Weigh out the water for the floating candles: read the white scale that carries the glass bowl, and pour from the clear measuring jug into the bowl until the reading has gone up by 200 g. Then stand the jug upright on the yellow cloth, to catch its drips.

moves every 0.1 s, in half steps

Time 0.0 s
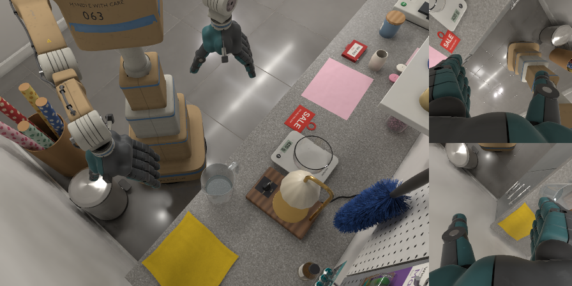C564 R426726339500600501600500508156t500404681i543593684m514593684r486593684l457593684e382682406 L502713428500600500400500490156t500597680i543407683m514407683r486407683l457407683e543633498

R495496507 L499496508
L499496506
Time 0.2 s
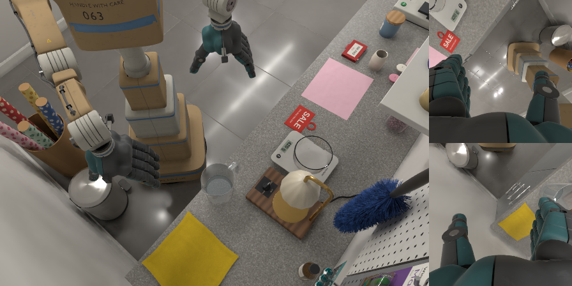C564 R426726339500600501600500508156t500404681i543593684m514593684r486593684l457593684e382682406 L502713427500600500400500491156t500597680i543407683m514407683r486407683l457407683e543632498

L498496501498504504500e504512499
L494496492496508508500e512522498
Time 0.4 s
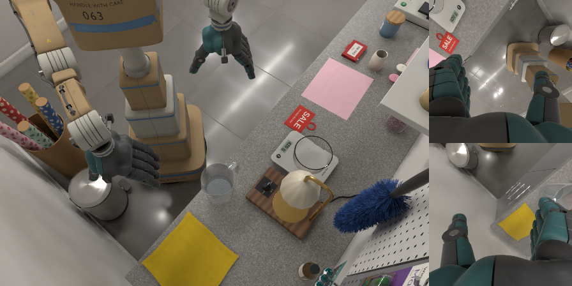C564 R425726339500600501600500508156t500404681i543593684m514593684r486593684l457593684e382682406 L501713426498600499400498493156t500597680i543407683m514407683r486407683l457407683e543633498

L490498482493512514500e512528498
L488500473488516517500e510536497
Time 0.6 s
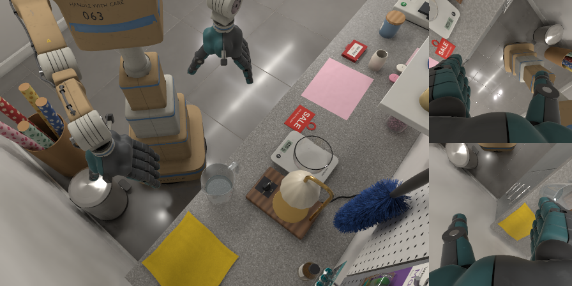C564 R426726339500600501600500508156t500404681i543593684m514593684r486593684l457593684e382682406 L500714423492600496400492498156t500597680i543407683m514407683r486407683l457407683e544635498

R494498505 L487500462484520521500e514546499
L486498455481524524500e518554500
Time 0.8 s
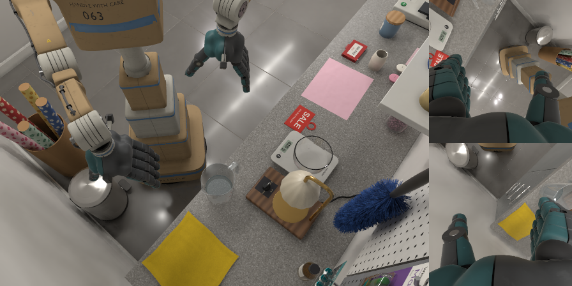C564 R425726339500600501600500508156t500404681i543593684m514593684r486593684l457593684e382682406 L498714417483598491402483508156t500597680i543407683m514407683r486407683l457407683e546639498

L487498446476526528500e518564500
L489496439470526527500
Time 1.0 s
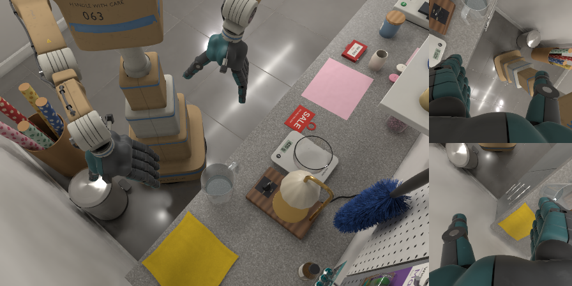C564 R425726339500600501600500508156t500404681i543593684m514593684r486593684l457593684e382682406 L497714410471594485405474520156t500597680i543407683m514407683r486407683l457407683e547645497

L493494435465524527500
L501494432459524526500
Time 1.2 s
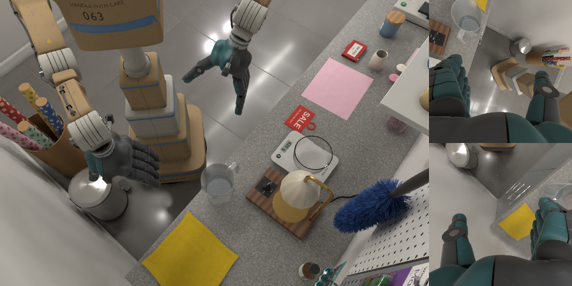C564 R425726338500600501600500508156t500404681i543593684m514593684r486593684l457593684e381682406 L496714402460588475411468533156t500597680i543407683m514407683r486407683l457407683e549651497

L509494430457522523500
L515496430454518520500
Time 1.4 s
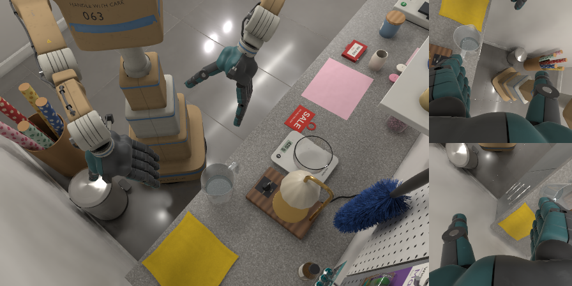C564 R425726339500600501600500508156t500404681i543593684m514593684r486593684l457593684e381682406 L498714393450579465417467546156t500597680i543407683m514407683r486407683l457407683e550659497

L522498432453512515500
L530502436454508510500
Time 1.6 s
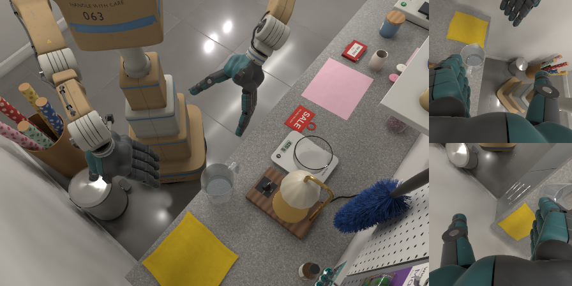C564 R425726339500600501600500508156t500404681i543593684m514593684r486593684l457593684e381682406 L501714385444569455422472555156t500597680i543407683m514407683r486407683l457407683e550667497

L535506442457504507500
L538510448460502505500
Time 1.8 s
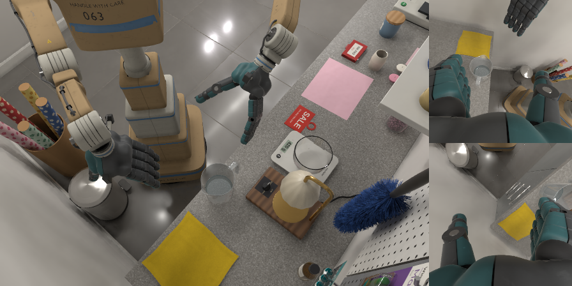C564 R425726339500600501600500508156t500404681i543593684m514593684r486593684l457593684e381682406 L505716378441560446423479561156t500597680i543407683m514407683r486407683l457407683e550676497

L537512457462498501500
L536514465467496498500
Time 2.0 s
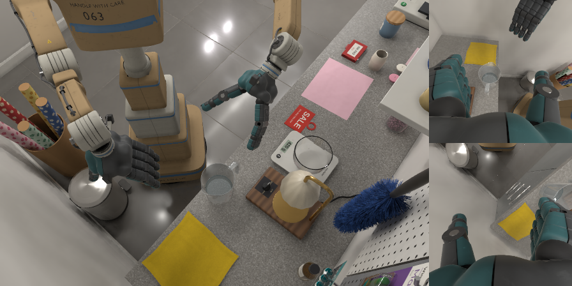C564 R425726338500600501600500508156t500404681i543593684m514593684r486593684l457593684e381682406 L510718372441552438423488563156t500597680i543407683m514407683r486407683l457407683e548683498

L534516472472494497500
L527514480477494498500
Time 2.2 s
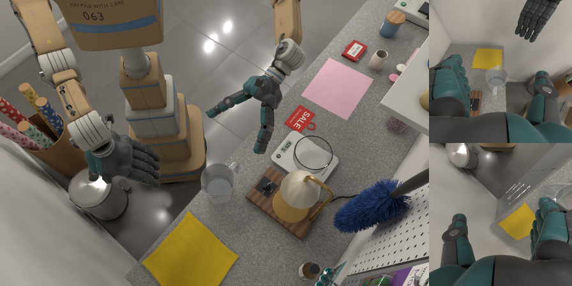C564 R425726339500600501600500508156t500404681i543593684m514593684r486593684l457593684e381682406 L514720369443546432422495563156t500597680i543407683m514407683r486407683l457407683e547688498

L523512487485494497500
L515506493490496498500
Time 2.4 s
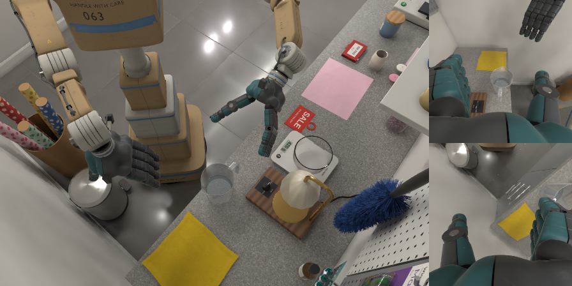C564 R425726339500600501600500508156t500404681i543593684m514593684r486593684l457593684e381682406 L516721367444543429421499562156t500597680i543407683m514407683r486407683l457407683e546691498

L504500499496498498500
L500496503499498498500
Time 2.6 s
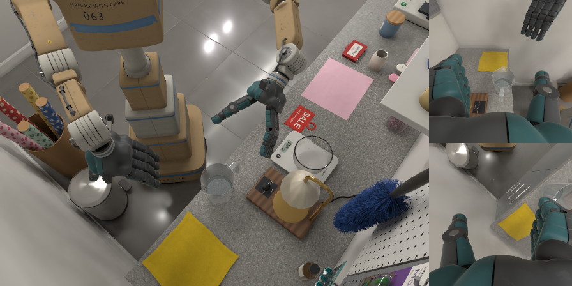C564 R425726339500600501600500508156t500404681i543593684m514593684r486593684l457593684e381682406 L517722367444542428421500561156t500597680i543407683m514407683r486407683l457407683e546692498

hold
hold
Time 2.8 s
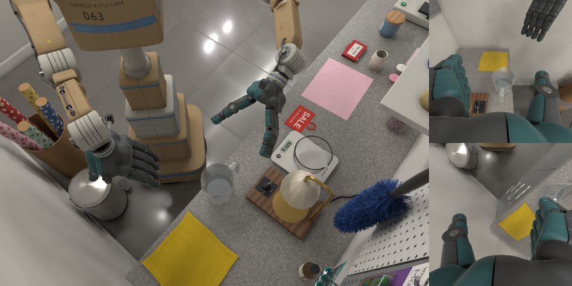C564 R425726339500600501600500508156t500404681i543593684m514593684r486593684l457593684e381682406 L517722367445542428421500561156t500597680i543407683m514407683r486407683l457407683e546692498

hold
hold
L497492505
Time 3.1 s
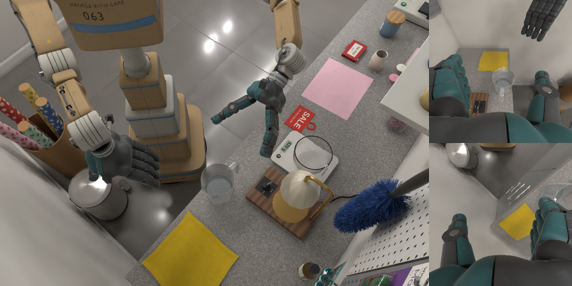C564 R425726339500600501600500508156t500404681i543593684m514593684r486593684l457593684e381682406 L517722367445542428421500561156t500597680i543407683m514407683r486407683l457407683e546692498

L496490508
L496492508
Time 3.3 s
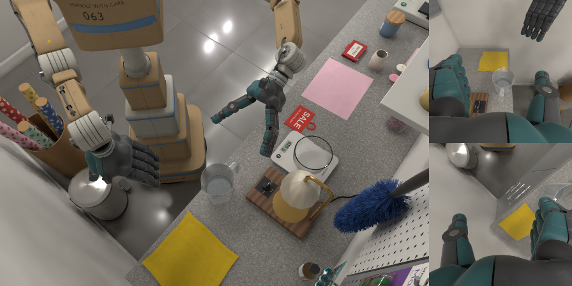C564 R425726338500600501600500508156t500404681i543593684m514593684r486593684l457593684e381682406 L517721367445542428421500561156t500597680i543407683m514407683r486407683l457407683e546691499

hold
hold
hold
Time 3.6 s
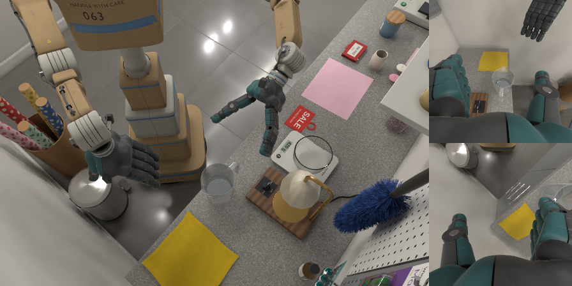C564 R425726339500600501600500508156t500404681i543593684m514593684r486593684l457593684e381682406 L517721367445542428421500561156t500597680i543407683m514407683r486407683l457407683e547691499

R495500507 L498498504
R495508507e506492498 L497508505e494530487
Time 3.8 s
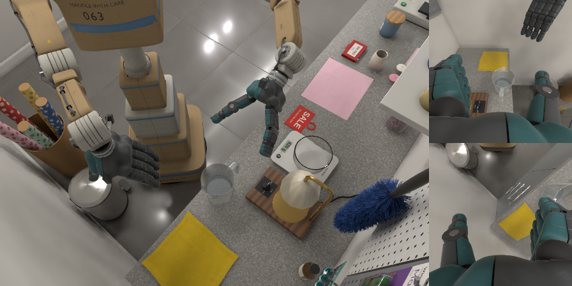C564 R425727339500600501600500508156t500404681i543593684m514593684r486593684l457593684e381682406 L517722367445542428421500561156t500597680i543407683m514407683r486407683l457407683e546691499

R496522508e506506498 L497520505e495544488
R496534508e506518498 L498532504e495554488
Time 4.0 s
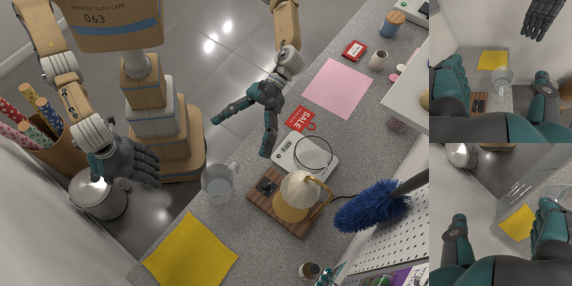C564 R425730339500600501600500508156t500404681i543593684m514593684r486593684l457593684e381685406 L517725368445542428421500561156t500597680i543407683m514407683r486407683l457407683e546694499

R497542505e506524498 L498540504e494562487
R495550504e504528499 L497548503e493570488
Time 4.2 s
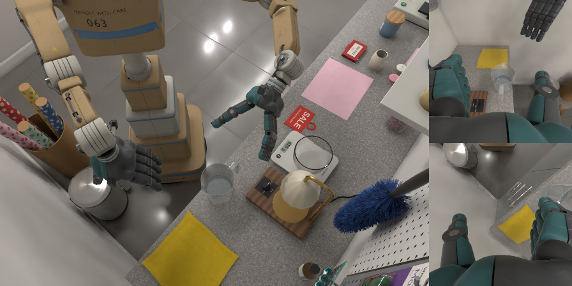C564 R426736339500600501600500508156t500404681i543593684m514593684r486593684l457593684e381690406 L517731368445542428421500561156t500597680i543407683m514407683r486407683l457407683e546699499

R495550507e504530499 L497548503e493570488
R495542507e506526498 L498540504e494560489
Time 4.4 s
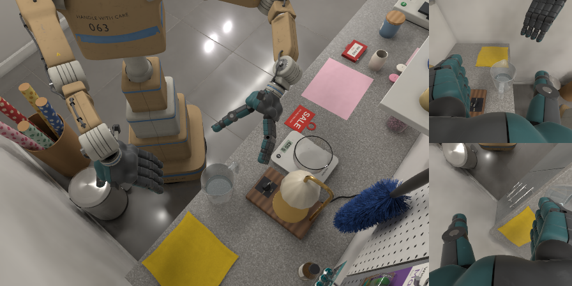C564 R425742339500600501600500508156t500404681i543593684m514593684r486593684l457593684e381696406 L517737367445542428421500561156t500597680i543407683m514407683r486407683l457407683e546706499

R495540507e506524498 L498538504e494558489
R495536507e505520496 L497534505e495554488
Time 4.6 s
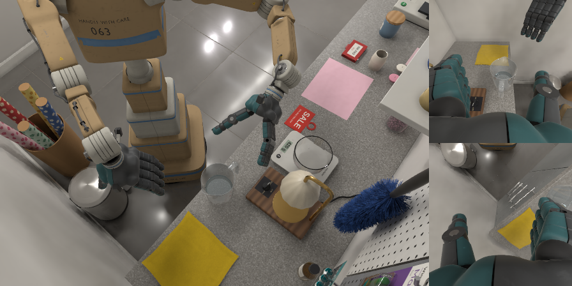C564 R425747339500600501600500508156t500404681i543593684m514593684r486593684l457593684e381701406 L517742367445542428421500561156t500597680i543407683m514407683r486407683l457407683e546710499

R497534505e505520496 L498534504e495554488
R497538505e505522496 L498538504e495558488
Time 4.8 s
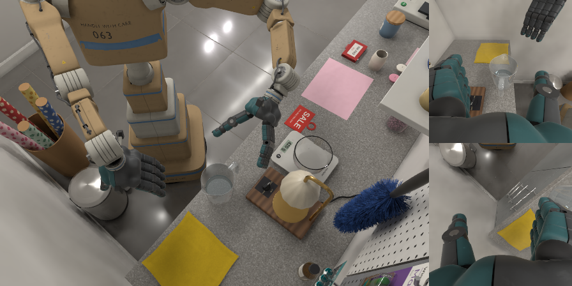C564 R425751339500600501600500508156t500404681i543593684m514593684r486593684l457593684e381705406 L517746367445542428421500561156t500597680i543407683m514407683r486407683l457407683e546714499

R495540507e505524496 L498538504e495558488
R497536505e505522496 L498534504e497552490
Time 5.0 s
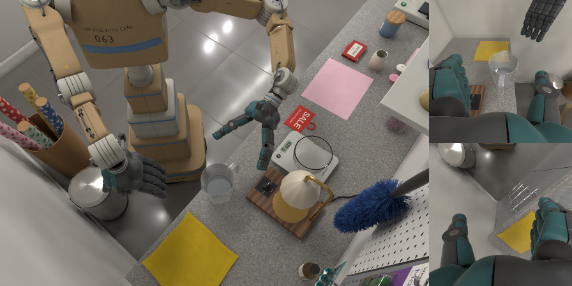C564 R425756339500600501600500508156t500404681i543593684m514593684r486593684l457593684e381710406 L517751367445542428421500561156t500597680i543407683m514407683r486407683l457407683e546719499

R497536505e505524496 L498536504e497554490
R495540507e505528496 L498538504e495558488
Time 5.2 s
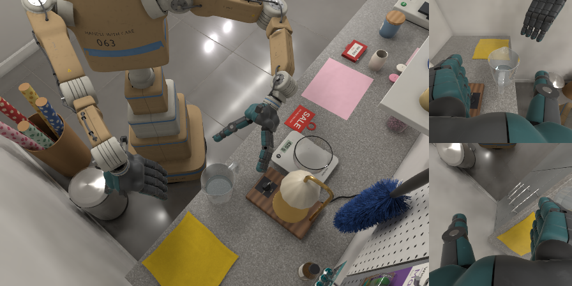C564 R426760339500600501600500508156t500404681i543593684m514593684r486593684l457593684e382715406 L517756367445542428421500561156t500597680i543407683m514407683r486407683l457407683e546723499

R494540505e505528496 L498538504e495556488
R495534504e505524496 L498530504e498550488
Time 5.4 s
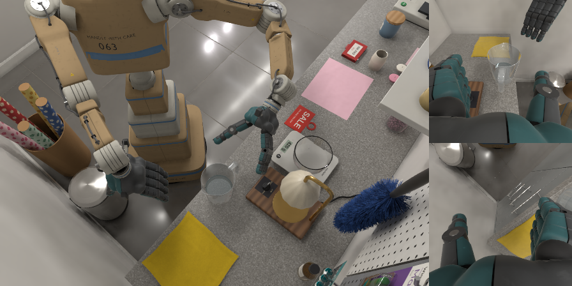C564 R425765339500600501600500508156t500404681i543593684m514593684r486593684l457593684e381720406 L517760367445542428421500561156t500597680i543407683m514407683r486407683l457407683e546728499

R497522505e506514495 L497520505e500538490
L497508505
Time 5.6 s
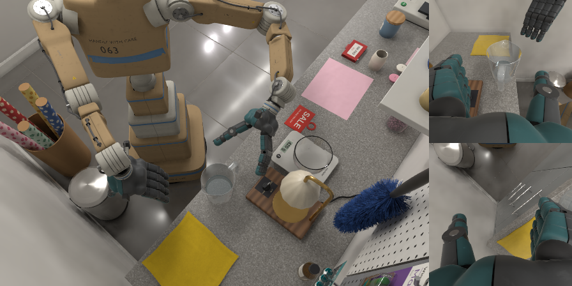C564 R425767339500600501600500508156t500404681i543593684m514593684r486593684l457593684e382724405 L517762367445542428421500561156t500597680i543407683m514407683r486407683l457407683e547731499

R495498507
hold
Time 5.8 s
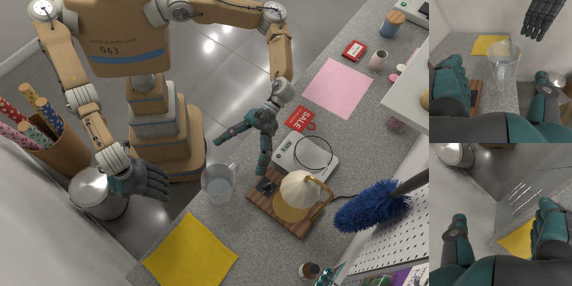C564 R425767339500600501600500508156t500404681i543593684m514593684r486593684l457593684e381724405 L516762368445542428421500561156t500597680i543407683m514407683r486407683l457407683e547731499

hold
L500496503
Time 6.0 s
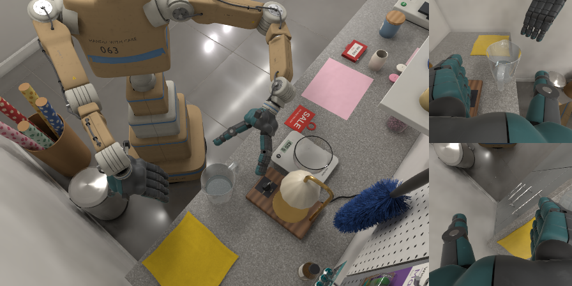C564 R425767339500600501600500508156t500404681i543593684m514593684r486593684l457593684e381725405 L517762368445542428421500561156t500597680i543407683m514407683r486407683l457407683e547731499

Lt500499500i500501500m500501500r500501500l500501500
L494500499t500495500i500505500m500505500r500505500l500505500
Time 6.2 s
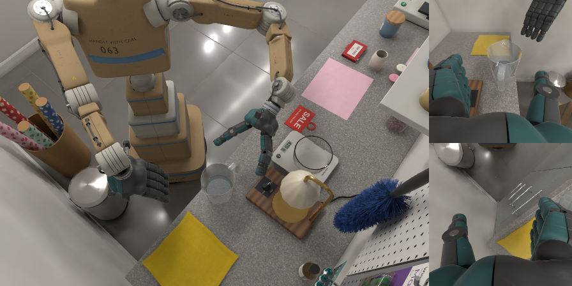C564 R425767339500600501600500508156t500404681i543593684m514593684r486593684l457593684e381724405 L517762367445542428421500561156t500596680i543407684m514407684r486407684l457407684e547731499

L488506495
L480516483497502503500t500495500i500505500m500505500r500505500l500505500
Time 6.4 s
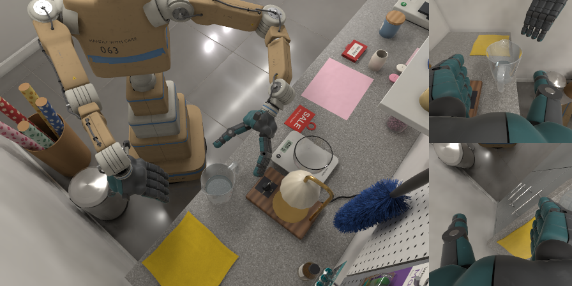C564 R425767339500600501600500508156t500404681i543593684m514593684r486593684l457593684e381725405 L515764366445542428421500561155t500592681i543411684m514411684r486411684l457411684e546734498

L470528470494506505500t500499500i500500499m500500499r500500499l500500499
L464536462491510508500t500494502i500503501m500503501r500503501l500503501
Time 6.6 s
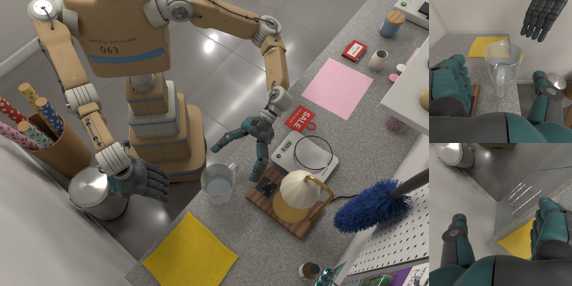C564 R425767339500600501600500508156t500404681i543593684m514593684r486593684l457593684e381725405 L512768362441538429423499564153t500591681i543412683m514412683r486412683l457412683e543743493

L461538459489512509500t500498500i500502500m500502500r500502500l500502500
L458538459488512507500t500496499i500505500m500505500r500505500l500505500
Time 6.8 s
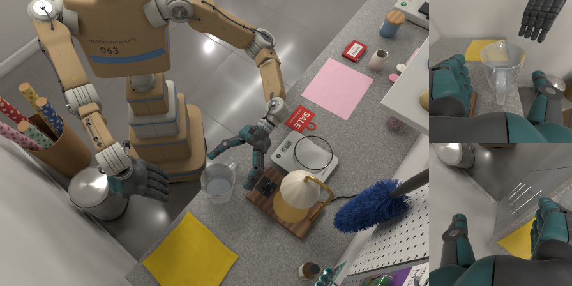C564 R425767339500600501600500508156t500404681i543593684m514593684r486593684l457593684e382725405 L507773357436533431426499568149t500589681i543414684m514414684r486414684l457414684e537753487

L457534460488512507500
L461528465494508505500t500497499i500504500m500504500r500504500l500504500
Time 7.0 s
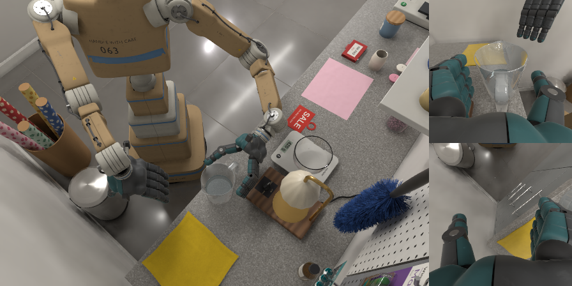C564 R425767339500600501600500508156t500404681i543593684m514593684r486593684l457593684e382725406 L502777352432528433430500571144t500587681i543417684m514417684r486417684l457417684e531760480

L467522473498502501500t500496500i500504500m500504500r500504500l500504500
L475514482t500496500i500505500m500505500r500505500l500505500
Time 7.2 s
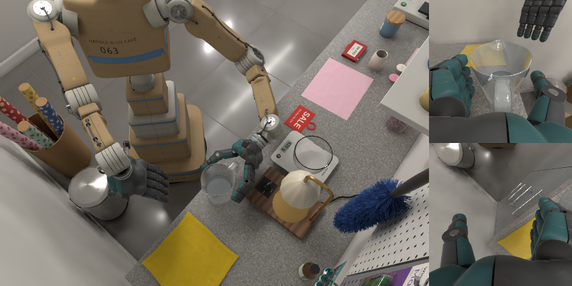C564 R425767339500600501600500508156t500404681i543593684m514593684r486593684l457593684e382725406 L499780349431527433430500572139t500585681i543419684m514419684r486419684l457419684e527763476

L484506490t500496500
L492502496t500498500i500501500m500501500r500501500l500501500
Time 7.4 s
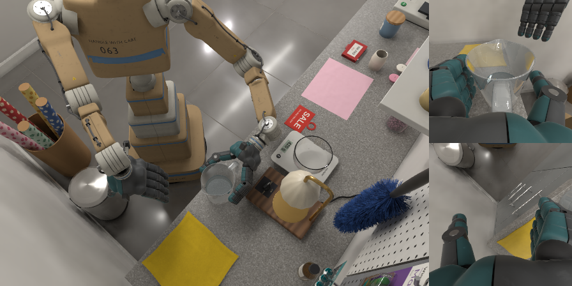C564 R425767339500600501600500508156t500404681i543593684m514593684r486593684l457593684e382725406 L498781348431527433430500571134t500582681i543422684m514422684r486422684l457422684e526765475

L497498500t500490502i500503501m500503501r500503501l500503501
Lt500499500i500501500m500501500r500501500l500501500
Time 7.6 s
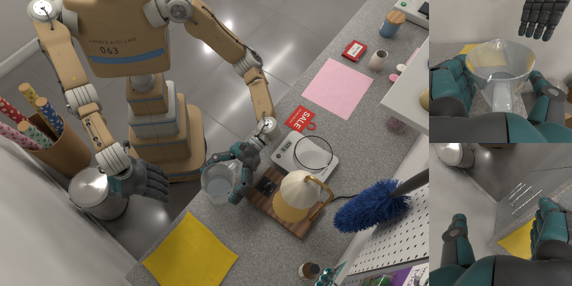C564 R425767339500600501600500508156t500404681i543593684m514593684r486593684l457593684e382725406 L498781348431528433430500571131t500579681i543423684m514423684r486423684l457423684e525765474

Lt500493501i500503500m500503500r500503500l500503500
Lt500501498i500501499m500501499r500501499l500501499
Lt500495499i500506500m500506500r500506500l500506500
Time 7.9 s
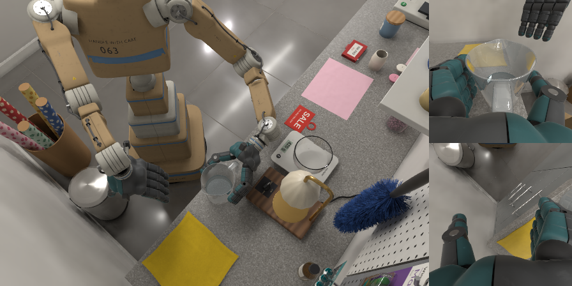C564 R425767339500600501600500508156t500404681i543593684m514593684r486593684l457593684e382725406 L498781348431528433430500571127t500577681i543425684m514425684r486425684l457425684e525765474

Lt500491499i500511500m500511500r500511500l500511500
Lt500489500i500512500m500512500r500512500l500512500
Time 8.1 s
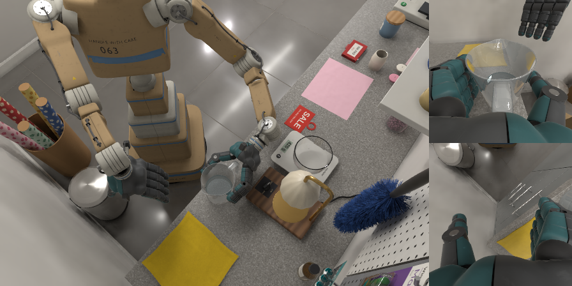C564 R425767339500600501600500508156t500404681i543593684m514593684r486593684l457593684e382725406 L498781348431528433430500571116t500573681i543431684m514431684r486431684l457431684e525765474

Lt500489500i500511500m500511500r500511500l500511500
Lt500498500i500499500m500499500r500499500l500499500
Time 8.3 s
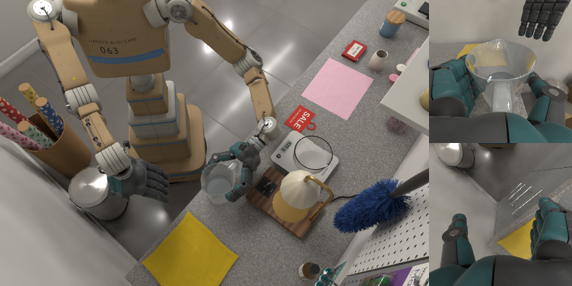C564 R425767339500600501600500508156t500404681i543593684m514593684r486593684l457593684e382725406 L498781348431528433430500571108t500570680i543436684m514436684r486436684l457436684e525765474

Lt500489501i500501500m500501500r500502500l500502500
Lt500479501i500505501m500506501r500506501l500506501
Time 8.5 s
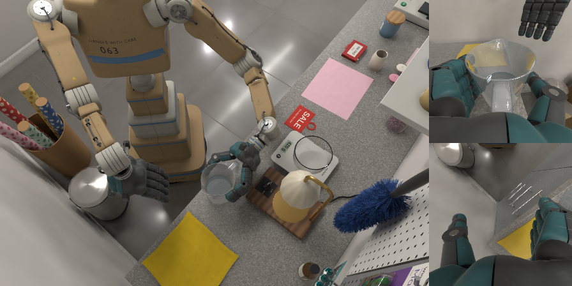C564 R425767339500600501600500508156t500404681i543593684m514593684r486593684l457593684e382725406 L498781348431528433430500571108t500569681i543435684m514435684r486435684l457435684e525765474

Lt500475500i500509500m500509500r500509500l500509500
Lt500475499i500512500m500512500r500511500l500511500
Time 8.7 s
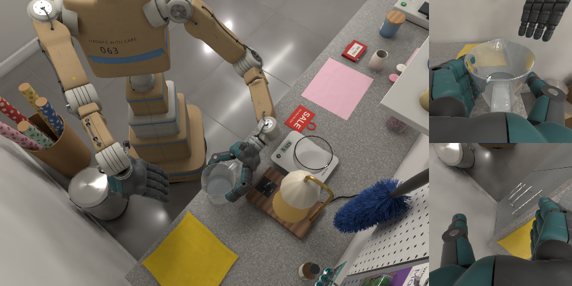C564 R425767339500600501600500508156t500404681i543593684m514593684r486593684l457593684e382725406 L498781348431528433430499571106t500567681i543435684m514435684r486435684l457435684e525765474

Lt500475499i500512500r500512500l500511500
Lr500511500
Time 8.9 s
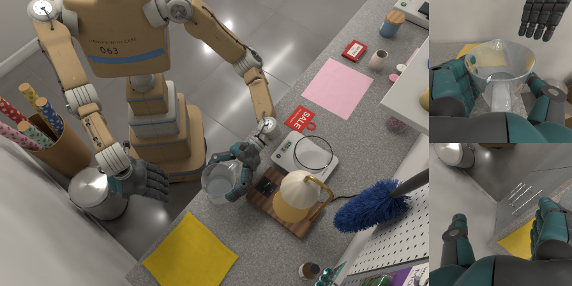C564 R425767339500600501600500508156t500404681i543593684m514593684r486593684l457593684e382725406 L498781348431528433430499571105t500567681i543436684m514436684r486436684l457436684e525765474

hold
hold
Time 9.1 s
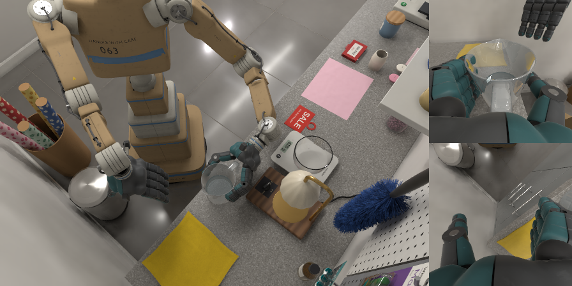C564 R425767339500600501600500508156t500404681i543593684m514593684r486593684l457593684e382725406 L498781348431528433430499571105t500567681i543436684m514436684r486436684l457436684e525765474

R497496505 L498494504
R497486505e503470497 L498484504e495490488
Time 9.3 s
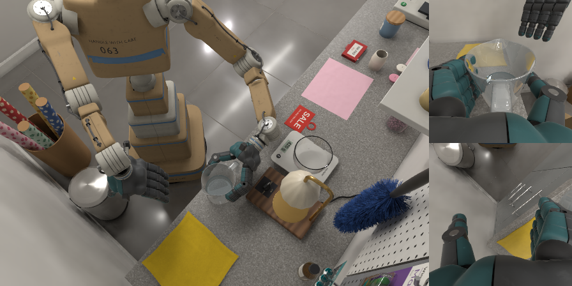C564 R425767339500600501600500508156t500404681i543593684m514593684r486593684l457593684e382725406 L498781348432528433430499571105t500567681i543436684m514436684r486436684l457436684e525765474

R497468505e503454497 L497466503e494474487
R495452507e503440497 L497446503e496460485
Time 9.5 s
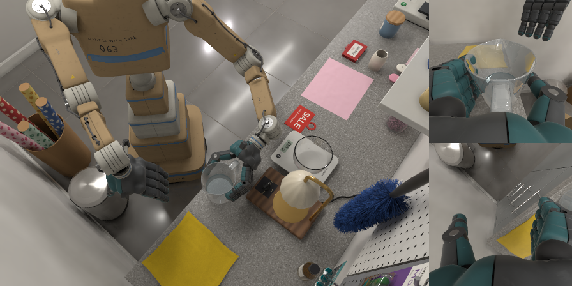C564 R426763339500600501600500508156t500404681i543593684m514593684r486593684l457593684e382722406 L498777348431528433430500571105t500567681i543436684m514436684r486436684l457436684e525762475

R494444508e505432496 L497438503e499454486
R495452507e505434496 L498446504e496458485
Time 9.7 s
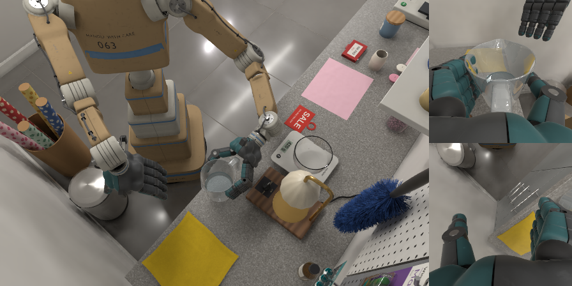C564 R425757339500600501600500508156t500404681i543593684m514593684r486593684l457593684e381717405 L498771348432528433430500571105t500567681i543436684m514436684r486436684l457436684e526757475

R497460505e506438498 L497456503e493464485
R497466505e504442499 L498462501e490466485
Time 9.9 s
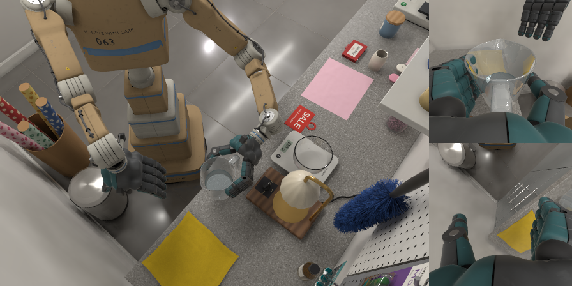C564 R425753339500600501600500508156t500404681i543593684m514593684r486593684l457593684e382712406 L498767348432528433430500571105t500567681i543436684m514436684r486436684l457436684e526753475

R497466505e504444499 L498464501e490466485
R495478507e504454499 L497474503e489472486
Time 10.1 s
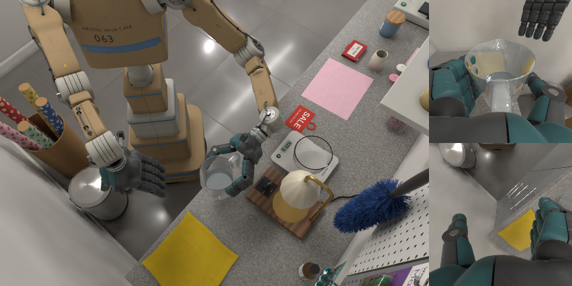C564 R426750339500600501600500508156t500404681i543593684m514593684r486593684l457593684e382708406 L498764348432528433430500571105t500567681i543436684m514436684r486436684l457436684e526749475

hold
hold
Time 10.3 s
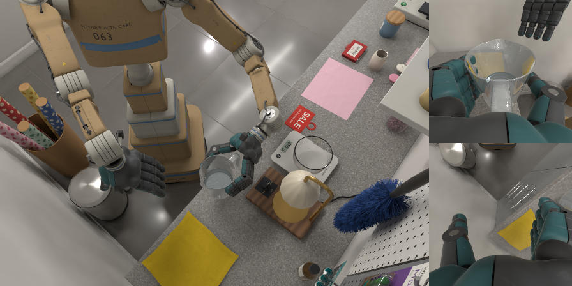C564 R425750339500600501600500508156t500404681i543593684m514593684r486593684l457593684e382706406 L498764348432528433430500571105t500567681i543436684m514436684r486436684l457436684e525747474

hold
hold
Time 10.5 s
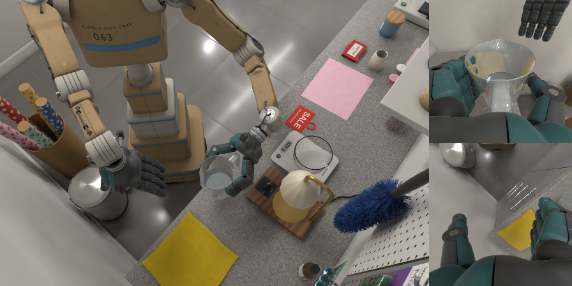C564 R426750339500600501600500508156t500404681i543593684m514593684r486593684l457593684e382707406 L498764348432528433430500571105t500567681i543436684m514436684r486436684l457436684e525748474

L498492504
L501492507
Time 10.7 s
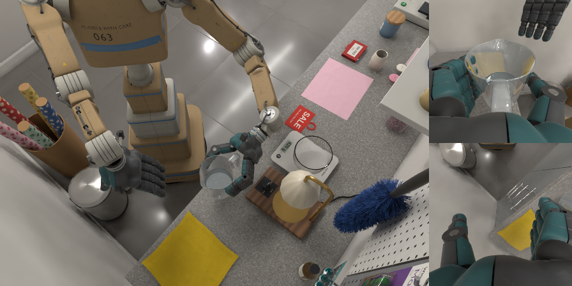C564 R425750339500600501600500508156t500404681i543593684m514593684r486593684l457593684e382707406 L498764348431528433430500571105t500567681i543436684m514436684r486436684l457436684e525748475

L505492512502500499500
L511490520504500499500
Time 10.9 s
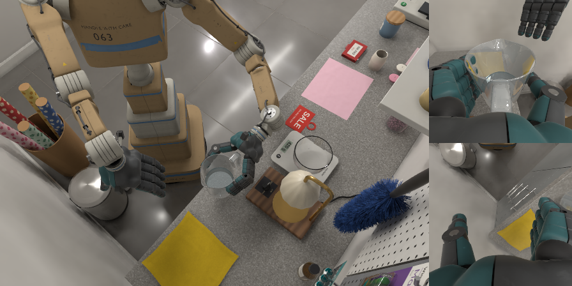C564 R425750339500600501600500508156t500404681i543593684m514593684r486593684l457593684e382707406 L499763349432529433430499571105t500567681i543436684m514436684r486436684l457436684e526747475

L521488529507500496500
L536486540508502494500
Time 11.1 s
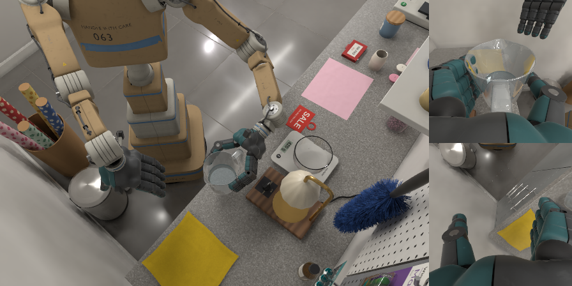C564 R425750339500600501600500508156t500404681i543593684m514593684r486593684l457593684e382707406 L502763352432532434430498571105t500567681i543436684m514436684r486436684l457436684e528745478

L550484547508504491500
L560484554511502488500
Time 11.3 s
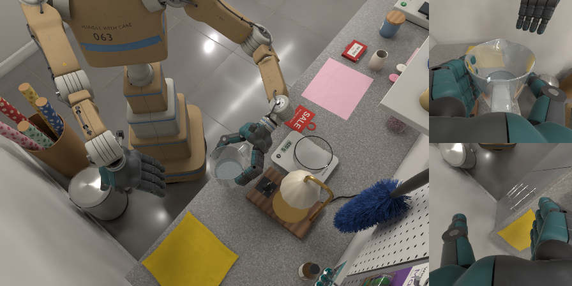C564 R426750339500600501600500508156t500404681i543593684m514593684r486593684l457593684e382707406 L508762358432537436431498572105t500567681i543436684m514436684r486436684l457436684e533740481

L565480560511502485500
L565478566513502484500
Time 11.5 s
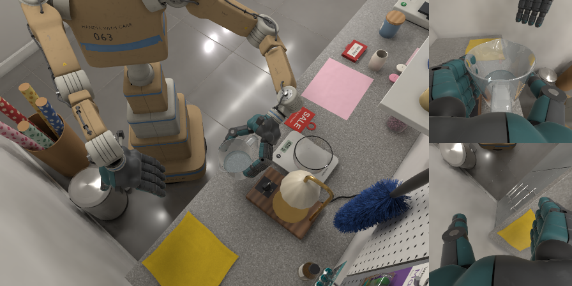C564 R426750339500600501600500508156t500404681i543593684m514593684r486593684l457593684e381707406 L516760365435544438431499572105t500567681i543436684m514436684r486436684l457436684e538734486

L562476568514504483500
L556476571516504482500
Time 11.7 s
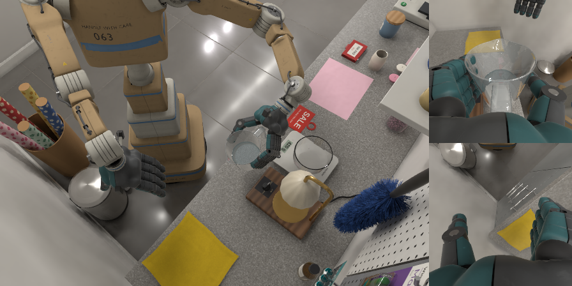C564 R425750339500600501600500508156t500404681i543593684m514593684r486593684l457593684e381707406 L523758372437551442432499573105t500567681i543436684m514436684r486436684l457436684e543725491

L553478570519504482500
L553480570519506482500
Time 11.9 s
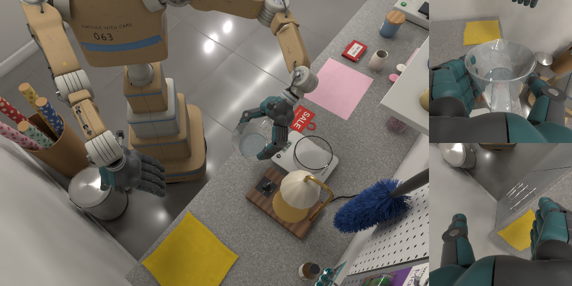C564 R425750339500600501600500508156t500404681i543593684m514593684r486593684l457593684e381707406 L529756380440560447433499574105t500567680i543436684m514436684r486436684l457436684e546716495

L556482571519508482500
L560486567519506482500
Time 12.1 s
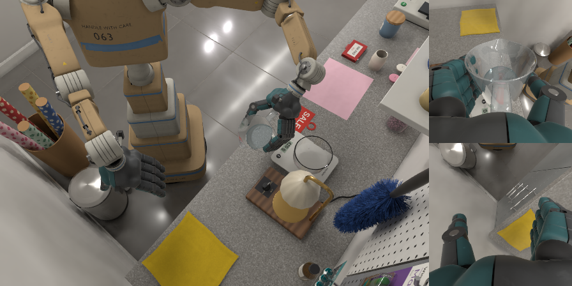C564 R425750339500600501600500508156t500404681i543593684m514593684r486593684l457593684e381706406 L536755387443567453435498576105t500567680i543436684m514436684r486436684l457436684e548707498

L567486562519504482500
R495496507 L574488555517500483500
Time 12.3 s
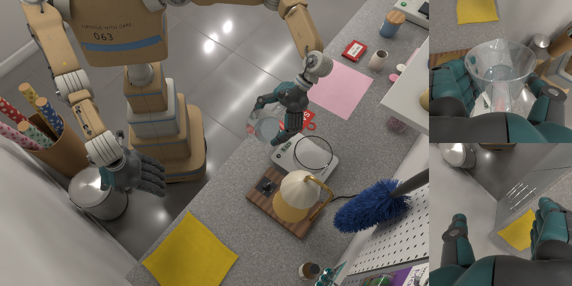C564 R425750339500600501600500508156t500404681i543593684m514593684r486593684l457593684e381706406 L544754393447574458435497576105t500567681i543436684m514436684r486436684l457436684e549700500

L580490550516494484500
L579492546515488487500
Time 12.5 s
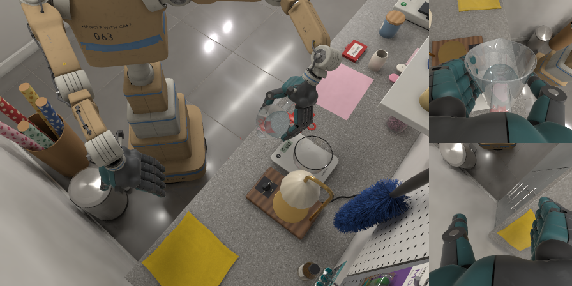C564 R425750339500600501600500508156t500404681i543593684m514593684r486593684l457593684e381707406 L553754397452579461433496574105t500567681i543436684m514436684r486436684l457436684e550695500

L580496540515480487500
L574500533514476489500
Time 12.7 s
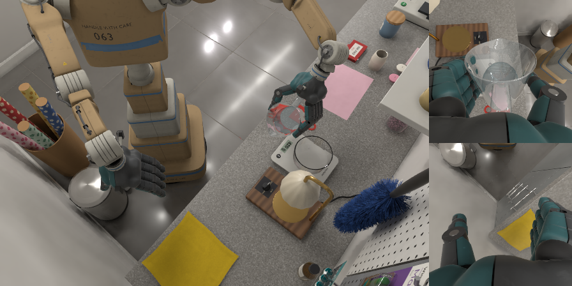C564 R425750339500600501600500508156t500404681i543593684m514593684r486593684l457593684e381707406 L562755401459583461426495568105t500567681i543436684m514436684r486436684l457436684e550692501

L566502526512474490500
L559502521510472490500
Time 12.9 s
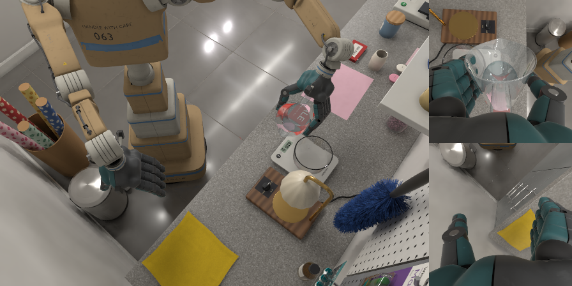C564 R425750339500600501600500508156t500404681i543593684m514593684r486593684l457593684e381707406 L570756403465585461420494560105t500567681i543436684m514436684r486436684l457436684e550691501

L552502516508470491500
L548504515506468492500
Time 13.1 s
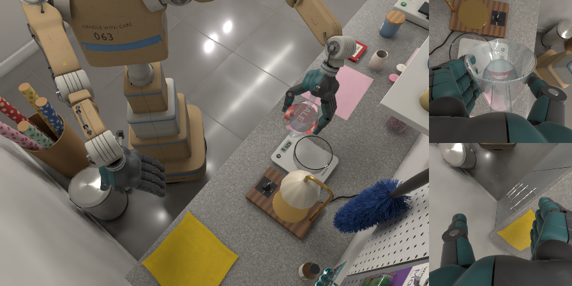C564 R425750339500600501600500508156t500404681i543593684m514593684r486593684l457593684e381707406 L576757404472587460413495549105t500567681i543436684m514436684r486436684l457436684e550689502

L544504513505468493500
L541502512505470493500
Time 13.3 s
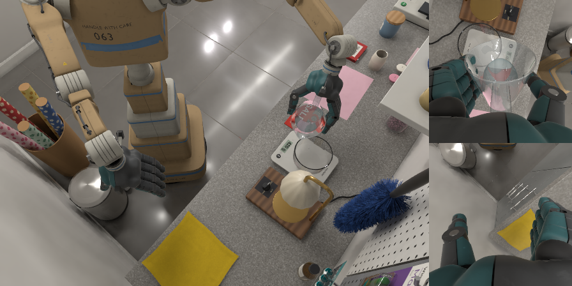C564 R425750339500600501600500508156t500404681i543593684m514593684r486593684l457593684e381707406 L582759404479589459408496538105t500567681i543436684m514436684r486436684l457436684e550689502

L535498508502472493500
L526498507501476494500
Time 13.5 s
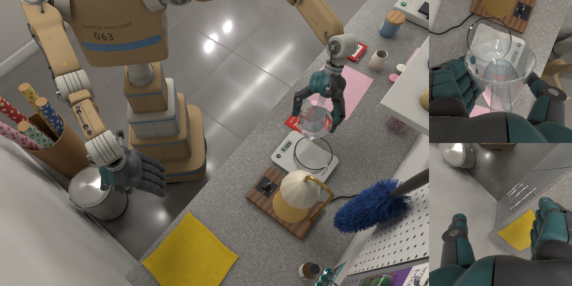C564 R425750339500600501600500508156t500404681i543593684m514593684r486593684l457593684e381707406 L586759404485589457404497528105t500567681i543436684m514436684r486436684l457436684e550688502

L519496507501482494500
L512494508500486497500
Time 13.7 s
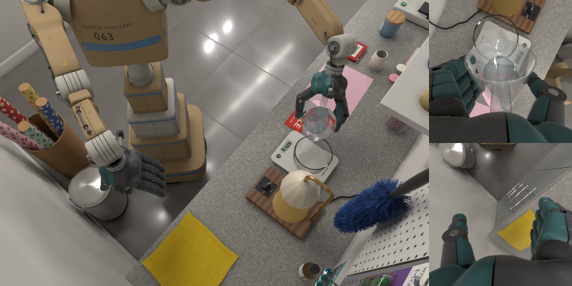C564 R425750339500600501600500508156t500404681i543593684m514593684r486593684l457593684e381707406 L589760404489590457403498522105t500567681i543436684m514436684r486436684l457436684e550688503

L506494508500490497500
hold
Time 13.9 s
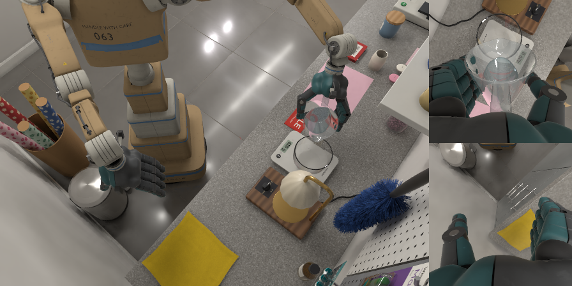C564 R425750339500600501600500508156t500404681i543593684m514593684r486593684l457593684e381707406 L590760404491590457402499519105t500567681i543436684m514436684r486436684l457436684e550688503

hold
hold
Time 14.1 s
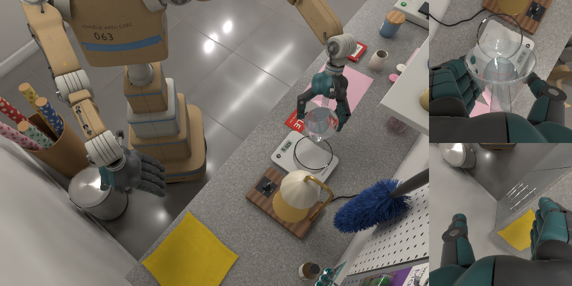C564 R425750339500600501600500508156t500404681i543593684m514593684r486593684l457593684e381707406 L590760404491590457402499519105t500567681i543436684m514436684r486436684l457436684e550688503

hold
hold
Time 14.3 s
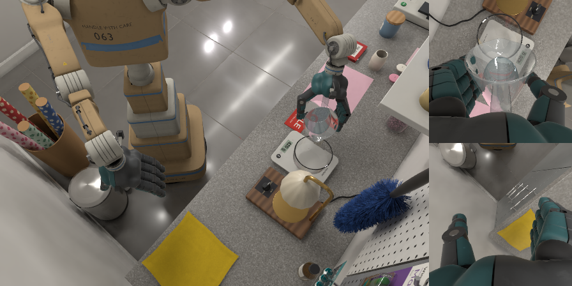C564 R425750339500600501600500508156t500404681i543593684m514593684r486593684l457593684e381707406 L590760404491590457402499519105t500567681i543436684m514436684r486436684l457436684e550688503

L496490508
hold
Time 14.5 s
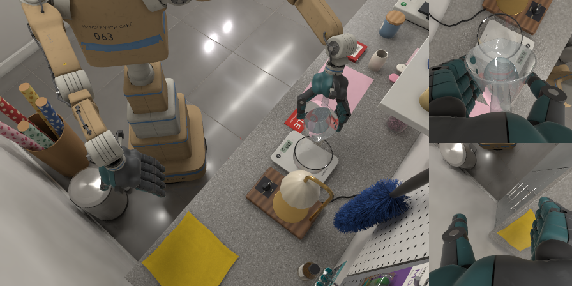C564 R425750339500600501600500508156t500404681i543593684m514593684r486593684l457593684e381707406 L590760404491590457402499519105t500567681i543436684m514436684r486436684l457436684e550688503

hold
hold
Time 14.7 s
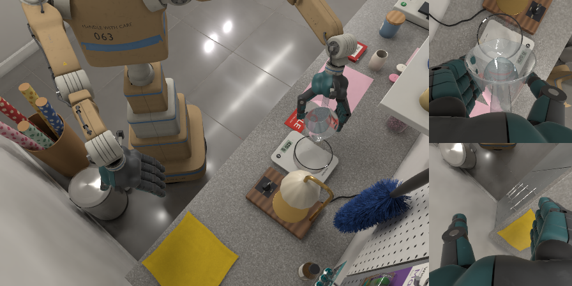C564 R425750339500600501600500508156t500404681i543593684m514593684r486593684l457593684e381707406 L590760404491590457402499519105t500567681i543436684m514436684r486436684l457436684e550688503

hold
hold
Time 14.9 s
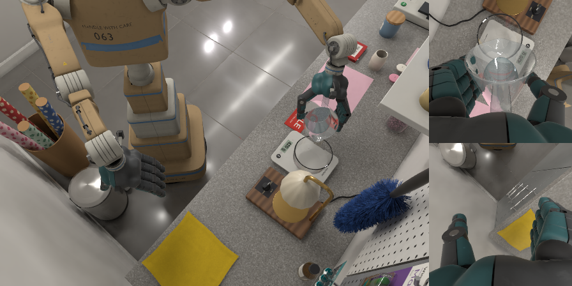C564 R425750339500600501600500508156t500404681i543593684m514593684r486593684l457593684e381707406 L590760404491590457402499519105t500567681i543436684m514436684r486436684l457436684e550688503

hold
hold
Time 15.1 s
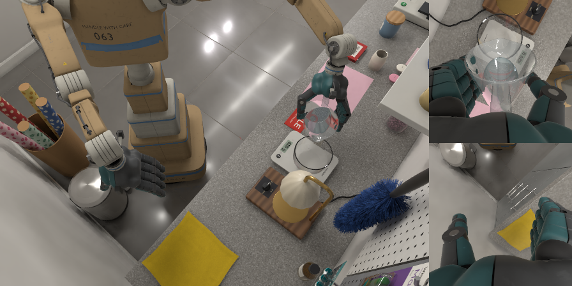C564 R425750339500600501600500508156t500404681i543593684m514593684r486593684l457593684e381707406 L590760404491590457402499519105t500567681i543436684m514436684r486436684l457436684e550688503

hold
L495490507504498499500
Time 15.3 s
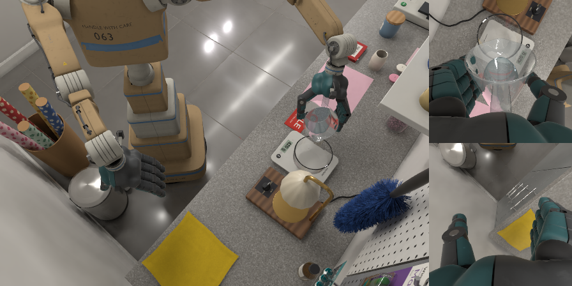C564 R425750339500600501600500508156t500404681i543593684m514593684r486593684l457593684e381707406 L590760404491590457402499519105t500567681i543436684m514436684r486436684l457436684e550688503

L495488507506498498500
L495488504510500497500
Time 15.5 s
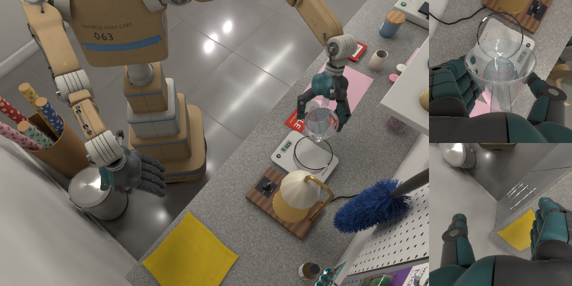C564 R425750339500600501600500508156t500404681i543593684m514593684r486593684l457593684e381707406 L590760404492591460402499518105t500567681i543436684m514436684r486436684l457436684e550689502

L495488504512500495500
L494488502510500497500
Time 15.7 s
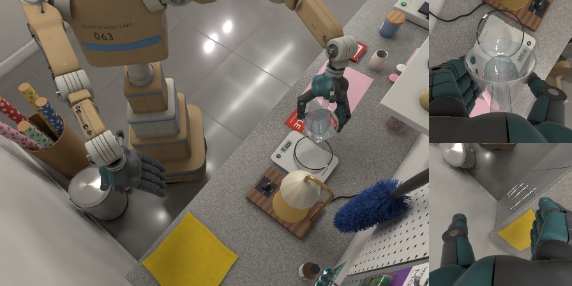C564 R425750339500600501600500508156t500404681i543593684m514593684r486593684l457593684e381707406 L590760404493593464402499518105t500567681i543436684m514436684r486436684l457436684e550692500

L495488504510500497500
L495488504509500498500
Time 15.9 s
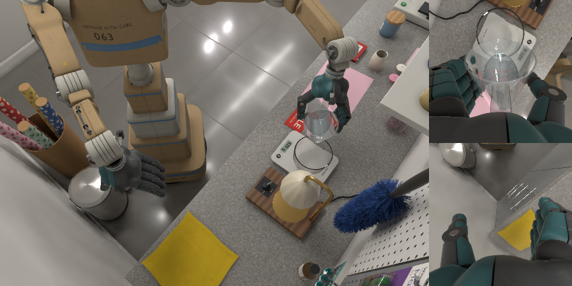C564 R425750339500600501600500508156t500404681i543593684m514593684r486593684l457593684e381707406 L589760403493594468402499518105t500567681i543436684m514436684r486436684l457436684e550694498

L497488505506500498500
L497490505506500498500
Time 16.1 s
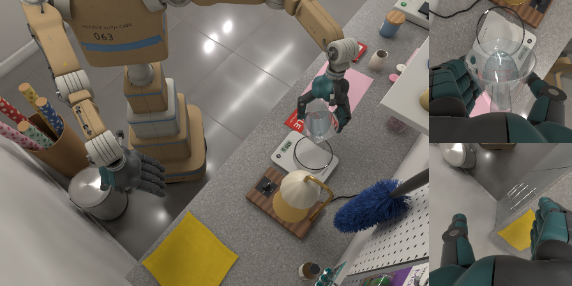C564 R425750339500600501600500508156t500404681i543593684m514593684r486593684l457593684e381707406 L590759403494595470402499518105t500567681i543436684m514436684r486436684l457436684e550695496

L497490505
L495490504504500499500
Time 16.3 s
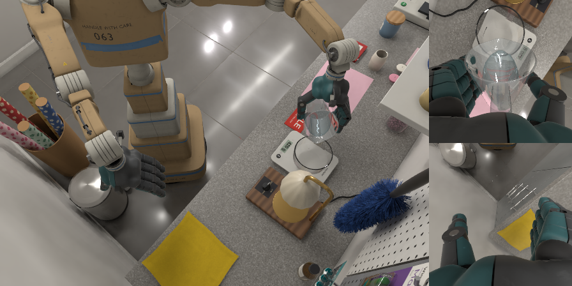C564 R425750339500600501600500508156t500404681i543593684m514593684r486593684l457593684e381707406 L590759403494596471402499518105t500567681i543436684m514436684r486436684l457436684e550697495

hold
L495490504503500497500
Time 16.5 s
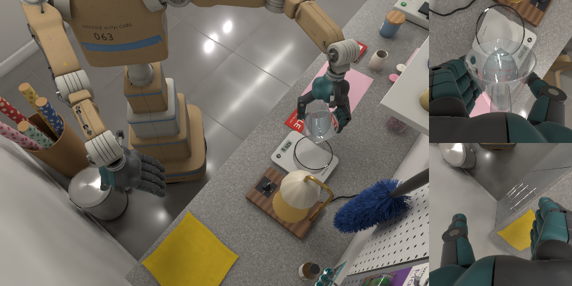C564 R425750339500600501600500508156t500404681i543593684m514593684r486593684l457593684e381707406 L589759403494596473402499518105t500567681i543436684m514436684r486436684l457436684e550697494

L497488505503500497500
L497488505504500499500
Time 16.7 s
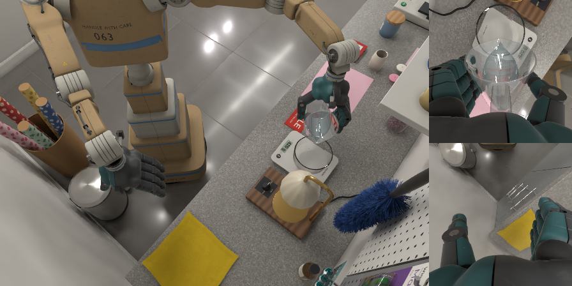C564 R425750339500600501600500508156t500404681i543593684m514593684r486593684l457593684e381707406 L589759403494596474402499518105t500567681i543436684m514436684r486436684l457436684e550698493

L497490505504500499500
L495490504503500497500
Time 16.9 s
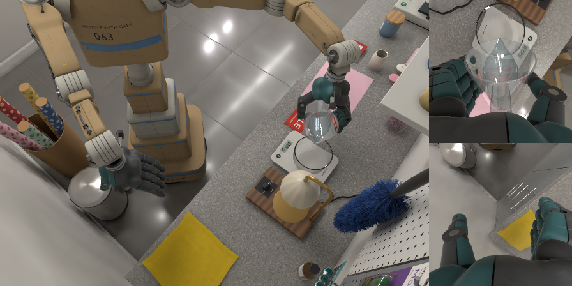C564 R425750339500600501600500508156t500404681i543593684m514593684r486593684l457593684e381707406 L589759403494597476402499518105t500567681i543436684m514436684r486436684l457436684e549699491

L495488504503500497500
L497488505504500499500
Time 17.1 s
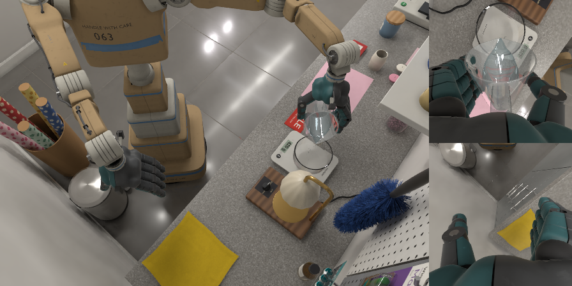C564 R425750339500600501600500508156t500404681i543593684m514593684r486593684l457593684e381707406 L589758403495597477402499518105t500567681i543436684m514436684r486436684l457436684e549699491

L497490505504500499500
L497490503503500497500
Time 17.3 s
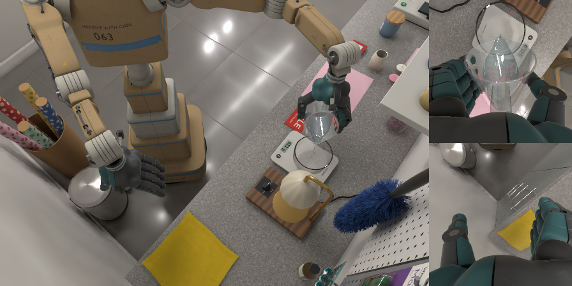C564 R425750339500600501600500508156t500404681i543593684m514593684r486593684l457593684e381707406 L589758402495598479402499519105t500567681i543436684m514436684r486436684l457436684e549700489

L495488504503500497500
L497488505504500499500
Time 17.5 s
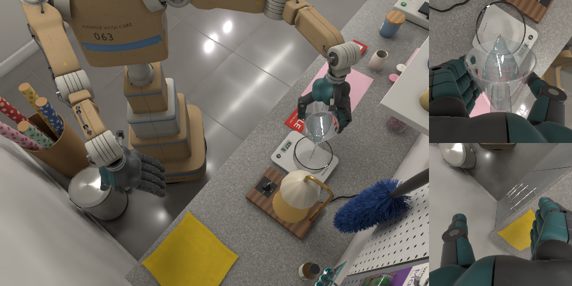C564 R425750339500600501600500508156t500404681i543593684m514593684r486593684l457593684e381707406 L589758402496598480402499519105t500567681i543436684m514436684r486436684l457436684e549700488

L497490505504500499500
L497490503503500497500
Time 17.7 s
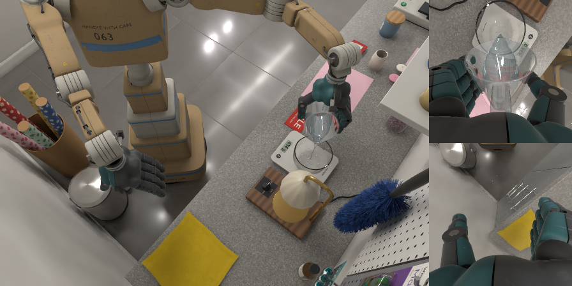C564 R425750339500600501600500508156t500404681i543593684m514593684r486593684l457593684e381707406 L589757402496598481402499519105t500567681i543436684m514436684r486436684l457436684e549701487

L495490504503500497500
L495488504504500499500
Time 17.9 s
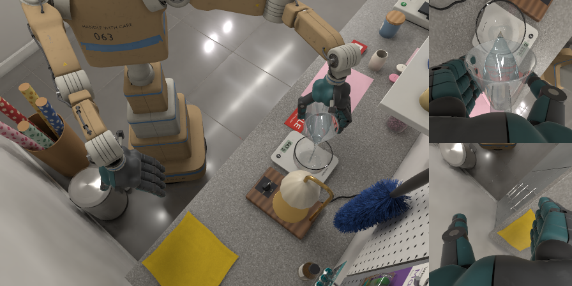C564 R425750339500600501600500508156t500404681i543593684m514593684r486593684l457593684e381707406 L589757402496598483402499519105t500567681i543436684m514436684r486436684l457436684e549702486

L497488503504500499500
L495490504504500499500
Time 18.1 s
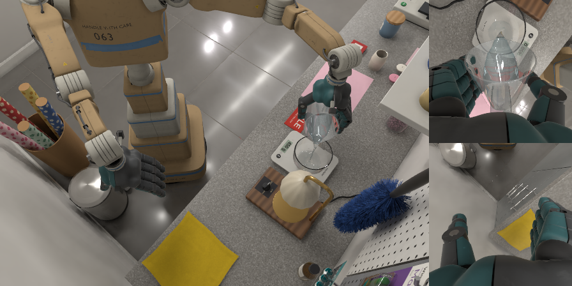C564 R425750339500600501600500508156t500404681i543593684m514593684r486593684l457593684e381707406 L589757402496599485402499519105t500567681i543436684m514436684r486436684l457436684e548702484

L495490504503500497500
L497488505503500497500
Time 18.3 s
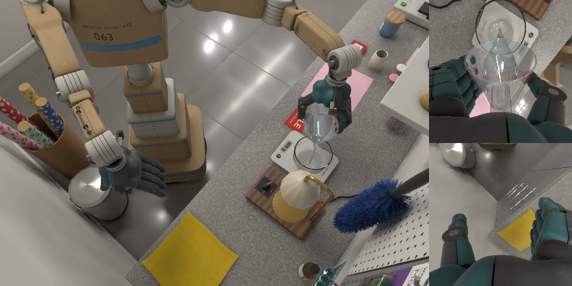C564 R425750339500600501600500508156t500404681i543593684m514593684r486593684l457593684e381707406 L589757402497599486402499519105t500567681i543436684m514436684r486436684l457436684e548703483

L498488504503500497500
L497490503504500499500
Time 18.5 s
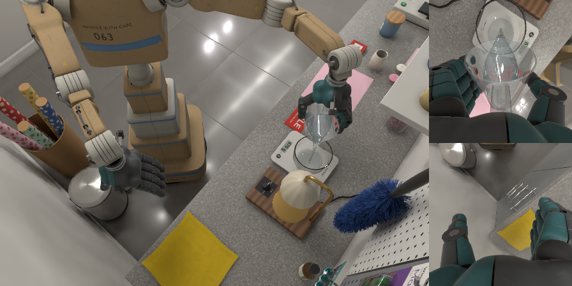C564 R425750339500600501600500508156t500404681i543593684m514593684r486593684l457593684e381707406 L589756401497599487402500519105t500567681i543436684m514436684r486436684l457436684e548703482

L495490504504500499500
L494490502503500497500
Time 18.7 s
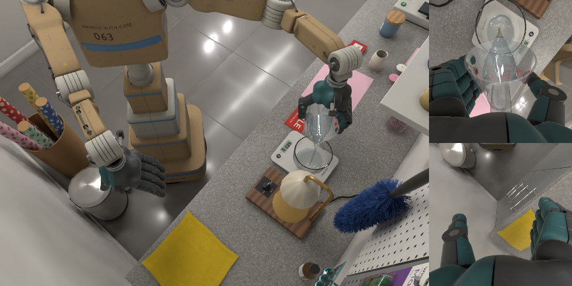C564 R425750339500600501600500508156t500404681i543593684m514593684r486593684l457593684e381707406 L589756401497599489402499519105t500567681i543436684m514436684r486436684l457436684e547704480

L495490504503498497500
L495488504504498499500
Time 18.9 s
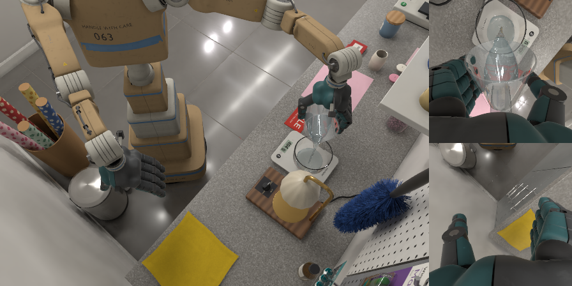C564 R425750339500600501600500508156t500404681i543593684m514593684r486593684l457593684e381707406 L589756401498599490402499518105t500567681i543436684m514436684r486436684l457436684e547704479

L498488504504500499500
L497490503
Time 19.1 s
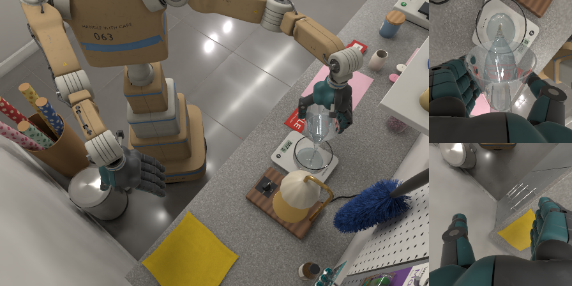C564 R425750339500600501600500508156t500404681i543593684m514593684r486593684l457593684e381707406 L589755401498600492402499519105t500567681i543436684m514436684r486436684l457436684e547704477

L495492504503500497500
L495490504503500497500
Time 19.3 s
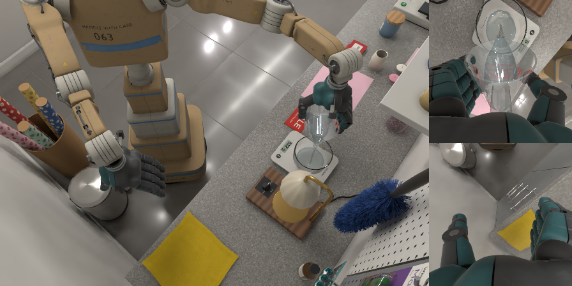C564 R425750339500600501600500508156t500404681i543593684m514593684r486593684l457593684e381707406 L589755401498600493402500519105t500567681i543436684m514436684r486436684l457436684e547705476

L495488504504500499500
hold
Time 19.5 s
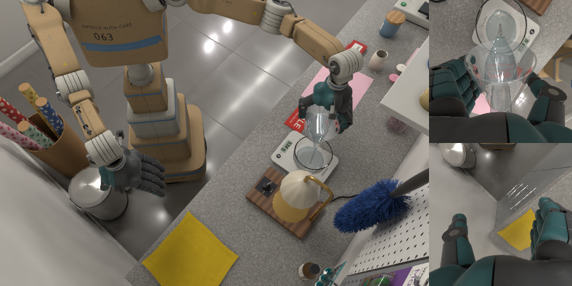C564 R425750339500600501600500508156t500404681i543593684m514593684r486593684l457593684e381707406 L589754401498600494402499519105t500567681i543436684m514436684r486436684l457436684e546705475

L495492504
hold
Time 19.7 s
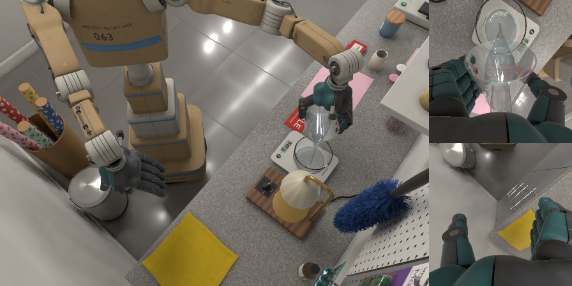C564 R425750339500600501600500508156t500404681i543593684m514593684r486593684l457593684e381707406 L589754400498600495402499519105t500567681i543436684m514436684r486436684l457436684e546705474

L497494505
hold
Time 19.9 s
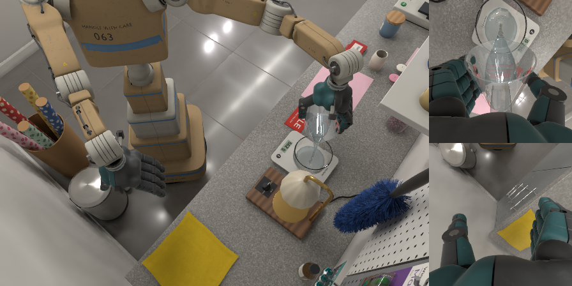C564 R425750339500600501600500508156t500404681i543593684m514593684r486593684l457593684e381707406 L589755401498600495402499519105t500567681i543436684m514436684r486436684l457436684e546705474

hold
hold
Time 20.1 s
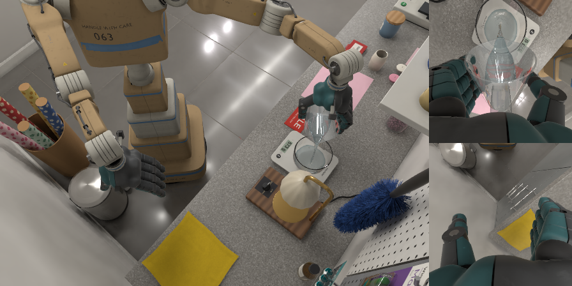C564 R425750339500600501600500508156t500404681i543593684m514593684r486593684l457593684e381707406 L589755401498600495402499519105t500567681i543436684m514436684r486436684l457436684e546705474

L494494505
hold
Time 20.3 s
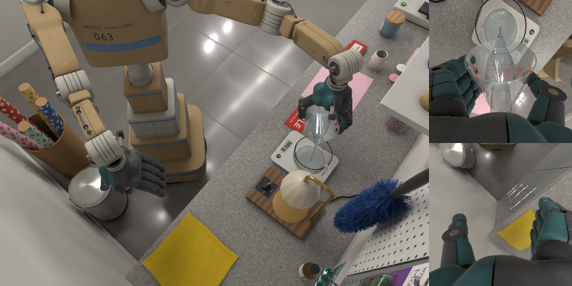C564 R425750339500600501600500508156t500404681i543593684m514593684r486593684l457593684e381707406 L589755400498600495402499519105t500567681i543436684m514436684r486436684l457436684e546705474

L497494505
hold
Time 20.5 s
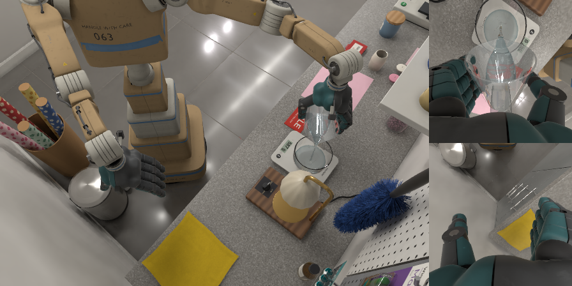C564 R425750339500600501600500508156t500404681i543593684m514593684r486593684l457593684e381707406 L589755400498600495402499519105t500567681i543436684m514436684r486436684l457436684e546705474

hold
hold
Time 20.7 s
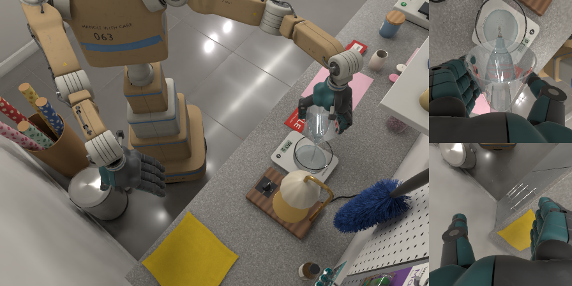C564 R425750339500600501600500508156t500404681i543593684m514593684r486593684l457593684e381707406 L589755400498600495402499519105t500567681i543436684m514436684r486436684l457436684e546705474

hold
hold
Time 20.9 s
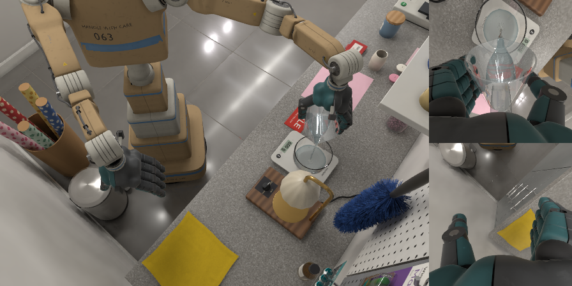C564 R425750339500600501600500508156t500404681i543593684m514593684r486593684l457593684e381707406 L589755400498600495402499519105t500567681i543436684m514436684r486436684l457436684e546705474

hold
hold
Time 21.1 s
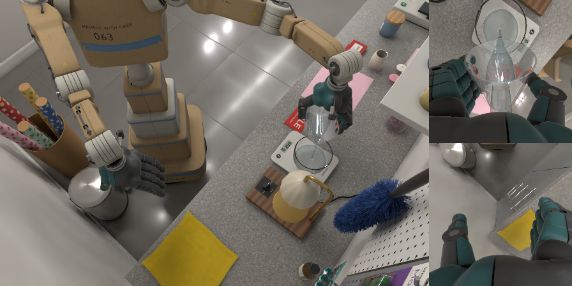C564 R425750339500600501600500508156t500404681i543593684m514593684r486593684l457593684e381707406 L589755400498600495402499519105t500567681i543436684m514436684r486436684l457436684e546705474

hold
hold
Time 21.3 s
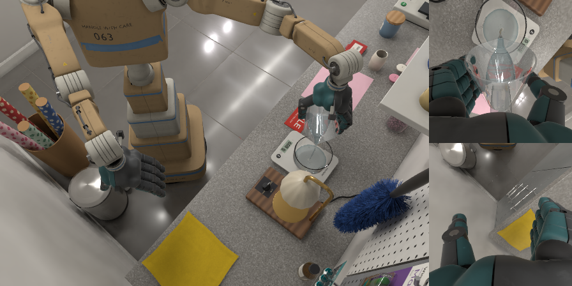C564 R425750339500600501600500508156t500404681i543593684m514593684r486593684l457593684e381707406 L589755400498600495402499519105t500567681i543436684m514436684r486436684l457436684e546705474

hold
hold
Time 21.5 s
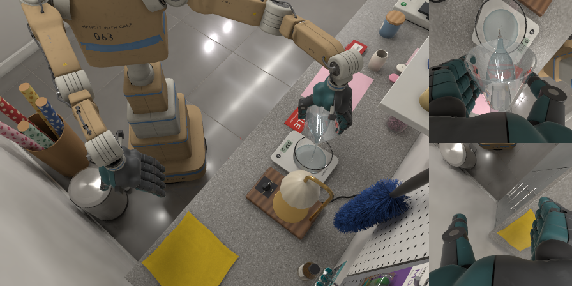C564 R425750339500600501600500508156t500404681i543593684m514593684r486593684l457593684e381707406 L589755400498600495402499519105t500567681i543436684m514436684r486436684l457436684e546705474

hold
hold
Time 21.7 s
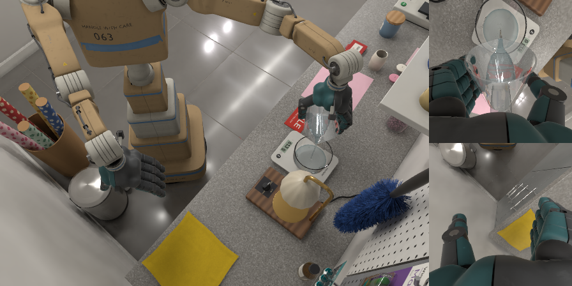C564 R425750339500600501600500508156t500404681i543593684m514593684r486593684l457593684e381707406 L589755400498600495402499519105t500567681i543436684m514436684r486436684l457436684e546705474

hold
hold
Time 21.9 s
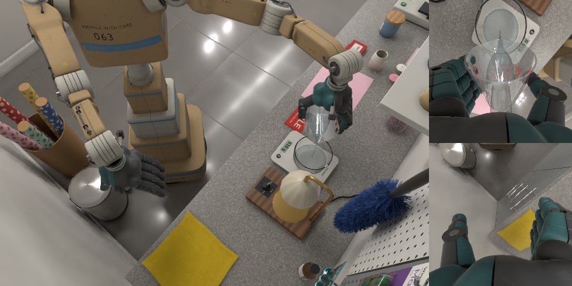C564 R425750339500600501600500508156t500404681i543593684m514593684r486593684l457593684e381707406 L589755400498600495402499519105t500567681i543436684m514436684r486436684l457436684e546705474

hold
hold
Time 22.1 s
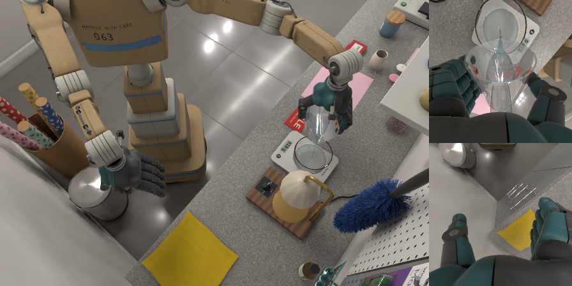C564 R425750339500600501600500508156t500404681i543593684m514593684r486593684l457593684e381707406 L589755400498600495402499519105t500567681i543436684m514436684r486436684l457436684e546705474

hold
hold
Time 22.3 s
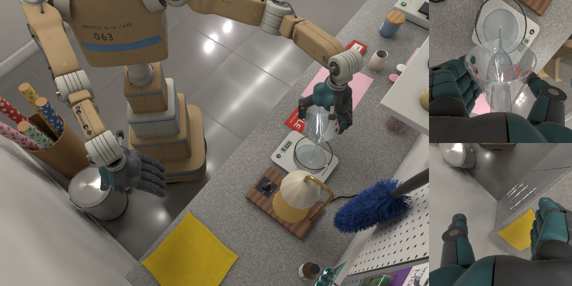C564 R425750339500600501600500508156t500404681i543593684m514593684r486593684l457593684e381707406 L589755400498600495402499519105t500567681i543436684m514436684r486436684l457436684e546705474

hold
hold
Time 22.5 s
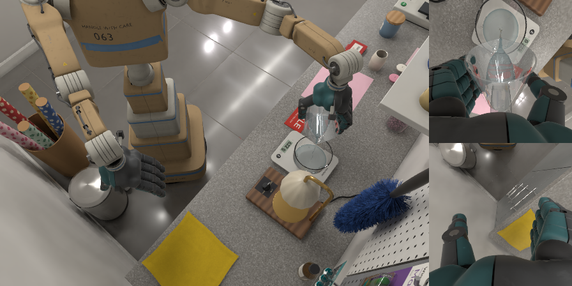C564 R425750339500600501600500508156t500404681i543593684m514593684r486593684l457593684e381707406 L589755400498600495402499519105t500567681i543436684m514436684r486436684l457436684e546705474

hold
hold
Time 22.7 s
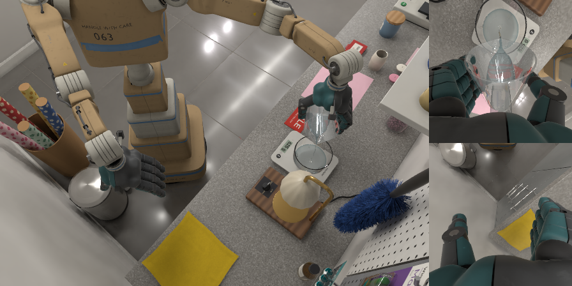C564 R425750339500600501600500508156t500404681i543593684m514593684r486593684l457593684e381707406 L589755400498600495402499519105t500567681i543436684m514436684r486436684l457436684e546705474

L496498508494500499500
L496502511490500500500
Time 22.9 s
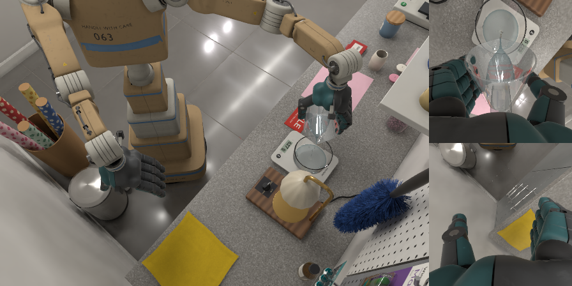C564 R425750339500600501600500508156t500404681i543593684m514593684r486593684l457593684e381707406 L589756401498600492402500519105t500567681i543436684m514436684r486436684l457436684e546705476

L499504514486500501500
L499504514483500504500
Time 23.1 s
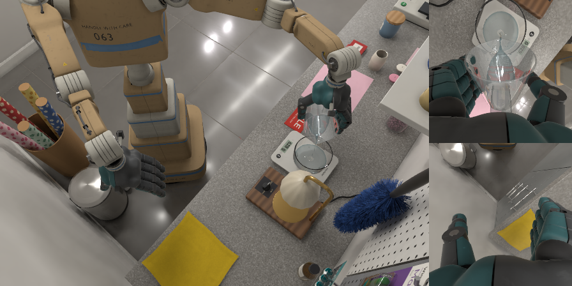C564 R425750339500600501600500508156t500404681i543593684m514593684r486593684l457593684e381707406 L589757402497599487402500519105t500567681i543436684m514436684r486436684l457436684e548704481

L499504514485500504500
L497502513488500502500
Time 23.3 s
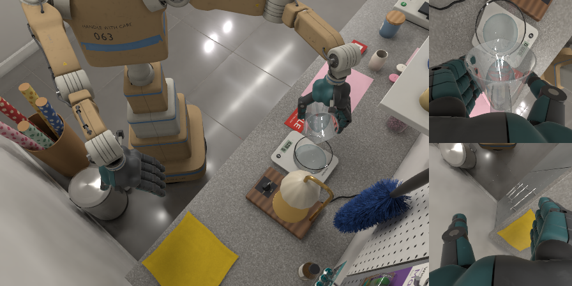C564 R425750339500600501600500508156t500404681i543593684m514593684r486593684l457593684e381707406 L589758402496598482402499519105t500567681i543436684m514436684r486436684l457436684e549702486

L495498507493500501500
hold
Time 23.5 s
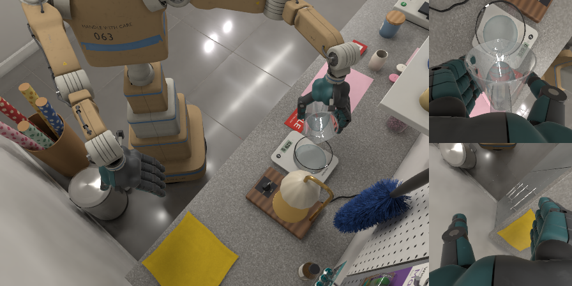C564 R425750339500600501600500508156t500404681i543593684m514593684r486593684l457593684e381707406 L589758402496598479402500519105t500567681i543436684m514436684r486436684l457436684e549701488

hold
hold
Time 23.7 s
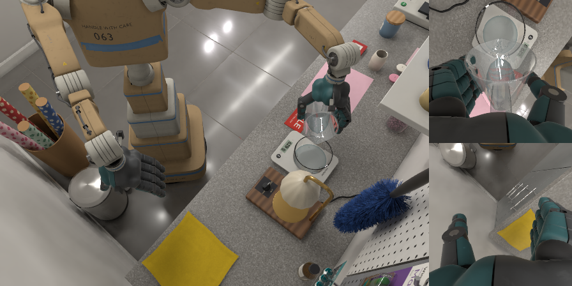C564 R425750339500600501600500508156t500404681i543593684m514593684r486593684l457593684e381707406 L589758402496598479402500519105t500567681i543436684m514436684r486436684l457436684e549701488

hold
hold
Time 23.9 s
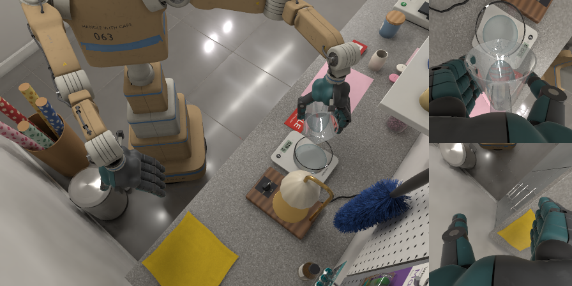C564 R425750339500600501600500508156t500404681i543593684m514593684r486593684l457593684e381707406 L589758402495598479402499519105t500567681i543436684m514436684r486436684l457436684e549701488

hold
hold
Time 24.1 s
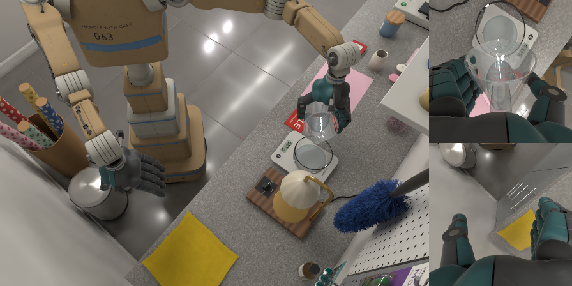C564 R425750339500600501600500508156t500404681i543593684m514593684r486593684l457593684e381707406 L589758402495598479402499519105t500567681i543436684m514436684r486436684l457436684e549701488

hold
hold
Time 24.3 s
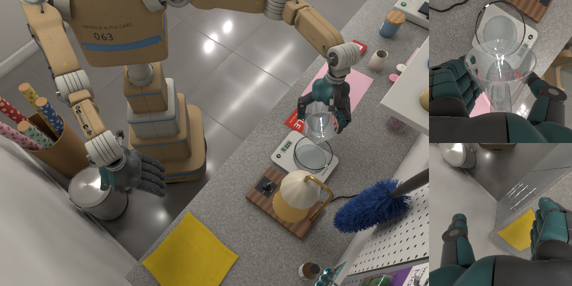C564 R425750339500600501600500508156t500404681i543593684m514593684r486593684l457593684e381707406 L589758402495598479402499519105t500567681i543436684m514436684r486436684l457436684e549701488

hold
hold
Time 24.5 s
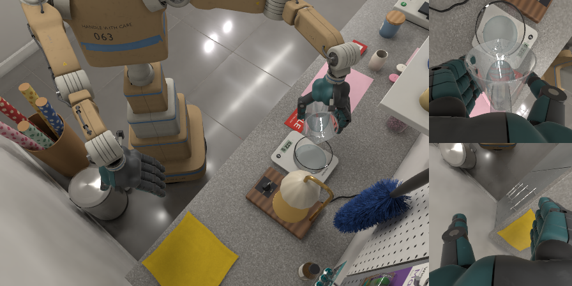C564 R425750339500600501600500508156t500404681i543593684m514593684r486593684l457593684e381707406 L589758402495598479402499519105t500567681i543436684m514436684r486436684l457436684e549701488

hold
hold
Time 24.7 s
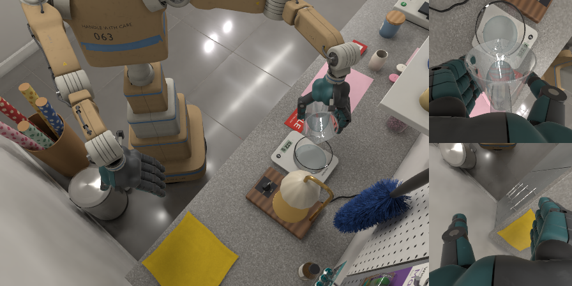C564 R425750339500600501600500508156t500404681i543593684m514593684r486593684l457593684e381707406 L589758402495598479402499519105t500567681i543436684m514436684r486436684l457436684e549701488

L495492507
L490488503
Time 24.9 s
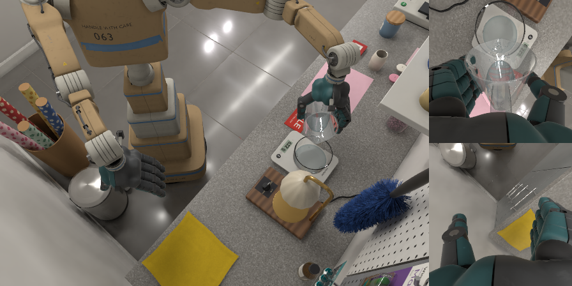C564 R425750339500600501600500508156t500404681i543593684m514593684r486593684l457593684e381707406 L589758402495598479402499519105t500567681i543436684m514436684r486436684l457436684e549701488

L482484497497502500500
L469476487496506501500
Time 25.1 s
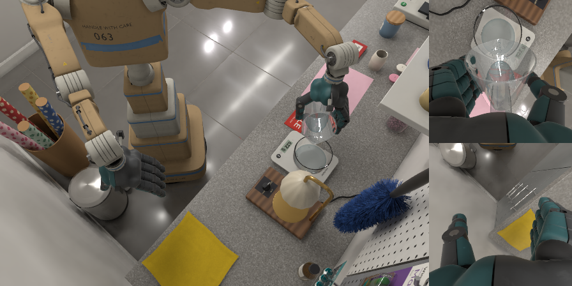C564 R425750339500600501600500508156t500404681i543593684m514593684r486593684l457593684e381707406 L587757401495597478402499520105t500567681i543436684m514436684r486436684l457436684e549700489

L456468482494510502500
L440460472491514502500
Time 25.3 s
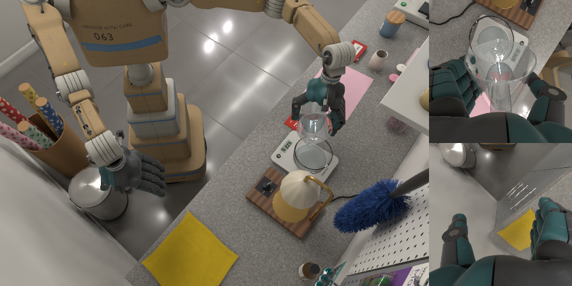C564 R425750339500600501600500508156t500404681i543593684m514593684r486593684l457593684e381707406 L581754398493597476403499525105t500567681i543436684m514436684r486436684l457436684e549699489

L429456468490516503500
L421458467487516506500
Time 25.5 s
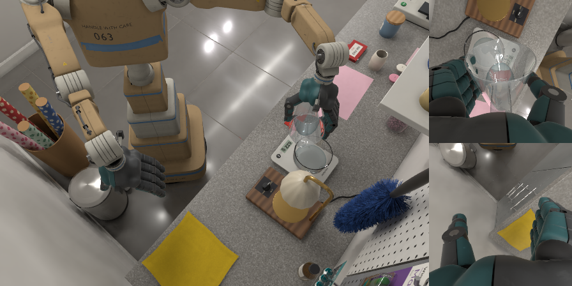C564 R425750339500600501600500508156t500404681i543593684m514593684r486593684l457593684e381707406 L573749393490596473405499531105t500567680i543436684m514436684r486436684l457436684e549698489

L417462465485516507500
L415468464484516506500
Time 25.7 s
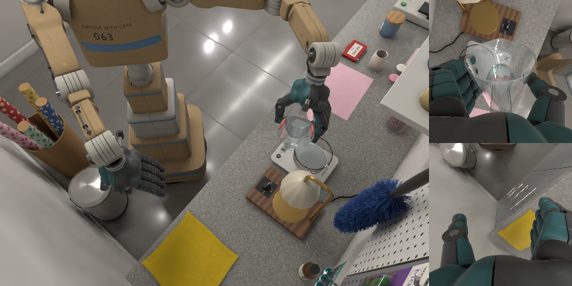C564 R425750339500600501600500508156t500404681i543593684m514593684r486593684l457593684e381707406 L564746388486594468407499537105t500567680i543436684m514436684r486436684l457436684e549697489

L414474462482516507500
L413482461482514510500
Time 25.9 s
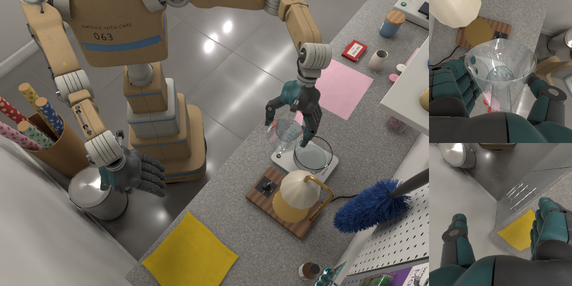C564 R425750339500600501600500508156t500404681i543593684m514593684r486593684l457593684e381707406 L555744383482591463409499542105t500567680i543436684m514436684r486436684l457436684e549697489

L415490456480512511500
L415498454480510511500
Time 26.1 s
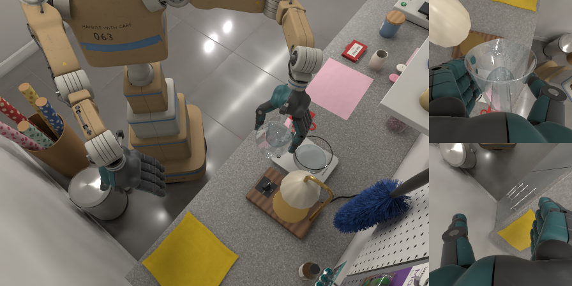C564 R425750339500600501600500508156t500404681i543593684m514593684r486593684l457593684e381707406 L545744378477588458411499546105t500567680i543436684m514436684r486436684l457436684e549700488

L418504451480506511500
L423508447478504511500
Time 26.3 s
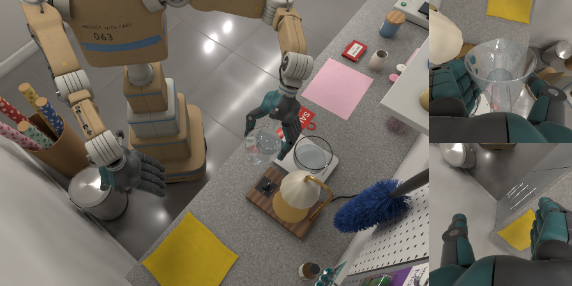C564 R425750339500600501600500508156t500404681i543593684m514593684r486593684l457593684e381707406 L536746372472583452412499548105t500567680i543436684m514436684r486436684l457436684e548706486

L426512445478504511500
L432516442479502512500
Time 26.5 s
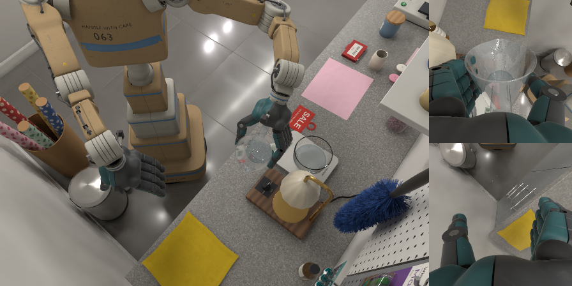C564 R425750339500600501600500508156t500404681i543593684m514593684r486593684l457593684e381707406 L528748365468578446413499550105t500567680i543436684m514436684r486436684l457436684e546713483

L433518438479500512500
L434520435479500512500
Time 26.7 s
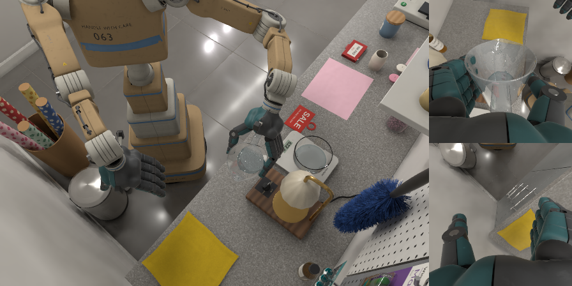C564 R425750339500600501600500508156t500404681i543593684m514593684r486593684l457593684e381707406 L521750357465572440413499550105t500567680i543436684m514436684r486436684l457436684e542721479

L435520434479500512500
L437522433478498511500
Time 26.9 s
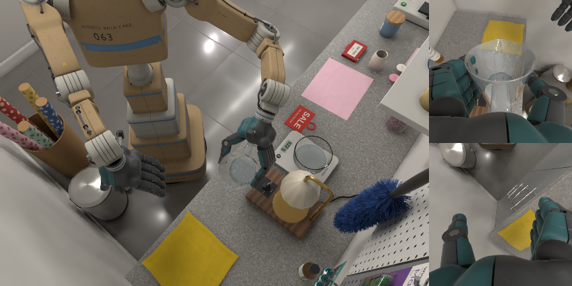C564 R425750339500600501600500508156t500404681i543593684m514593684r486593684l457593684e381707406 L514753349461565435413499550105t500567680i543436684m514436684r486436684l457436684e537730474

L438526432478496511500
L440526430480496511500
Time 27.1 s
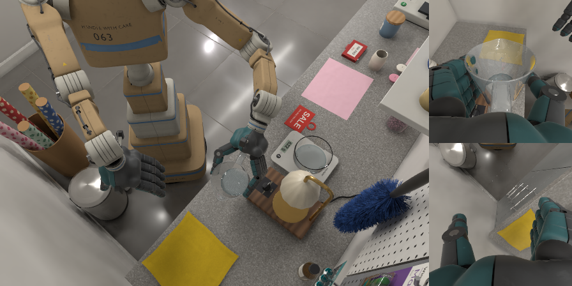C564 R425750339500600501600500508156t500404681i543593684m514593684r486593684l457593684e381707406 L508757341460558430413499549105t500567680i543436684m514436684r486436684l457436684e531738470

L440526430480496511500
L441526429480496511500
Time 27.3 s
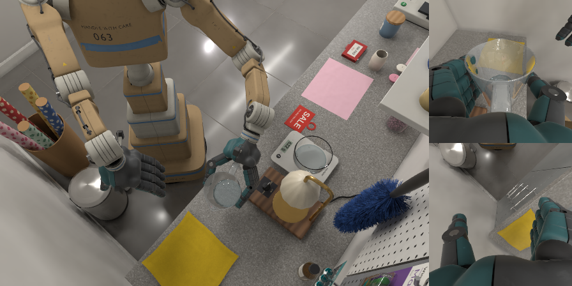C564 R425750339500600501600500508156t500404681i543593684m514593684r486593684l457593684e382707406 L501760333458551425413499548105t500567680i543436684m514436684r486436684l457436684e524744465

L443528428482494510500
L443526425482492507500
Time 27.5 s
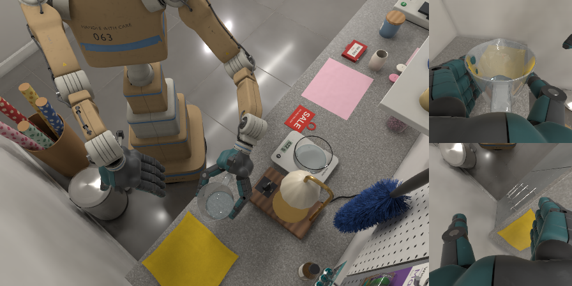C564 R425750339500600501600500508156t500404681i543593684m514593684r486593684l457593684e382707406 L495763324457545421412498547105t500567680i543436684m514436684r486436684l457436684e516749459

L443526425482492507500
L444526427485490507500
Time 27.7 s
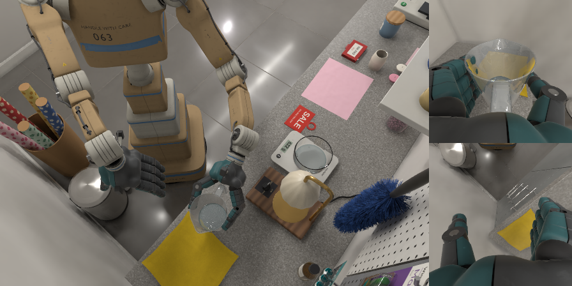C564 R425750339500600501600500508156t500404681i543593684m514593684r486593684l457593684e382707406 L489767315458538418411499545105t500567680i543436684m514436684r486436684l457436684e508752454

L444526427487488506500
L444522432488488505500
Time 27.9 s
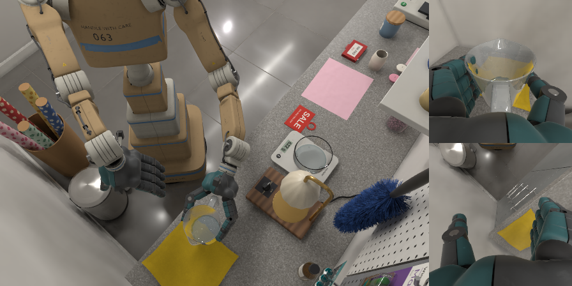C564 R425750339500600501600500508156t500404681i543593684m514593684r486593684l457593684e382707406 L483770307461533414409499541105t500567680i543436684m514436684r486436684l457436684e500754448

L443522438490490503500
L448520447494490502500
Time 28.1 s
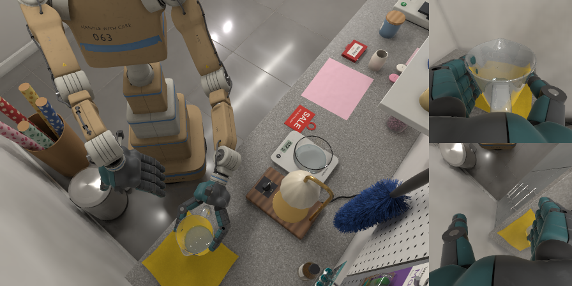C564 R425750339500600501600500508156t500404681i543593684m514593684r486593684l457593684e382707406 L477773300463530412408499539105t500567680i543436684m514436684r486436684l457436684e493753443

L454518457496490501500
L459516469497492500500
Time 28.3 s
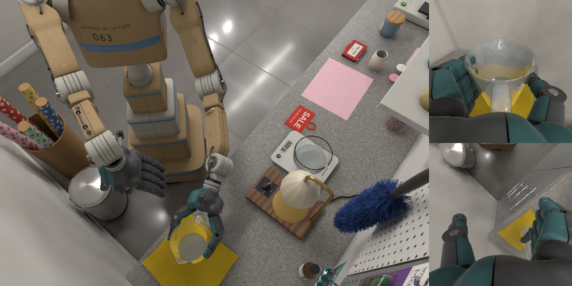C564 R425750339500600501600500508156t500404681i543593684m514593684r486593684l457593684e382707406 L472775295465528410407499536105t500567680i543436684m514436684r486436684l457436684e487752439

L467516478498494501500
L477514488500496500500
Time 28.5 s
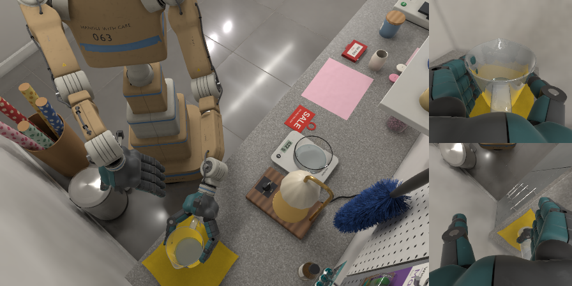C564 R425750339500600501600500508156t500404681i543593684m514593684r486593684l457593684e382707406 L469778292467527410406499534105t500567680i543436684m514436684r486436684l457436684e484751436

L485510497
L493504504500498500500
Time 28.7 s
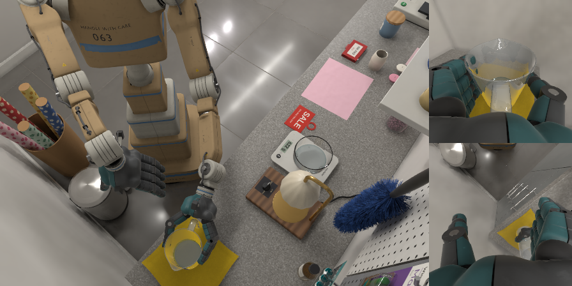C564 R425750339500600501600500508156t500404681i543593684m514593684r486593684l457593684e382707406 L468779291467528410406499534105t500567680i543436684m514436684r486436684l457436684e482751435

L495498504
L497496505
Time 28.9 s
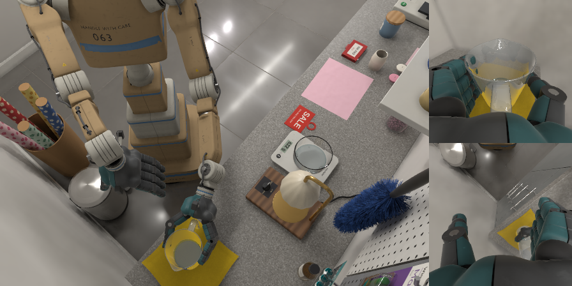C564 R425750339500600501600500508156t500404681i543593684m514593684r486593684l457593684e382707406 L468780291468527409406499533105t500567680i543436684m514436684r486436684l457436684e482751435

hold
L495492507
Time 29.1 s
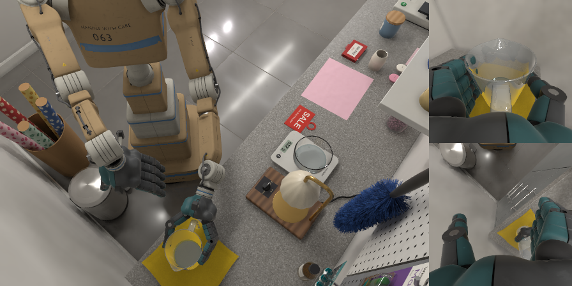C564 R425750339500600501600500508156t500404681i543593684m514593684r486593684l457593684e382707406 L468780291468527409406499533105t500567680i543436684m514436684r486436684l457436684e482751435

hold
L495492507
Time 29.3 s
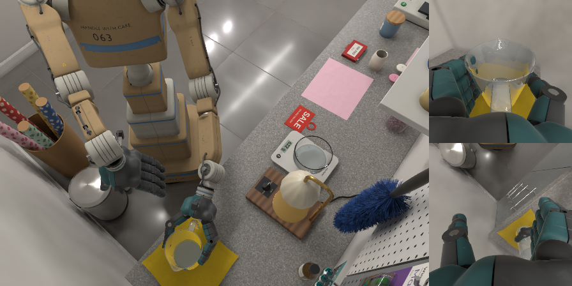C564 R425750339500600501600500508156t500404681i543593684m514593684r486593684l457593684e382707406 L468780291468527409406499533105t500567680i543436684m514436684r486436684l457436684e482751435

L495494507
L495498507499500498500t500481500i500508500m500508500r500508500l500508500
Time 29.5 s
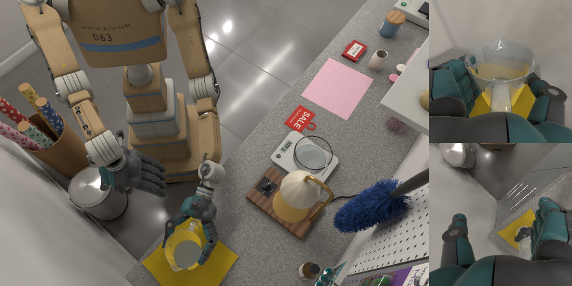C564 R425750339500600501600500508156t500404681i543593684m514593684r486593684l457593684e382707406 L468780291468527409406499533105t500567680i543436684m514436684r486436684l457436684e482751434

Lt500494500i500503500m500503500r500503500l500503500
Lt500501500i500499500m500499500r500499500l500499500
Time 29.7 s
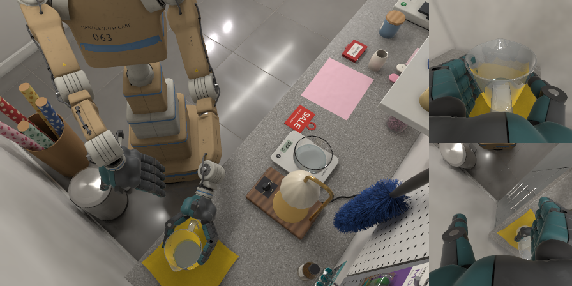C564 R425750339500600501600500508156t500404681i543593684m514593684r486593684l457593684e382707406 L468781291468527409406499533107t500569680i543436683m514436683r486436683l457436683e481751434

Lt500501500i500499500m500499500r500499500l500499500
Lt500501500i500498500m500498500r500498500l500498500
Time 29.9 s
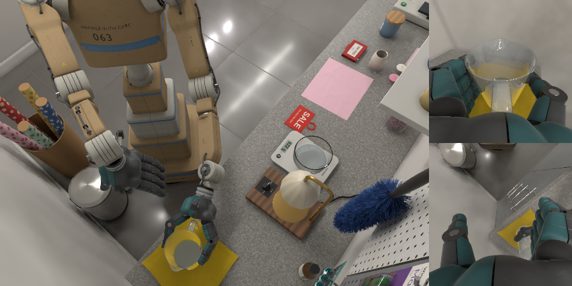C564 R425750339500600501600500508156t500404681i543593684m514593684r486593684l457593684e382707406 L468781291468527409406499533109t500570680i543435683m514435683r486435683l457435683e481751434

Lt500502500i500497500m500497500r500497500l500497500
Lt500505500i500494500m500494500r500494500l500494500
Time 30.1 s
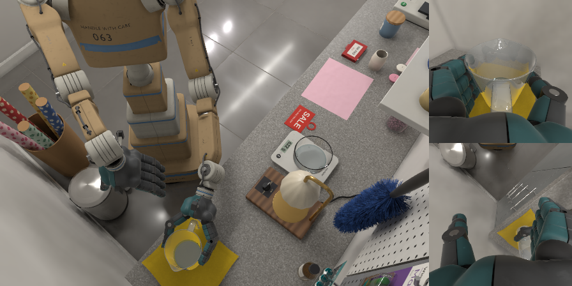C564 R425750339500600501600500508156t500404681i543593684m514593684r486593684l457593684e382707406 L468781291468527409406499533111t500570680i543433684m514433684r486433684l457433684e481751434

Lt500511500i500489500m500490500r500490500l500490500
Lt500509500
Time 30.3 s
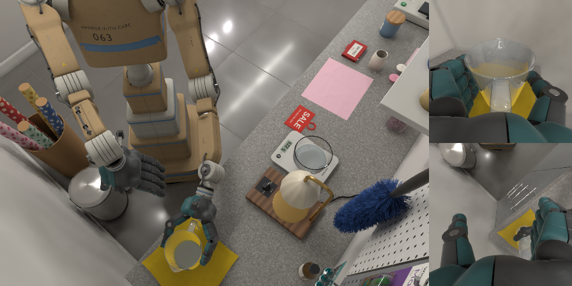C564 R425750339500600501600500508156t500404681i543593684m514593684r486593684l457593684e382707406 L468781291468527409406499533122t500575680i543427684m514427684r486427684l457427684e481751434

Lt500506500i500494500
Li500498500
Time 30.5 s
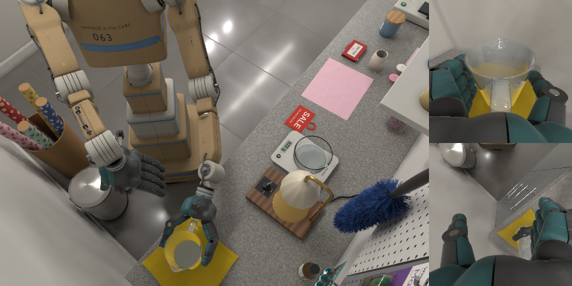C564 R425750339500600501600500508156t500404681i543593684m514593684r486593684l457593684e382707406 L468781291468527409406499533128t500579680i543424684m514424684r486424684l457424684e481751434

hold
L496492508t500503500i500497500m500497500r500497500l500497500
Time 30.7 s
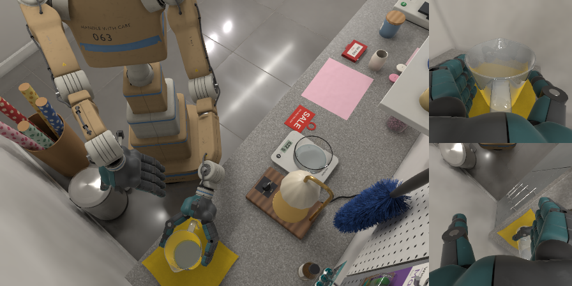C564 R425750339500600501600500508156t500404681i543593684m514593684r486593684l457593684e382707406 L468781291468527409406499533129t500579680i543424684m514424684r486424684l457424684e481751434

L497490513t500508500i500492500m500492500r500492500l500492500
L501488520t500513500i500488500m500488500r500488500l500488500
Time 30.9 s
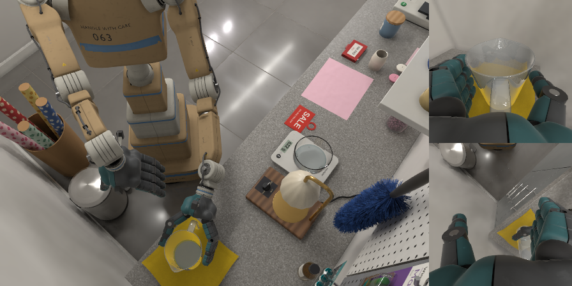C564 R425750339500600501600500508156t500404681i543593684m514593684r486593684l457593684e382707406 L469781292468527409406499533138t500583680i543419684m514419684r486419684l457419684e482751435

L507484533t500512501i500490501m500490501r500490501l500490501
L513482547
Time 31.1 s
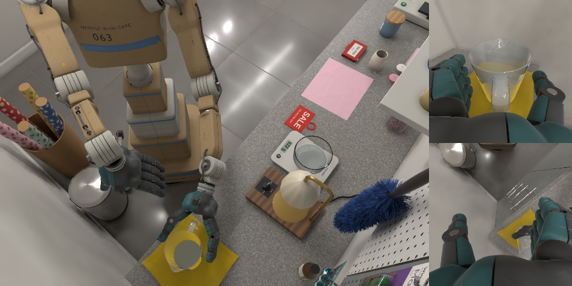C564 R425750339500600501600500508156t500404681i543593684m514593684r486593684l457593684e382707406 L470779296468527409406499533154t500591681i543412684m514412684r486412684l457412684e483754438

L516476560500500500500i500494500m500494500r500494500l500494500
L519472570t500504499
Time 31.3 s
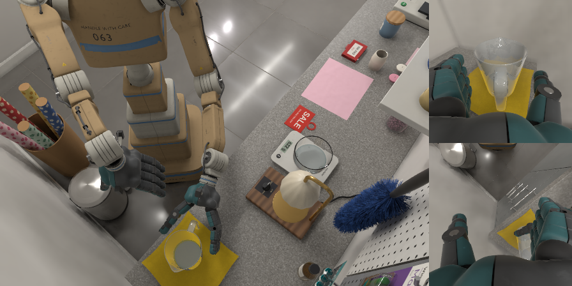C564 R425750339500600501600500508156t500404681i543593684m514593684r486593684l457593684e382707406 L472777303469528409405499532156t500594681i543409684m514409684r486409684l457409684e486758445

L520470574
L520470574
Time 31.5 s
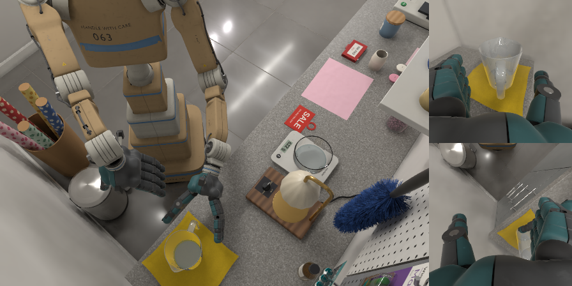C564 R425750339500600501600500508156t500404681i543593684m514593684r486593684l457593684e382707406 L475774311469528409405499532156t500595680i543407684m514407684r486407684l457407684e489762452

L516474567
L514478558t500501500
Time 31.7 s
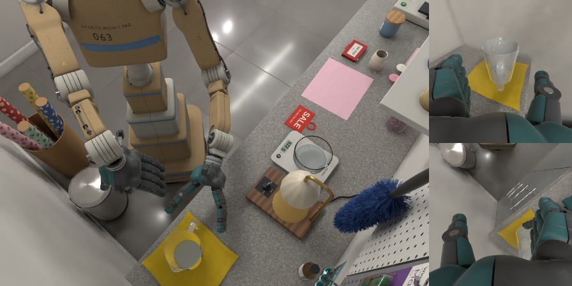C564 R425750339500600501600500508156t500404681i543593684m514593684r486593684l457593684e382706406 L477772318469528409405499532156t500596680i543407684m514407684r486407684l457407684e492764459

L510482541
L505488525
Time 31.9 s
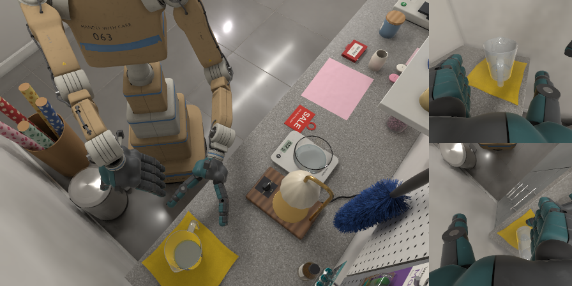C564 R425750339500600501600500508156t500404681i543593684m514593684r486593684l457593684e382706406 L479771321469528409405499532156t500597680i543407684m514407684r486407684l457407684e495765464

L499492511
hold
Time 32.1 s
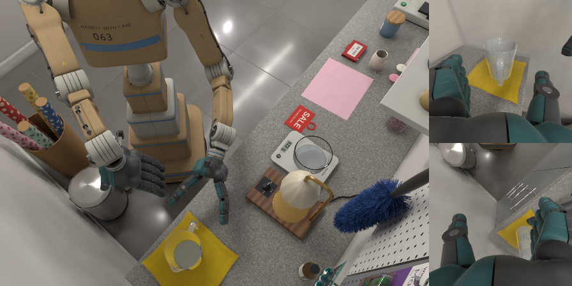C564 R425750339500600501600500508156t500404681i543593684m514593684r486593684l457593684e382706406 L479770322468528409406499533156t500597680i543407684m514407684r486407684l457407684e496765465

hold
hold
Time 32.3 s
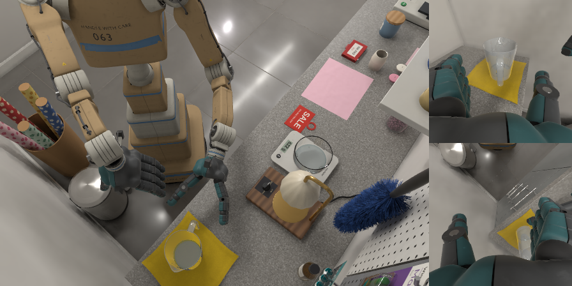C564 R425750339500600501600500508156t500404681i543593684m514593684r486593684l457593684e382706406 L479771322468527409406499533156t500597680i543407684m514407684r486407684l457407684e496765465

hold
L498494501
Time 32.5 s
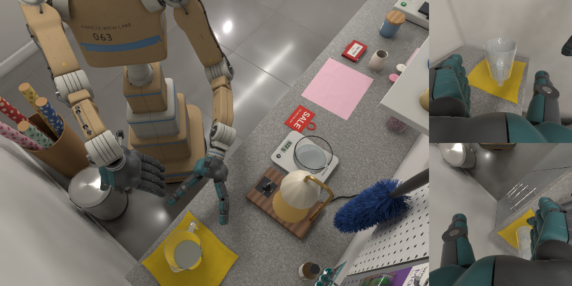C564 R425750339500600501600500508156t500404681i543593684m514593684r486593684l457593684e382706406 L479770322468527409406499533156t500597680i543407684m514407684r486407684l457407684e496765465

L498494501
hold
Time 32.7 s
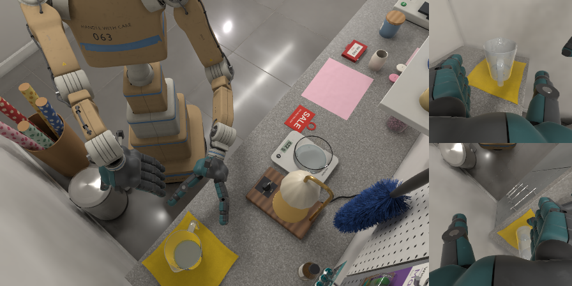C564 R425750339500600501600500508156t500404681i543593684m514593684r486593684l457593684e382706406 L479770322468527409406499533156t500597680i543407684m514407684r486407684l457407684e496765464

hold
hold
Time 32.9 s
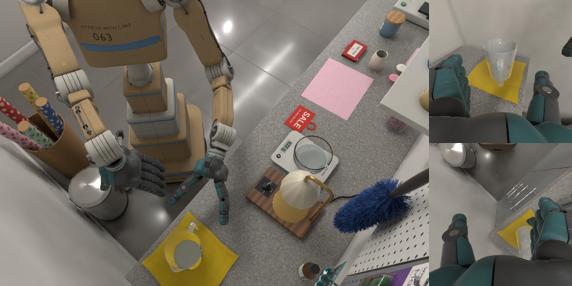C564 R425750339500600501600500508156t500404681i543593684m514593684r486593684l457593684e382706406 L479770322468527409406499533156t500597680i543407684m514407684r486407684l457407684e496765464

hold
hold
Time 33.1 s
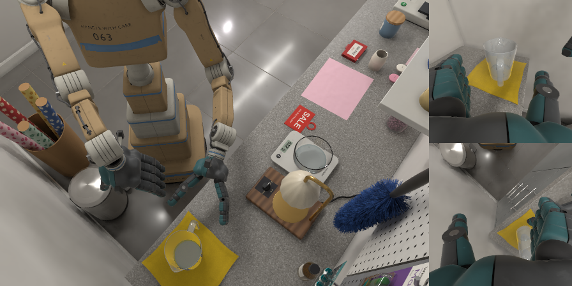C564 R425750339500600501600500508156t500404681i543593684m514593684r486593684l457593684e382707406 L479770322468527409406499533156t500597680i543407684m514407684r486407684l457407684e496765464

hold
hold
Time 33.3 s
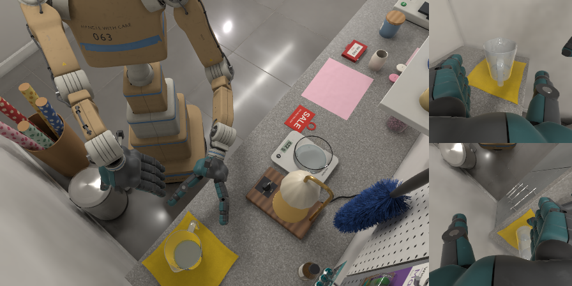C564 R425750339500600501600500508156t500404681i543593684m514593684r486593684l457593684e382707406 L479770322468527409406499533156t500597680i543407684m514407684r486407684l457407684e496765464

hold
hold
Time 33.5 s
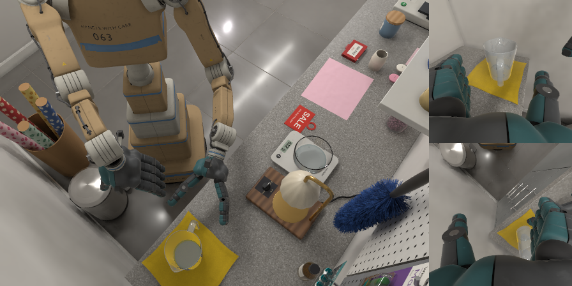C564 R425750339500600501600500508156t500404681i543593684m514593684r486593684l457593684e382706406 L479770322468527409406499533156t500597680i543407684m514407684r486407684l457407684e496765464

hold
hold
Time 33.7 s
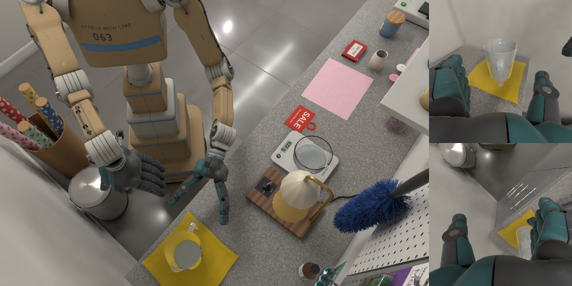C564 R425750339500600501600500508156t500404681i543593684m514593684r486593684l457593684e382706406 L479770322468527409406499533156t500597680i543407684m514407684r486407684l457407684e496765464

hold
hold
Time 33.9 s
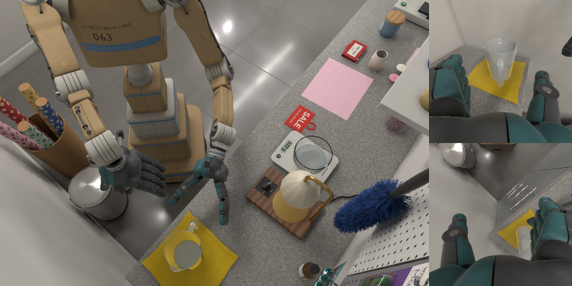C564 R425750339500600501600500508156t500404681i543593684m514593684r486593684l457593684e382706406 L479770322468527409406499533156t500597680i543407684m514407684r486407684l457407684e496765464

done
